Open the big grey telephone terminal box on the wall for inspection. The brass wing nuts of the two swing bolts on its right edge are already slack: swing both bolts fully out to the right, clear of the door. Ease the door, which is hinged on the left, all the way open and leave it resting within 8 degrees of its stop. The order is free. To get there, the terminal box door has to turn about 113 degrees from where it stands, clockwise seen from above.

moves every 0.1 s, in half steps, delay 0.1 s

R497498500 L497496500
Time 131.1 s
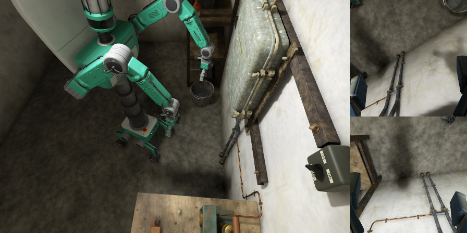C559 R483748382500600500544500590116e431627399 L539748489500600500544500590116e490627511

R491482503
R481458506
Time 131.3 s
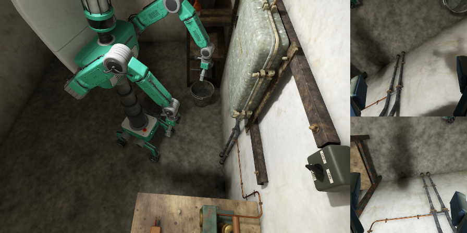C559 R482747382500600500544500590116e431626400 L539748489500600500544500590116e490627511

R471432510
R465416516
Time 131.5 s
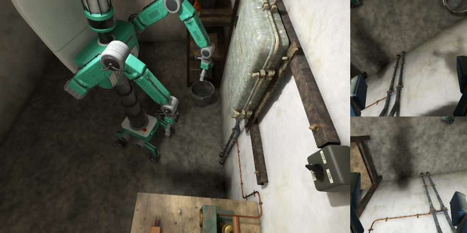C559 R480740383500600500544500590116e427621401 L539748489500600500544500590116e490627511

R464406517
R461402517
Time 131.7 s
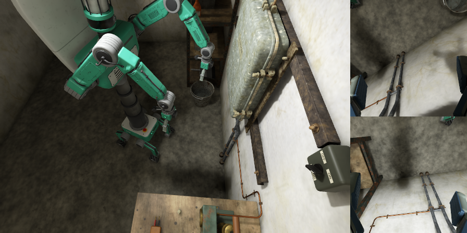C559 R476731385500600499544500590116e420614404 L539748489500600500544500590116e490627511

R463404516
R463408516e436452507
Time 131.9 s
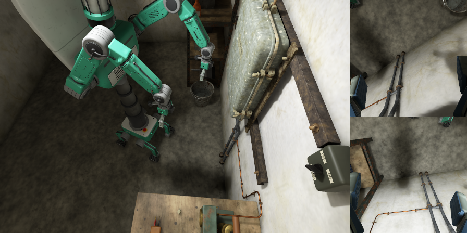C559 R472721387500600499544500590116e413607407 L539748489500600500544500590116e490627511

R466418513e442460496
R471434510
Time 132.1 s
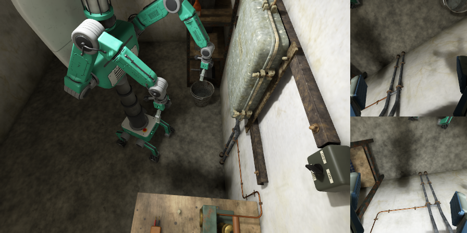C559 R469712389500600499544500590116e406602407 L539748489500600500544500590116e490627511

R483456505
R491480503
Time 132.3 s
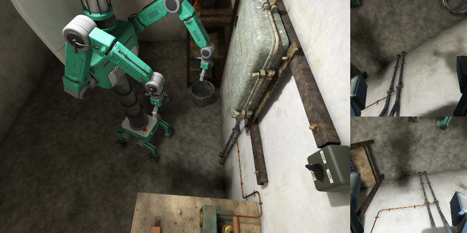C559 R467707390500600499544500590116e402600408 L539748489500600500544500590116e490627511

hold
hold
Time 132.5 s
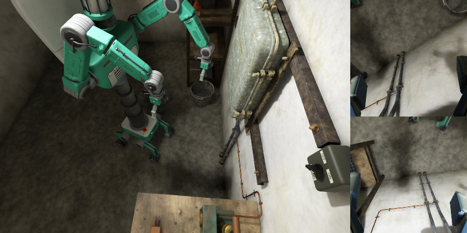C559 R467707390500600500544500590116e402600408 L539748489500600500544500590116e490627511

hold
hold
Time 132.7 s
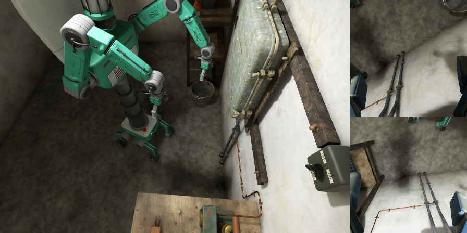C559 R467707390500600500544500590116e402600408 L539748489500600500544500590116e490627511

hold
R494496500
hold
R496496498
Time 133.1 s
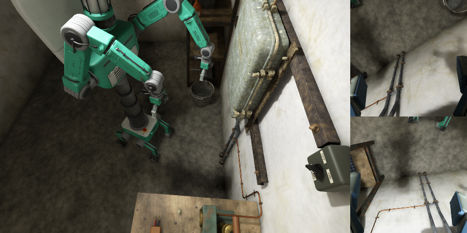C559 R467707390500600500544500590116e401600408 L539748489500600500544500590116e490627511

R496496498
hold
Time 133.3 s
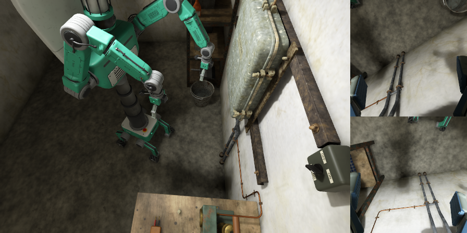C559 R466706389500600500544500590116e401600408 L539748489500600500544500590116e490627511

hold
B501496500
B502489500
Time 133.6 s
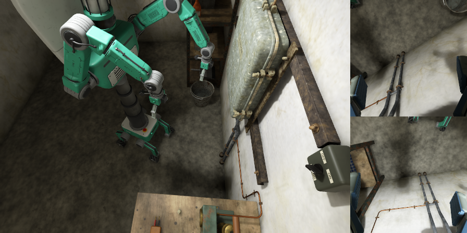C559 R466706389500600500544500590116e401599407 L539748489500600500544500590116e490627511

B503480500
B504471500
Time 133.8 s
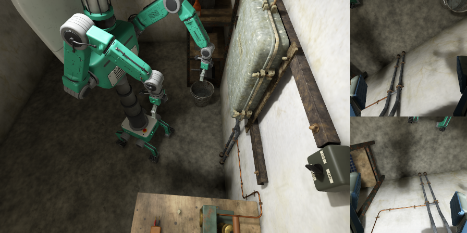C559 R466706388500600499544501590116e400599403 L539748488500600499544501590116e489627507

B505462500
B506455500
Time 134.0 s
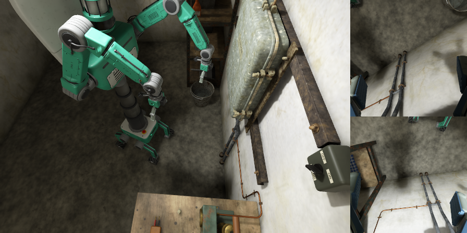C559 R464706382500600499544501590116e397599395 L537748481499600499544501590116e486627499

B507449500
B508443500
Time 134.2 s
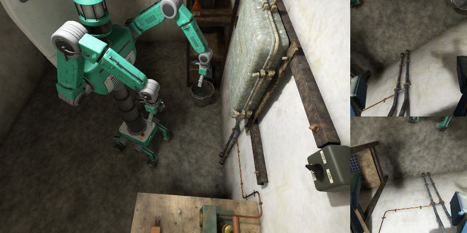C559 R460706371500600500544500590116e394599385 L533748471500600500544500590116e482627488

B509438500
B510435500
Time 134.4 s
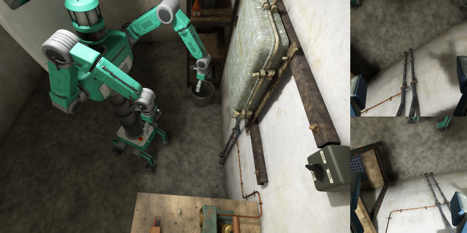C559 R456706359500600500544500590116e390599372 L529748458500600500544500590116e478627476

B511432500
B511429500
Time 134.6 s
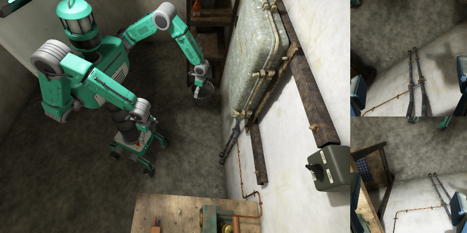C559 R452706345500600500544500590116e386599359 L525748445500600500544500590116e474627462

B510428500
B510429500
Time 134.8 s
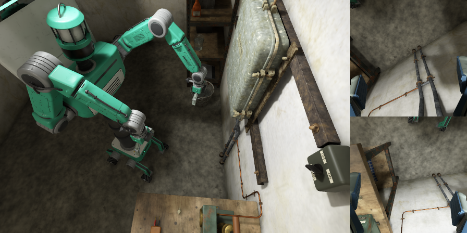C559 R448706330500600500544500590116e381599345 L521748430500600500544500590116e470627448

B510430500
B510433500
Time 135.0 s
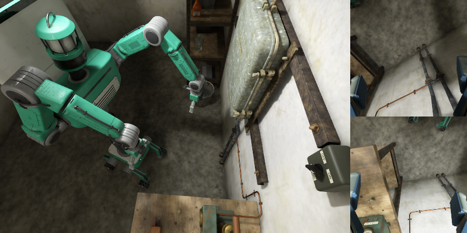C559 R443706316500600500544500590116e376599330 L516748416500600500544500590116e465627434

B509437500
B509441500
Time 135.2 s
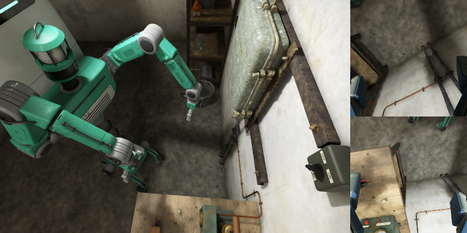C559 R438706302500600500544500590116e372599318 L511748402500600500544500590116e461627421

B508446500
B507453500
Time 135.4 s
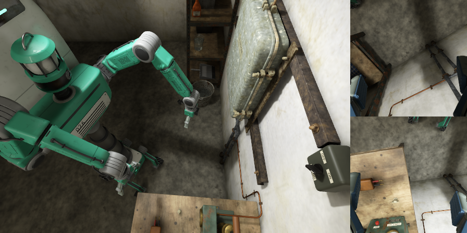C559 R435706290500600500544500590116e369599307 L507748390500600500544500590116e458627410

B505461500
B504468500
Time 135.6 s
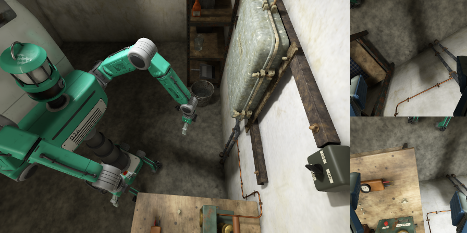C559 R431707280500600500544500590116e366599298 L504748380500600500544500590116e455627402

B504477500
B503485500
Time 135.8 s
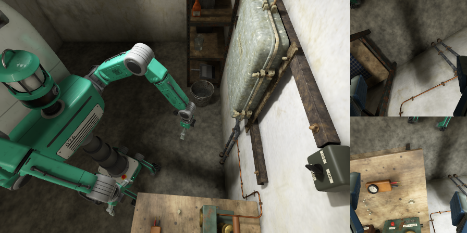C559 R429706274500600500544500590116e365600293 L502748374500600500544500590116e453627397

hold
hold
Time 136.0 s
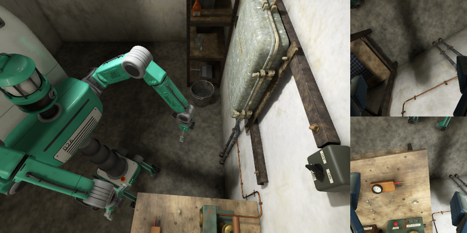C559 R429707272500600500544500590116e364600292 L502748372500600500544500590116e453627395

hold
hold
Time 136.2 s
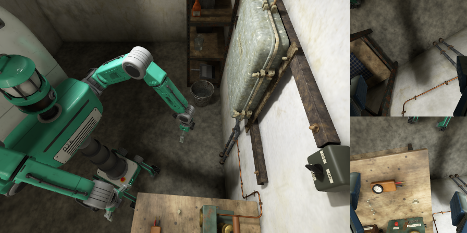C559 R429706273500600500544500590116e364600292 L502748373500600500544500590116e453627395

hold
hold
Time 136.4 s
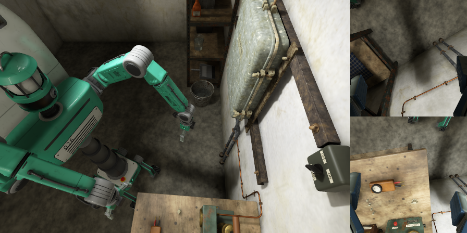C559 R429706274500600499544501590116e364599292 L502748374500600500544500590116e453627395

hold
hold
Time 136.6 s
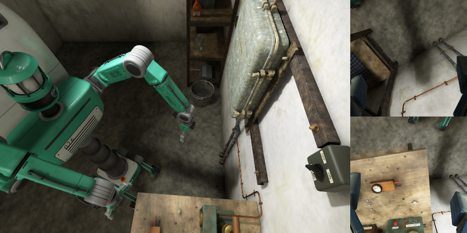C559 R429706273500600500544500590116e364599291 L502748373500600500544500590116e453627395

hold
hold
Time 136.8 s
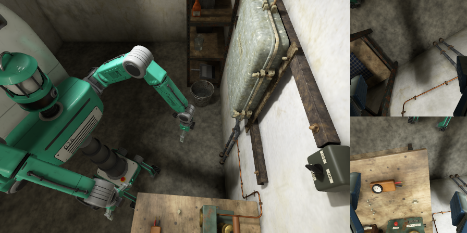C559 R429706273500600500544500590116e364599291 L502748373500600500544500590116e453627395

hold
L503492494497498497500
L515482484492492491500
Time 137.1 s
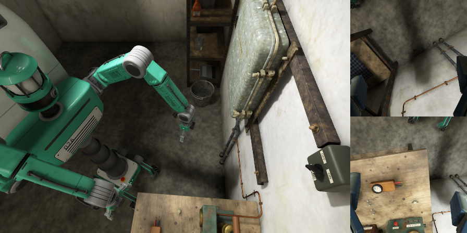C559 R429706273500600500544500590116e364599291 L502748373500600500544500590116e453627395

L532468470482482484500
L551448458473472473500
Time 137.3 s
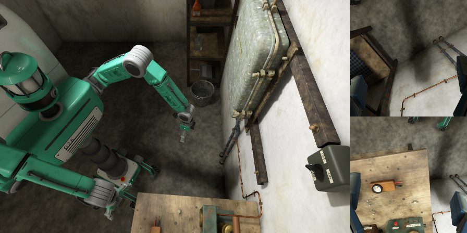C559 R429706273500600500544500590116e364599291 L505746371504600496540502592116e452626396

L571424447463464466500
L586400445453456461500
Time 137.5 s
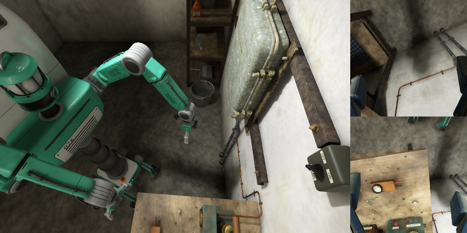C559 R429706273500600500544500590116e364599291 L511740366515598486530509595116e451622399

L597372448445448458500
L602344457437442455500
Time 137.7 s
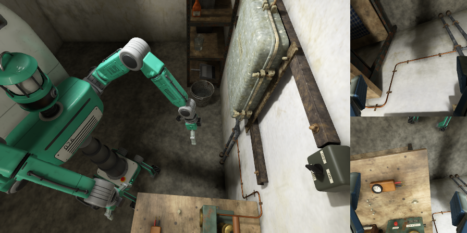C559 R429706273500600500544500590116e364599291 L521729360532591473516523596116e449619404

L601318474432438454500
L592300496428436455500
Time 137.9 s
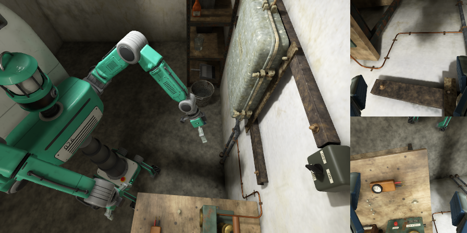C559 R429706273500600500544500590116e364599291 L532713356553576463500543590116e446614410

L579294520424436456500e475468561
L564296542424440459500
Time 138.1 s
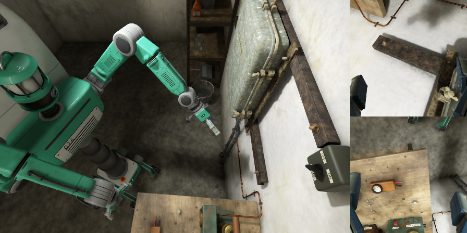C559 R429706273500600500544500590116e364599291 L542692356573556460490566575116e442610417

L546306558426444462500
L529324569433450466500
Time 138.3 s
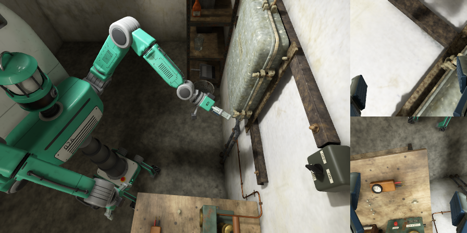C559 R429706273500600500544500590116e364599291 L548671362587535465487585551116e439607423

L511350571440456471500
L500378568450464475500
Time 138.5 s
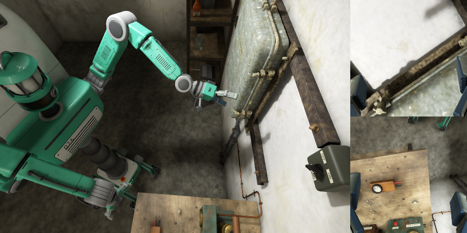C559 R429706273500600500544500590116e364599291 L551653369595517475490596527116e436605428

L495408556463472480500
L494436541474480486500
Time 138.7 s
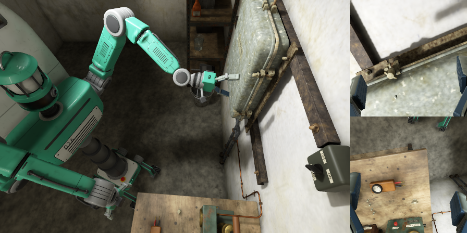C559 R429706273500600500544500590116e364599291 L551642376599506485495599510116e434604432

L495466521485488492500
L495486507
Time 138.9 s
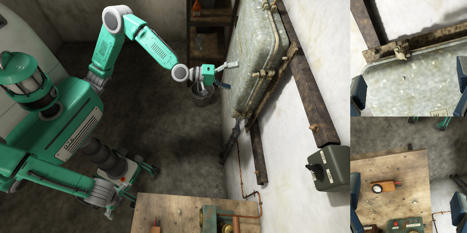C559 R429706273500600500544500590116e364599291 L551637380600501491499600501116e433604433

hold
L496496498
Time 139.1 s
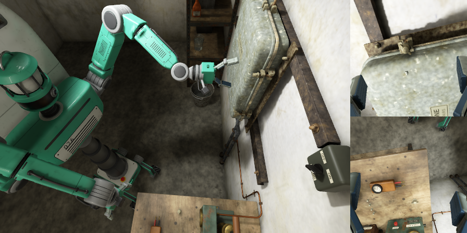C559 R429706273500600500544500590116e364599291 L551636381600501492499600500116e433604433

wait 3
L494494497
L492492497
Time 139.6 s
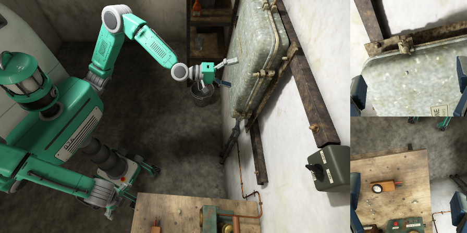C559 R429706273500600500544500590116e364599291 L551636381600501492499600500116e433603433

hold
hold
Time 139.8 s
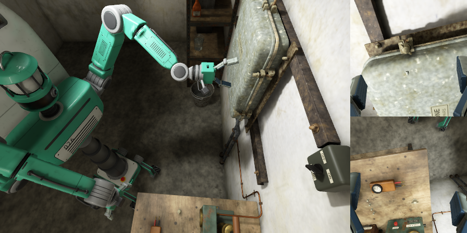C559 R429706273500600500544500590116e364599291 L550636380600501492499600500116e433603433

L496496498
hold
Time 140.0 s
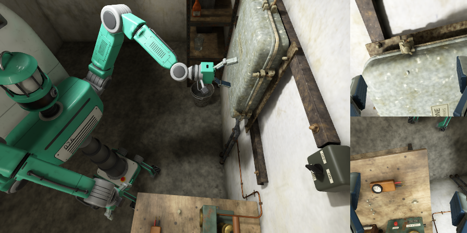C559 R429706273500600500544500590116e364599291 L550636380600501492499600500116e433603433

L500496497499500499460
L516496494499500499460
L537496490500500500460
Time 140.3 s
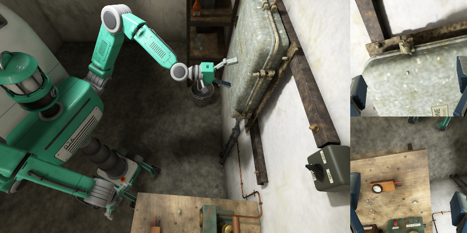C559 R429706273500600500544500590116e364599291 L551636380600500492500600500116e434604432

L553496486
L560496485501502499460
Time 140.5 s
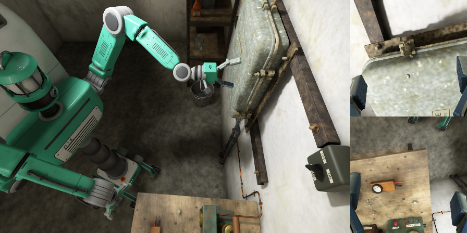C559 R429706273500600500544500590116e364599291 L556636379600501492499600500104e438606429

L554494488501502499460
L546494493
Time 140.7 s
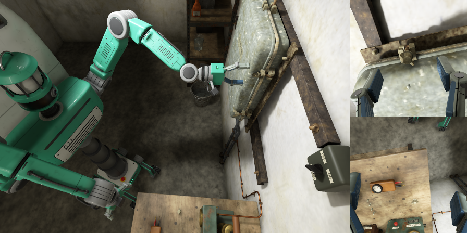C559 R429706273500600500544500590116e364599291 L563636378600500491500600500076e442609427

L531494496
L521496497
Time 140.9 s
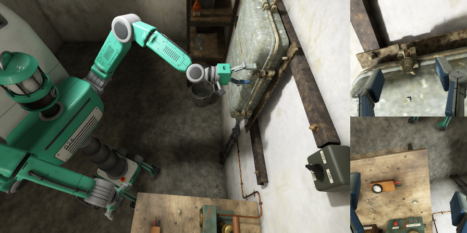C559 R429706273500600500544500590116e364599291 L568636377600500491500600500073e444611425

hold
L499496499
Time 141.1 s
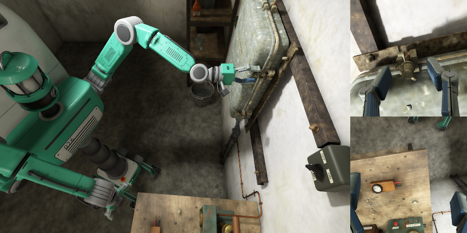C559 R429706273500600500544500590116e364599291 L570636377600500491500600500052e445612424

hold
L494494500499500499466
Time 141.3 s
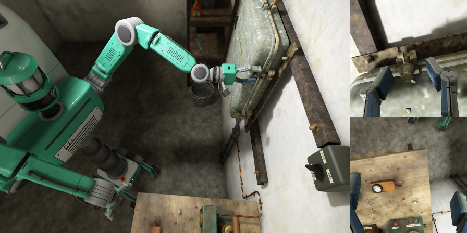C559 R429706273500600500544500590116e364599291 L570636377600500491500600500052e445612424

hold
L496496498500500500500
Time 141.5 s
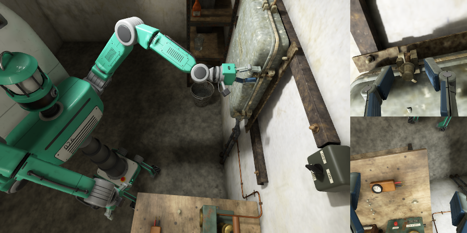C559 R429706273500600500544500590116e364599291 L570635377600500491500600500026e445612424

hold
hold
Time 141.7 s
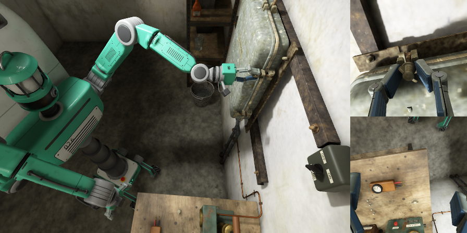C559 R429706273500600500544500590116e364599291 L570635377600500491500600500023e445612424

L496498498500500500493
L496498498500500500504
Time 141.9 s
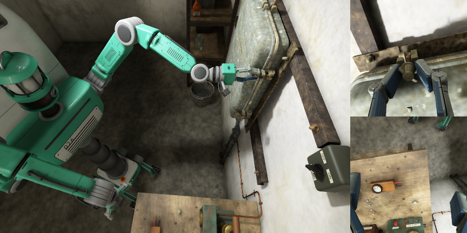C559 R429706273500600500544500590116e364599291 L570635377600500491500600500022e445612424

hold
hold
hold
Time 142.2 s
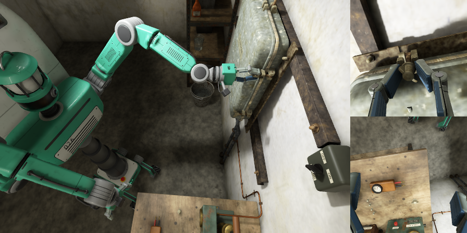C559 R429706273500600500544500590116e364599291 L570635377600500491500600500022e445612424

hold
hold
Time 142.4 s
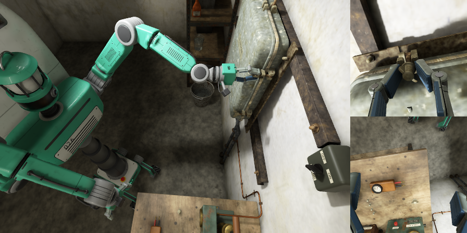C559 R429706273500600500544500590116e364599291 L570635377600500491500600500023e445612424

L498498483501496501500
L501498466500492500500
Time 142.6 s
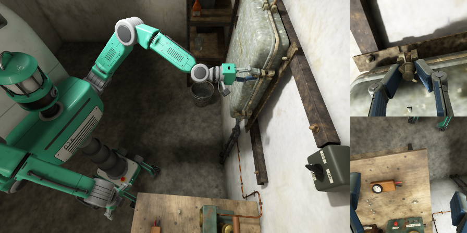C559 R429706273500600500544500590116e364599291 L570635376600500492500600500023e445612422

L510498452500490500500
L522498450500488500500
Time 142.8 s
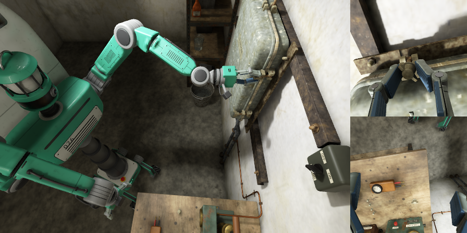C559 R429706273500600499544501590116e364599291 L571635372600500496500600500023e446613416

L530498459500488500500
L534498469501488499500
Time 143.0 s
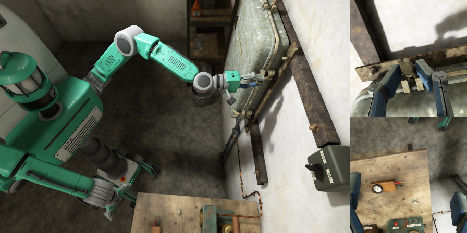C559 R429706273500600500544500590116e364600291 L574635367600500502500600500023e448617408

L529498481501492499500
L523498490500494500500
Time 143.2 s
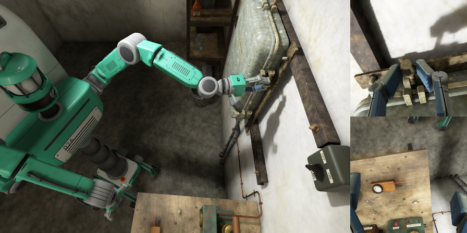C559 R429706273500600500544500590116e364599291 L578635364600500506500600500023e450621403

L516498496
L510498499
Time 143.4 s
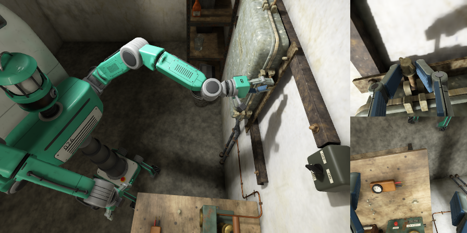C559 R429706273500600500544500590116e364599291 L580635364600500507500600500023e452623401

L506498500500498500500
L504498502
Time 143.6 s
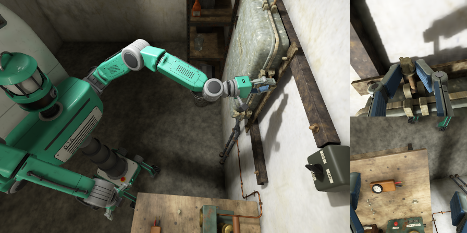C559 R429706273500600500544500590116e364599291 L581635363600500508500600500023e453624401

L506498500
L506498500500500500500
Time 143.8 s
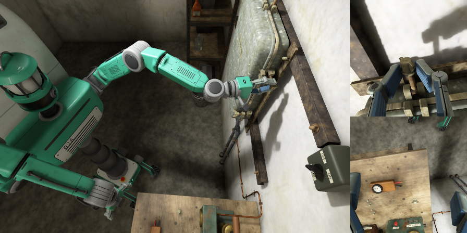C559 R429706273500600500544500590116e364599291 L582635363600500508500600500023e453625400

hold
L501498501
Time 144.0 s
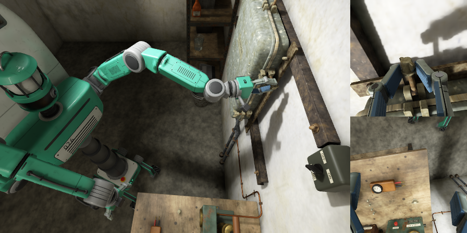C559 R429706273500600500544500590116e364599291 L582635363600500508500600500023e453626400

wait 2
L497498500
hold
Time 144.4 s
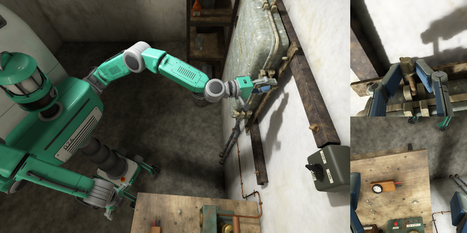C559 R429706273500600500544500590116e364599291 L582635363600500508500600500023e453625400

hold
hold
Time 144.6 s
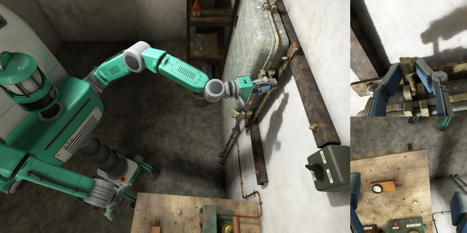C559 R429706273500600500544500590116e364599291 L582635363600500509500600500023e453625400

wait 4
L497496500500500500529
hold
hold
hold
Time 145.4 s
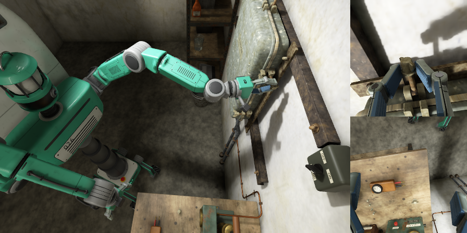C559 R429706273500600500544500590116e364599291 L582635363600500509500600500024e453625400

hold
hold
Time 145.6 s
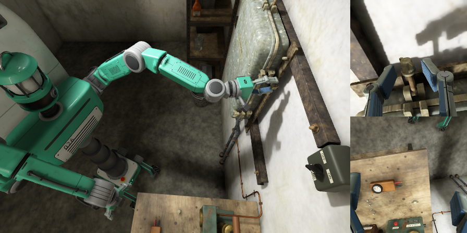C559 R429706273500600500544500590116e364599291 L582635363600500509500600500052e453625400

L492494500
L477496502
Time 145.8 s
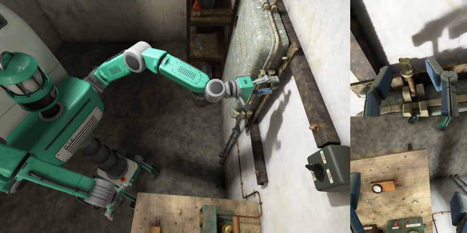C559 R429706273500600500544500590116e364599291 L582635363600500509500600500052e453625400

L455496504500504500500
L430504507500506500500
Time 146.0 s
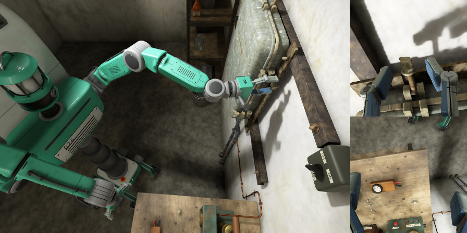C559 R429706273500600500544500590116e364599291 L580636364600500508500600500052e450621402

L410518512500508500500
L420548514500508500500
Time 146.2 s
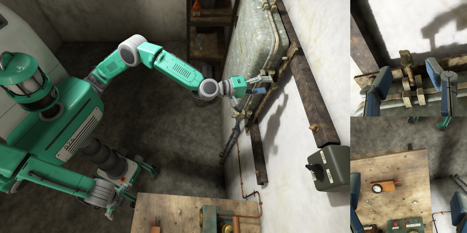C559 R429706273500600500544500590116e364599291 L572637365600500505500600500052e445614406

L447578516500506500500
L472602517500506500500
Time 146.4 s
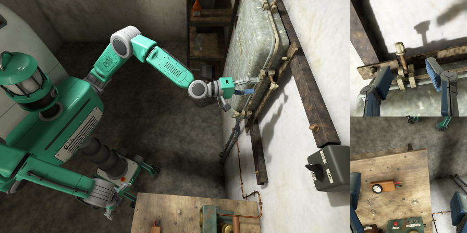C559 R429706273500600500544500590116e364599291 L563645367600500502500600500052e444612410

L482608516500506500500
L481608518500506500500
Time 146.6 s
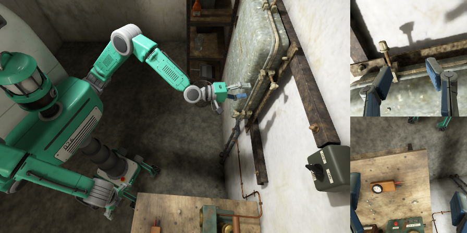C559 R429706273500600500544500590116e364599291 L562654368600500500500600500052e447614412

L478604520500504500500
L477604519500504500500
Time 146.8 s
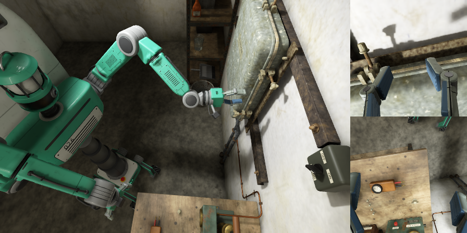C559 R429706273500600500544500590116e364599291 L560666370600500498500600500052e450618414

L478604518500506500500
L480604516500506500500
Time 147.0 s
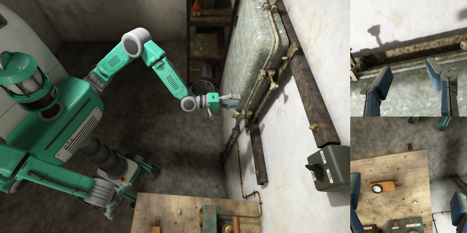C559 R429706273500600500544500590116e364599291 L558677372600500496500600500052e454622415

L481604518500504500500
L489600518500504500500
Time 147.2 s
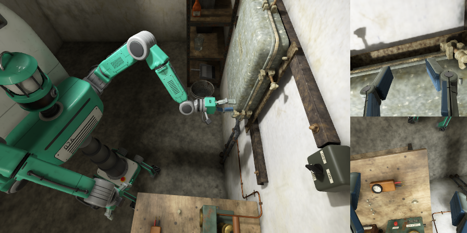C559 R429706273500600500544500590116e364599291 L556691375600500494500600500052e458628416

L504596516500506500500e541570489
L528572510
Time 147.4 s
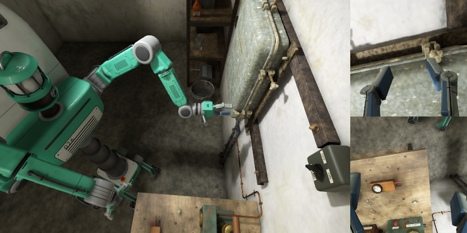C559 R429706273500600500544500590116e364599291 L556702377600500492500600500052e463634415

L551536502
L557506499
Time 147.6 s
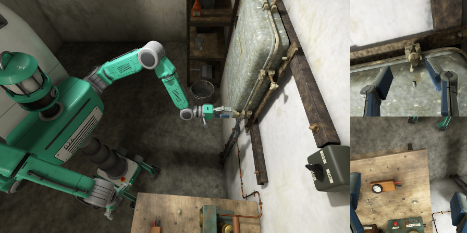C559 R429706273500600500544500590116e364599291 L560707377600500492500600500052e465640414

L545496499
L526494498
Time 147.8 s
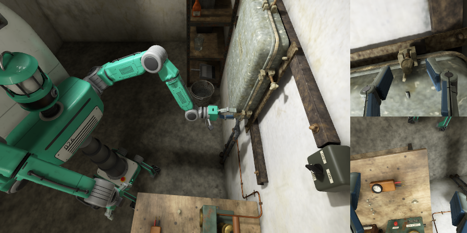C559 R429706273500600500544500590116e364599291 L566708377600500492500600500052e467643414

L509492497
hold
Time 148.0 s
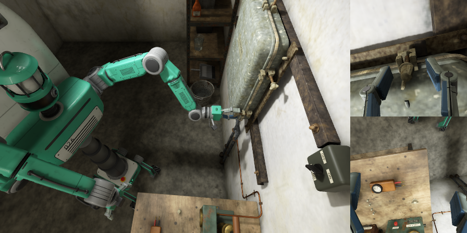C559 R429706273500600500544500590116e364599291 L569708377600500492500600500052e467644413

L496494498500500500466
hold
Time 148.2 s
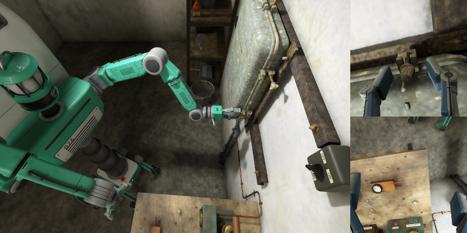C559 R429706273500600500544500590116e364599291 L569707377600500492500600500052e467644413

hold
hold
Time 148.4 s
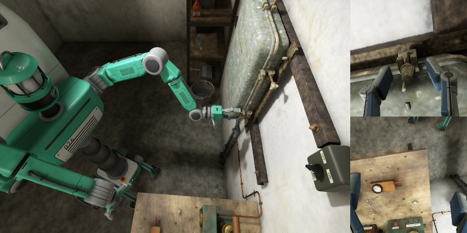C559 R429706273500600500544500590116e364599291 L569707377600500492500600500049e467644413

hold
hold
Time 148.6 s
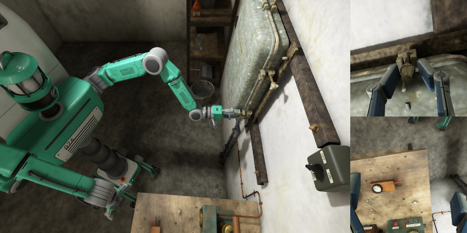C559 R429706273500600500544500590116e364599291 L569707377600500492500600500022e467644413

hold
L496498498500500500494
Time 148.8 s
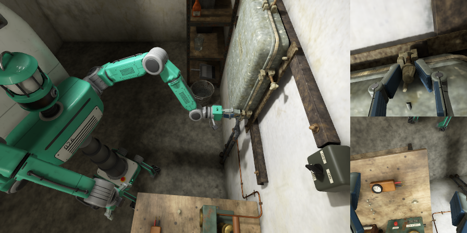C559 R429706273500600500544500590116e364599291 L569707377600500492500600500022e467644413

hold
hold
L498498480500496500500
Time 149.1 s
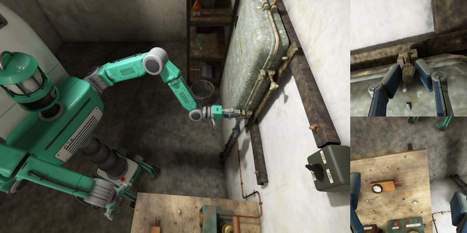C559 R429706273500600500544500590116e364599291 L569707377600500492500600500022e467644413

L500498462500490500500
L510498447501484501500
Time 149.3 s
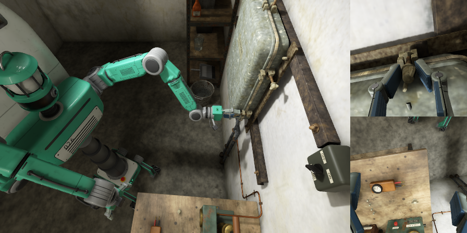C559 R429706274500600499544501590116e364599291 L569707374600500495500600499022e467645409

L522498444501482501500
L532498452500484500500
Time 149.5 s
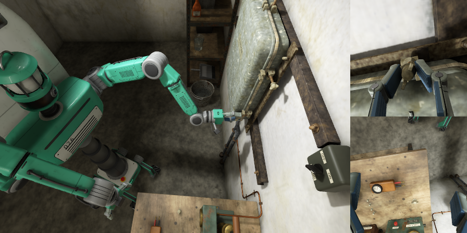C559 R429706273500600500544500590116e364599291 L571707369600500501500600500022e467648403

L537498463500486500500
L532498476500488500500
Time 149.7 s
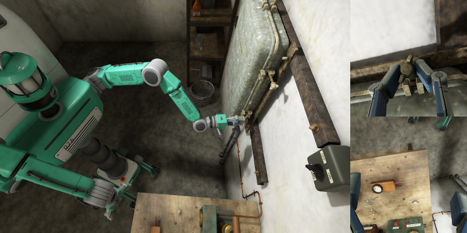C559 R429706273500600500544500590116e364599291 L575707365600500507500600500022e467653398

L526498484500492500500
L517498492500496500500
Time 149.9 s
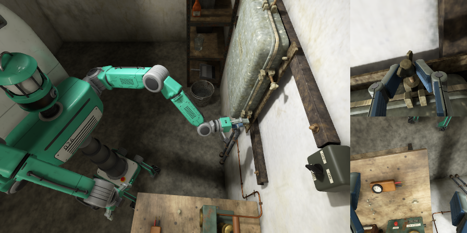C559 R429706273500600500544500590116e364599291 L579707363599500512500600500022e467658395

L512498495500498500500
L507498496500498500500
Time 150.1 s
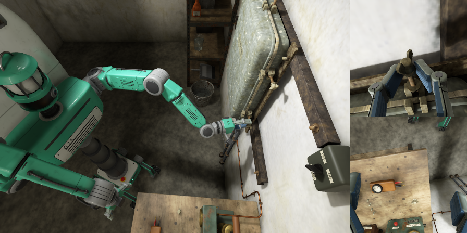C559 R429706273500600500544500590116e364599291 L581707362599500513500600500021e468660394

L507498496500498500500
L506498497500498500500
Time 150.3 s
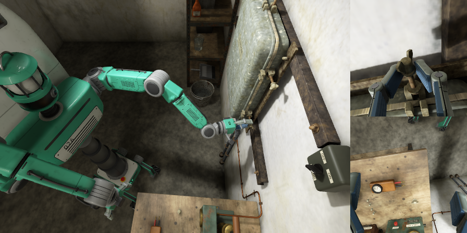C559 R429706273500600500544500590116e364599291 L582707362599500515500600500021e468661394

L504498496500498500500
L503498497
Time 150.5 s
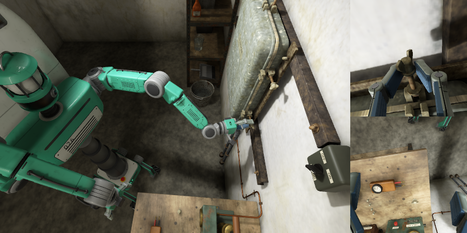C559 R429706273500600500544500590116e364599291 L582707362599500516500600500021e468662393

hold
hold
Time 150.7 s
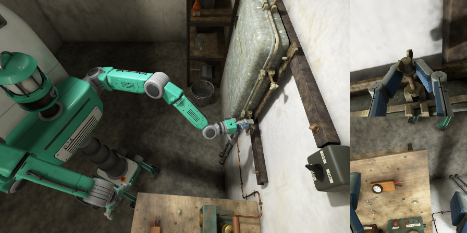C559 R429706273500600500544500590116e364599291 L582707362599500516500600500021e468663393

L499498499500500500500
hold
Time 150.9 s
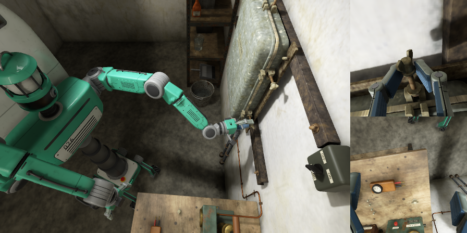C559 R429706273500600500544500590116e364599291 L582707362599500516500600500021e468662393

hold
hold
L497496500
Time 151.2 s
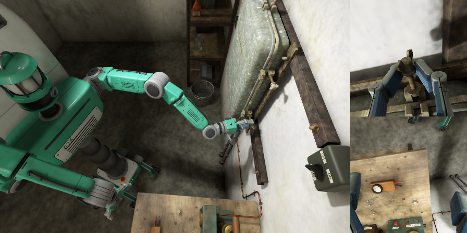C559 R429706273500600500544500590116e364599291 L582707362599500516500600500021e468662393

hold
hold
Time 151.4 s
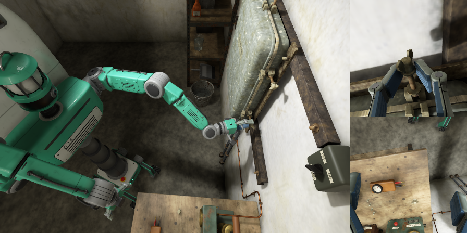C559 R429706273500600500544500590116e364599291 L582707362599500516500600500021e468662393

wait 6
L497496500500500500533
hold
hold
hold
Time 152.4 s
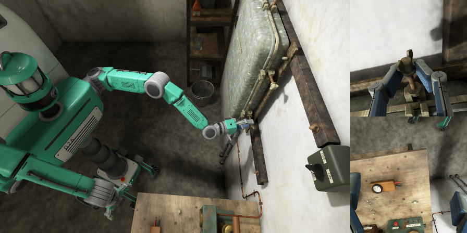C559 R429706273500600500544500590116e364599291 L582707362599500516500600500021e468662393

hold
hold
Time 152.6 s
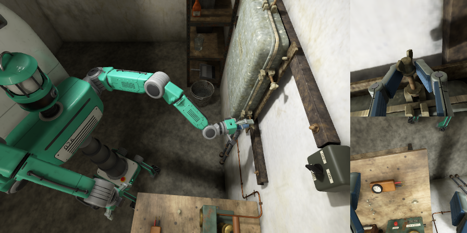C559 R429706273500600500544500590116e364599291 L583707362599500516500600500039e468662393

hold
L494494500
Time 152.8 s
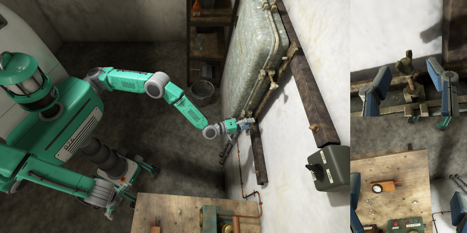C559 R429706273500600500544500590116e364599291 L583707362599500516500600500054e468662393

L491494508500498500500
L486496524500496500500
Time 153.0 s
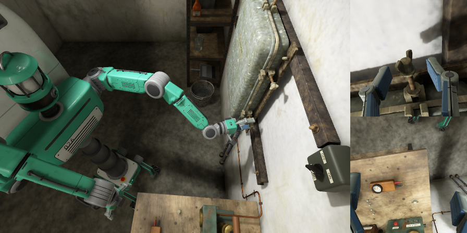C559 R429706273500600500544500590116e364599291 L582707362599500516500600500054e468661394

L482496539500492500500
L475498550500488500500
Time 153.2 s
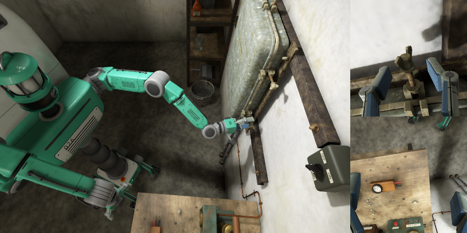C559 R429706273500600500544500590116e364599291 L581707365598501518499600500054e468659395

L473496550501488499500
L476496542501492499500
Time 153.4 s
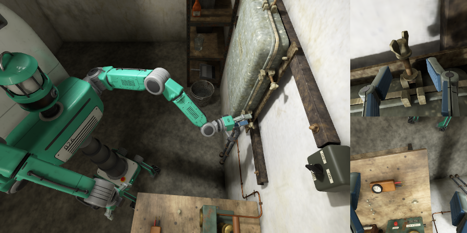C559 R429706273500600500544500590116e364599291 L579707371597501522499600500054e468656398

L483494526500494500500
L490496512
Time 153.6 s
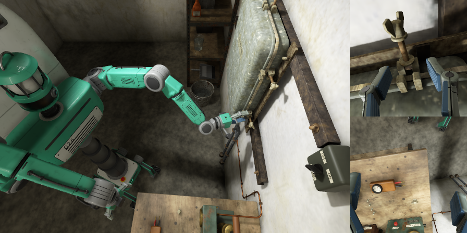C559 R429706273500600500544500590116e364599291 L577707375597500525500600500054e468654399

hold
hold
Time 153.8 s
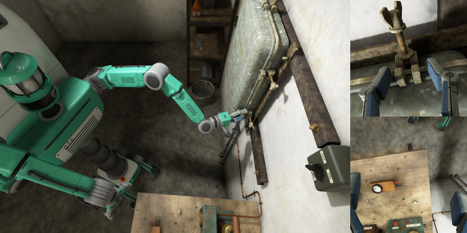C559 R429706273500600500544500590116e364599291 L576707376597501526499600500054e468654400

L497496497499500499460
L496496498500500500460
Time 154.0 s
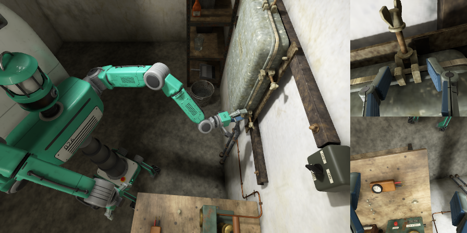C559 R429706273500600500544500590116e364599291 L576707376597501526499600500054e468654399

L496496498501500499460
L497494500
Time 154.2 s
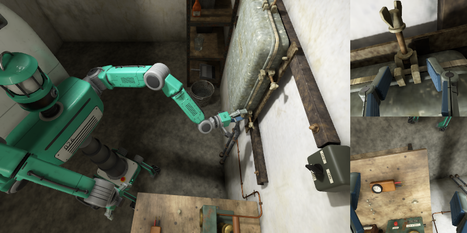C559 R429706273500600500544500590116e364599291 L576708375597501526499600500053e468654399

L497496500500500500460
L497498500500500500490
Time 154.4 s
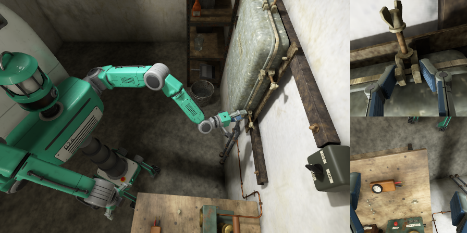C559 R429706273500600500544500590116e364599291 L576707375597500526500600500034e468654399

L497498500500500500490
L497498500500500500490
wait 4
L492498500
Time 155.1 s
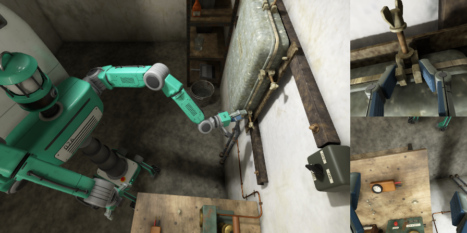C559 R429706273500600500544500590116e364599291 L576707375597500526500600500034e468654399

L479498503499504501500
L462496506499508501500
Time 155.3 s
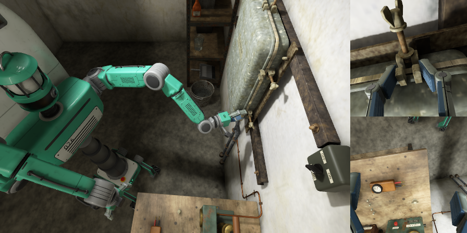C559 R429706273500600500544500590116e364599291 L575707376597500524500600500034e468653400

L446496509499512501500
L433496513499514501500
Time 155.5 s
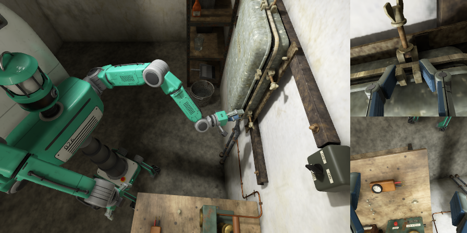C559 R429706273500600500544500590116e364599291 L570707376598499520501600500034e467648403

L420496520499518501500
L411496525501520501500
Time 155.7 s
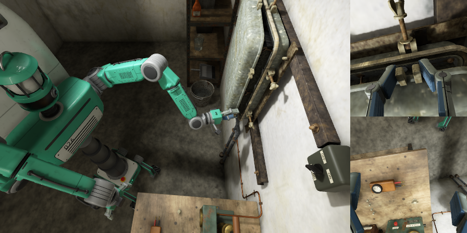C559 R429706273500600500544500590116e364599291 L562707378599499513501600499034e465642407

L404496532501522501500
L402496539501524501500
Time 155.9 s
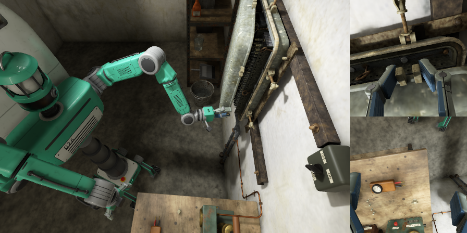C559 R429706273500600500544500590116e364599291 L553706381600499504501600499034e463636412

L404496543501524501500
L406496546501524501500
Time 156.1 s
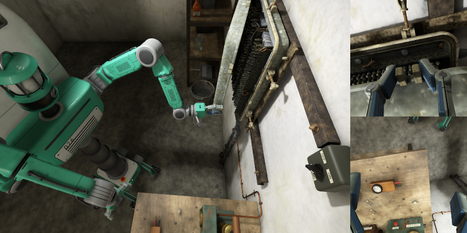C559 R429706273500600500544500590116e364599291 L542706385600499494501600499034e461631419

L409496552501522501500
L410496556501522501500
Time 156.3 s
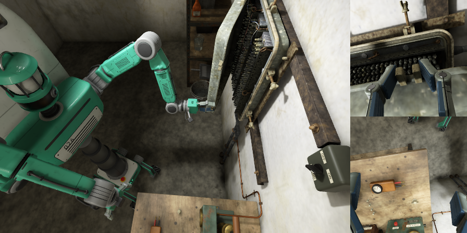C559 R429706273500600500544500590116e364599291 L533706391599499485501600498034e459628427

L411496560501524501500
L415498565501524501500
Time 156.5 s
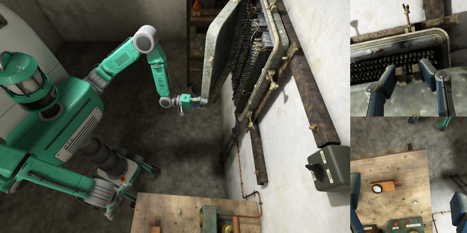C559 R429706273500600500544500590116e364599291 L524705397597498476501600498034e457626435

L420498569501522501500
L422498572501522501500
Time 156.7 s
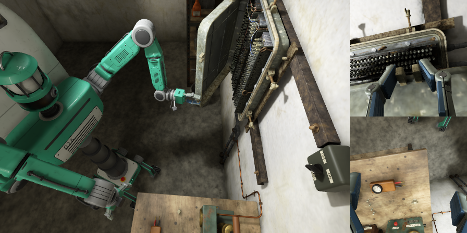C559 R429706273500600500544500590116e364599291 L515705403594498466501600497034e454624443

L426498576501522501500
L429498579500522500500
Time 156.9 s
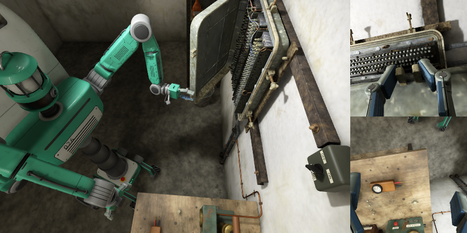C559 R429706273500600500544500590116e364600291 L508705411590498457501600497034e450623450

L435498582500522500500
L439500584500522500500
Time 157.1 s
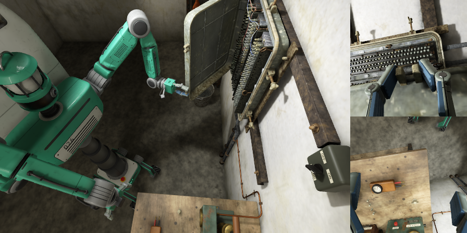C559 R429706273500600500544500590116e364600291 L500705419586498449501600497034e447622456

L443500588500522500500
L447500590500522500500
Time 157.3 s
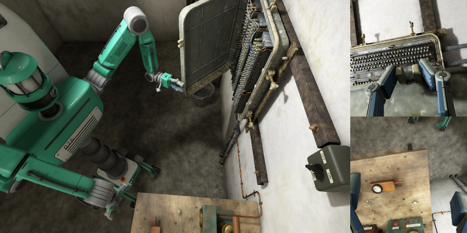C559 R429706273500600500544500590116e364600291 L494705428581497441501600496034e444622459

L453500593500522500500
L457500592500520500500
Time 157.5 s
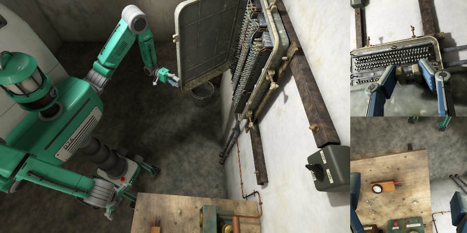C559 R429706273500600500544500590116e364600291 L489705438575497434500600496034e443622463

L463500589500520500500
L470500582503518500500
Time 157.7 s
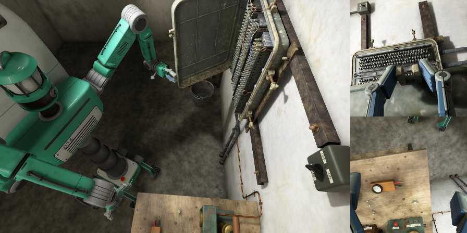C559 R429706273500600500544500590116e364600291 L485705447569496428500600495034e442624466

L476500571503514500500
L482500557503512500500
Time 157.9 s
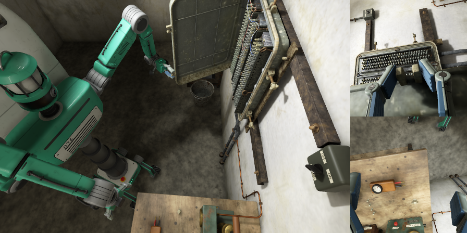C559 R429706273500600500544500590116e364600291 L482705455564496423500600495034e442626469

L488500543503508500500
L493500528503504500500
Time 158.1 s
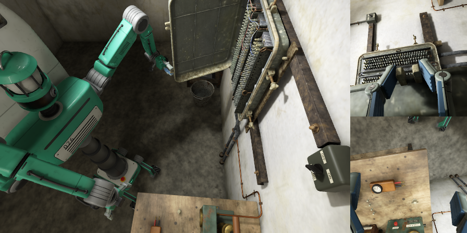C559 R429706273500600500544500590116e364600291 L480705460561496421500600495034e442628471

L497500514
hold
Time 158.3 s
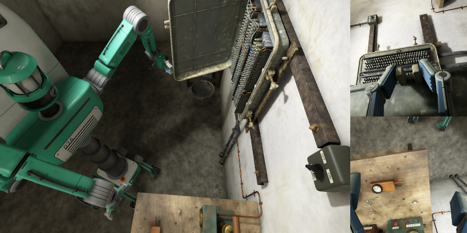C559 R429706273500600500544500590116e364600291 L480705461560496420500600495034e442629471

hold
L499498499500500500500
hold
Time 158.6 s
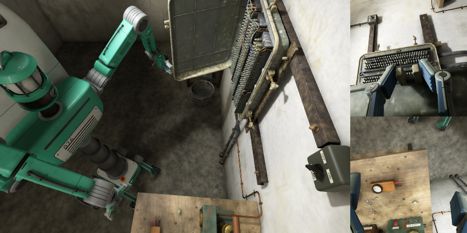C559 R429706273500600500544500590116e364600291 L480705461560496420500600495034e442629471

hold
hold
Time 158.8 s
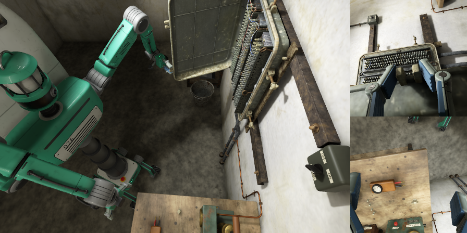C559 R429706273500600500544500590116e364600291 L480705461560496420500600495034e442629471

L497498500500500500526
hold
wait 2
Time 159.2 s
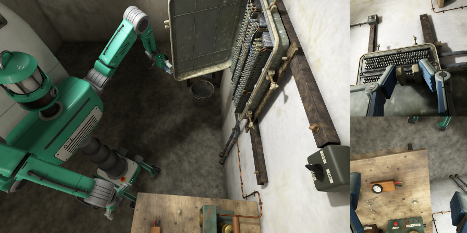C559 R429706273500600500544500590116e364600291 L480705461560496420500600495042e442629471

hold
hold
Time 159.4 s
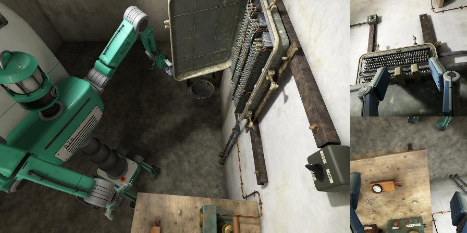C559 R429706273500600500544500590116e364600291 L480705461560496420500600495060e442629471

L497494497
L497496497503492500500
L497498494507480499500
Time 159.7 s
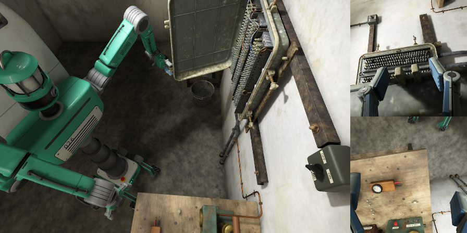C559 R429706273500600500544500590116e364600291 L480705461560496420500600495060e442628471

L498498489508472500500
L498496486508468500500
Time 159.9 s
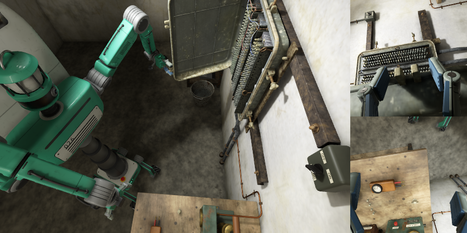C559 R429706273500600500544500590116e364600291 L480705461567498426500600498060e442626469

L503496483506466500500
L512496483501464499500
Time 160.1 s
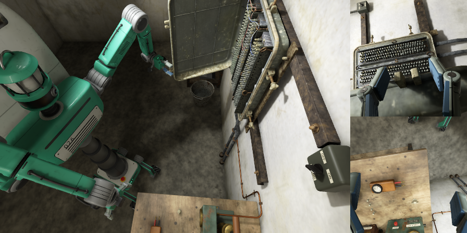C559 R429706273500600500544500590116e364600291 L481705459578501437500600501060e441624467

L518498484500464500500
L519498485500464500500
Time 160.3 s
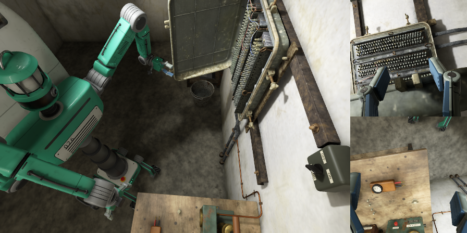C559 R429706273500600500544500590116e364600291 L482705457584500445500600501060e440622466

L516496491500470500500
L513496499500476500500
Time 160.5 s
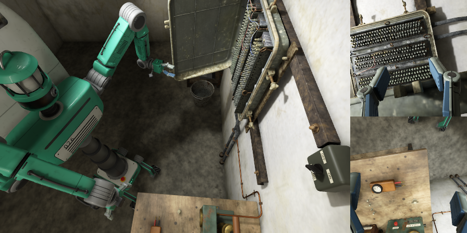C559 R429706273500600500544500590116e364600291 L485705456590500456500600501060e439621466

L507496510500484500500
L498496521500490500500
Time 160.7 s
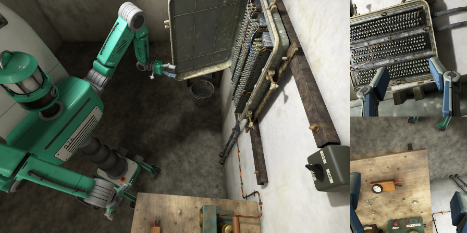C559 R429706273500600500544500590116e364600291 L486705456593500464500600501060e439621466

L493496537501492499500
L491496549501492499500
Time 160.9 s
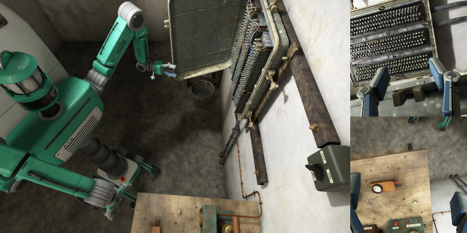C559 R429706273500600500544500590116e364600291 L486705459594501467500600500061e438621467

L488496563501490499500
L487498575500488500500
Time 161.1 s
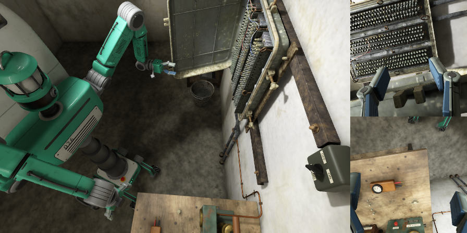C559 R429706273500600500544500590116e364600291 L485705464595500470500600501060e438621468

L490498586500488500500
L492498595501486499500
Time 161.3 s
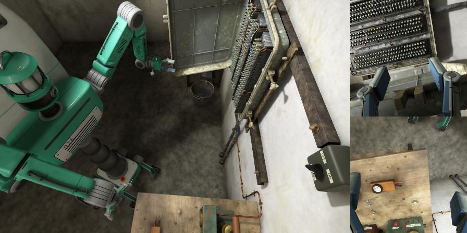C559 R429706273500600500544500590116e364600291 L484705475597501475499600500060e437622470

L495496600501486499500
L499496602501488499500
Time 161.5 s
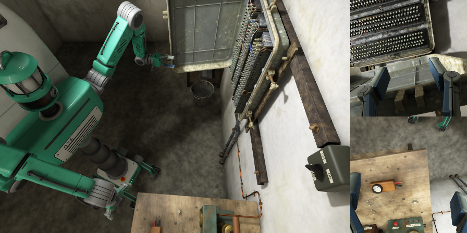C559 R429706273500600500544500590116e364600291 L483705483598501479500600501060e436624473

L503498601500490500500
L506498598500492500500
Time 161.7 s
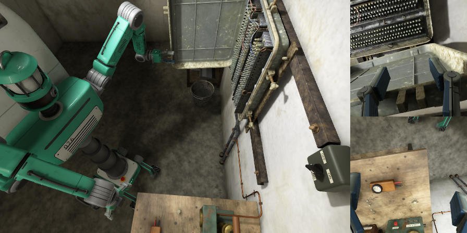C559 R429706273500600500544500590116e364600291 L484705494598500482500600501060e436626476

L511498597500492500500
L513498597501492499500e515538519
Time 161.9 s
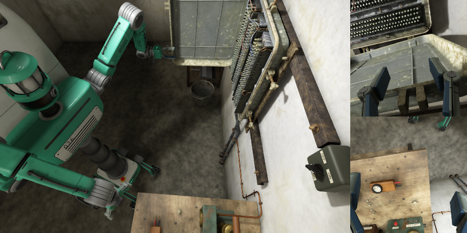C559 R429706273500600500544500590116e364600291 L485706504599501484500600501060e435629478

L516498591501492499500e518540516
L520498583500492500500
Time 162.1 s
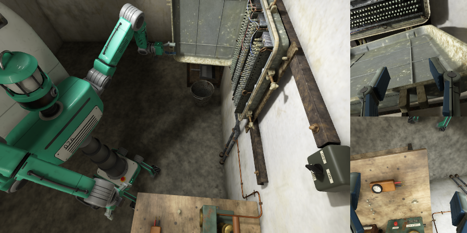C559 R429706273500600500544500590116e364600291 L487706515599500487500600501060e438633480

L521496573
L520496563500496500500
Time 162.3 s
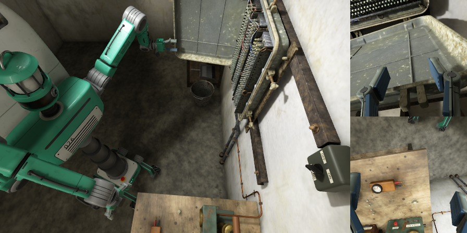C559 R429706273500600500544500590116e364600291 L490706523599500489500600501060e437636482

L516498553500496500500
L514498542
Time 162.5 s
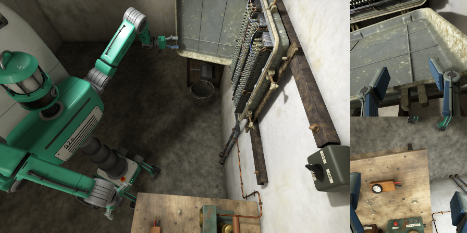C559 R429706273500600500544500590116e364600291 L492706530599500490500600501060e437638485

L510496532501496499500
L508496523e507518507
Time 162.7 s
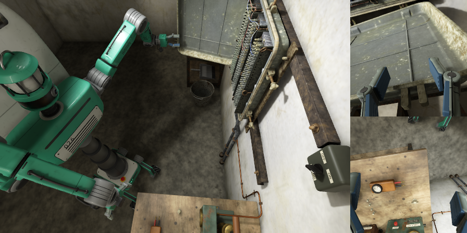C559 R429706273500600500544500590116e364600291 L494707534600500490500600501060e437640486

L504496513500498500500e510514502
hold
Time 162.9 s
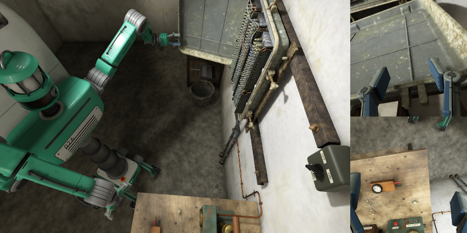C559 R429706273500600500544500590116e364599290 L495707536600500491500600501060e438641486

hold
hold
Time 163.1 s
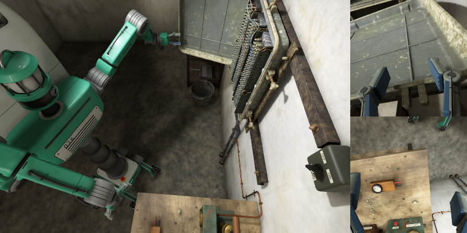C559 R429706273500600500544500590116e364600290 L495707537600500492500600501060e438641486

L497494500
L498496504
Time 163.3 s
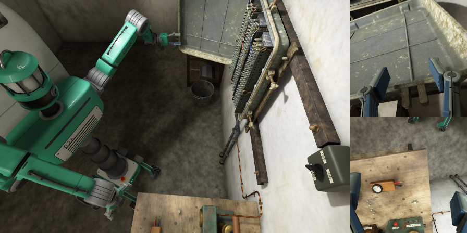C559 R429706273500600500544500590116e364600290 L495706537600500492500600501060e438641486

L501496507
L501496510
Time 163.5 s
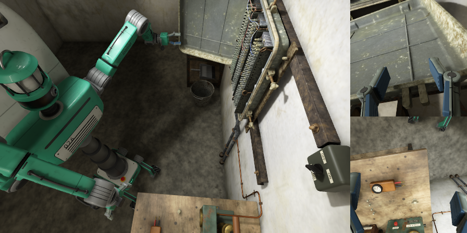C559 R429706273500600500544500590116e364600290 L495706537600500492500600501060e438642486

L501496510
L501498510
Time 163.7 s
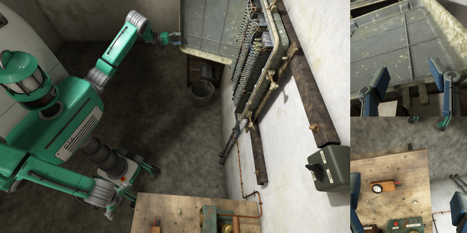C559 R429706273500600500544500590116e364600290 L496706539600500491500600501060e438642487

L503498509
L503496509
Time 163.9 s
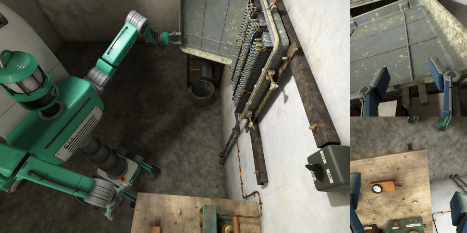C559 R429706273500600500544500590116e364600290 L497707540600500492500600501060e438643487

L503496509
L503496509
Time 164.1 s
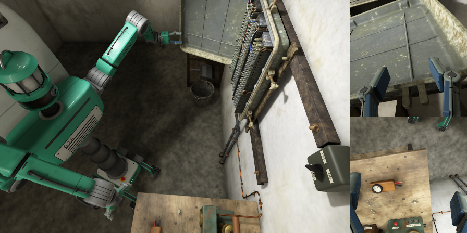C559 R429706273500600500544500590116e364600290 L497707541600500492500600501060e438643488

L501496507
L496496498
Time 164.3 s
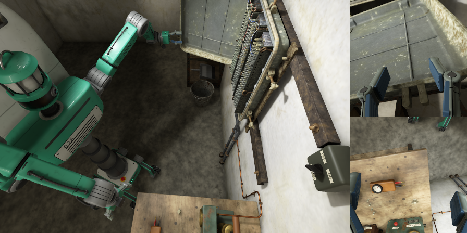C559 R429706273500600500544500590116e364600290 L497707541600500491500600500061e438644488

hold
hold
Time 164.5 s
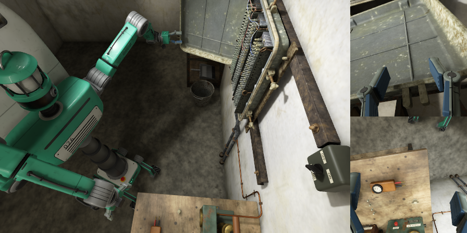C559 R429706273500600500544500590116e364600291 L497707541600500492500600501060e438644488

hold
hold
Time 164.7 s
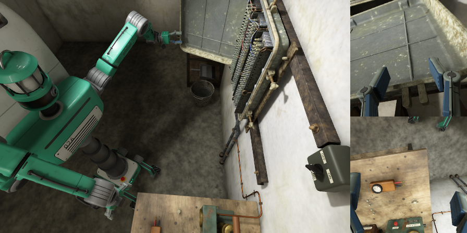C559 R429706273500600500544500590116e364600291 L497707541600500492500600501060e438644488

hold
L475496485500500500530
L450496470
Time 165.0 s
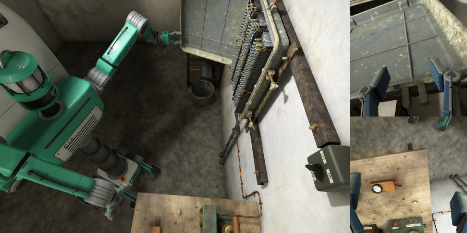C559 R429706273500600500544500590116e364600291 L496707540600500492500600501060e438643487

L431494455
L420494446501500499500
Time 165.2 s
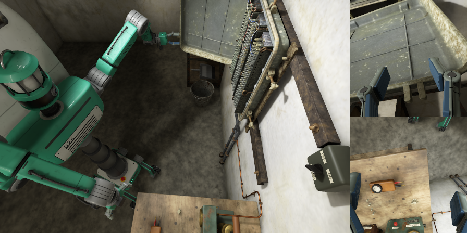C559 R429706273500600500544501590116e364600290 L489707536600501492499600501060e438640486

L417494443
L420496446
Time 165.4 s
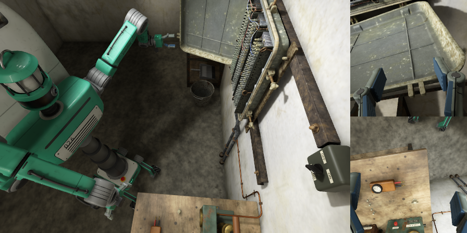C559 R429706273500600500544500590116e364600290 L480707530600501493500600501090e438638484

L434496455
L450496467
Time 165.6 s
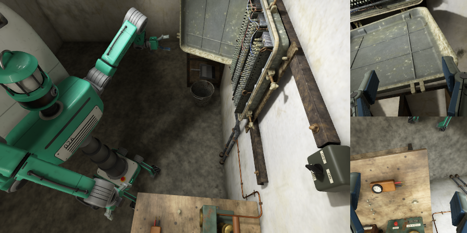C559 R429706273500600500544500590116e364600290 L473707525600501493500600501090e438637483

L472496482
hold
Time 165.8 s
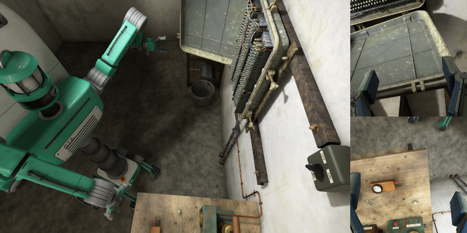C559 R429706273500600500544500590116e364600290 L470706523600500493500600501090e438637483

hold
hold
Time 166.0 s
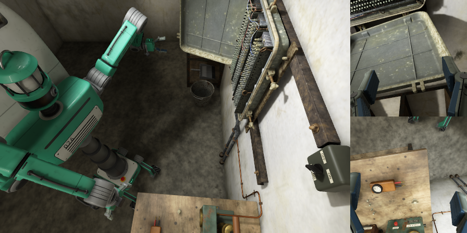C559 R429706273500600500544500590116e364600290 L470707523600500492500600501090e438637483

hold
L496496498
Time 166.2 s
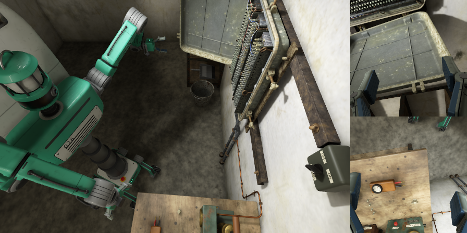C559 R429706273500600500544500590116e364600290 L470707523600500492500600501090e438637483

hold
hold
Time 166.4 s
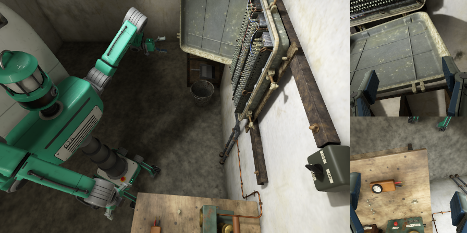C559 R429706273500600500544500590116e364600290 L470707523600500492500600501090e438637483

hold
hold
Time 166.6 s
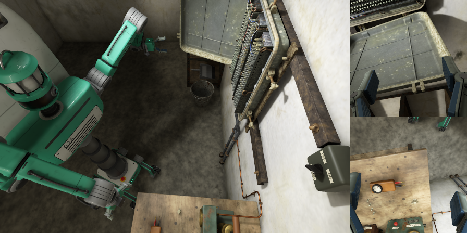C559 R429706273500600500544500590116e364600291 L470707523600500492500600501090e438637483

hold
hold
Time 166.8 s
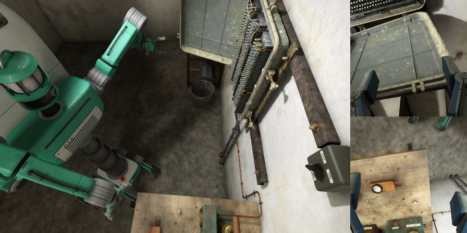C559 R429706273500600500544500590116e364600291 L470707523600500492500600501090e438637483

done
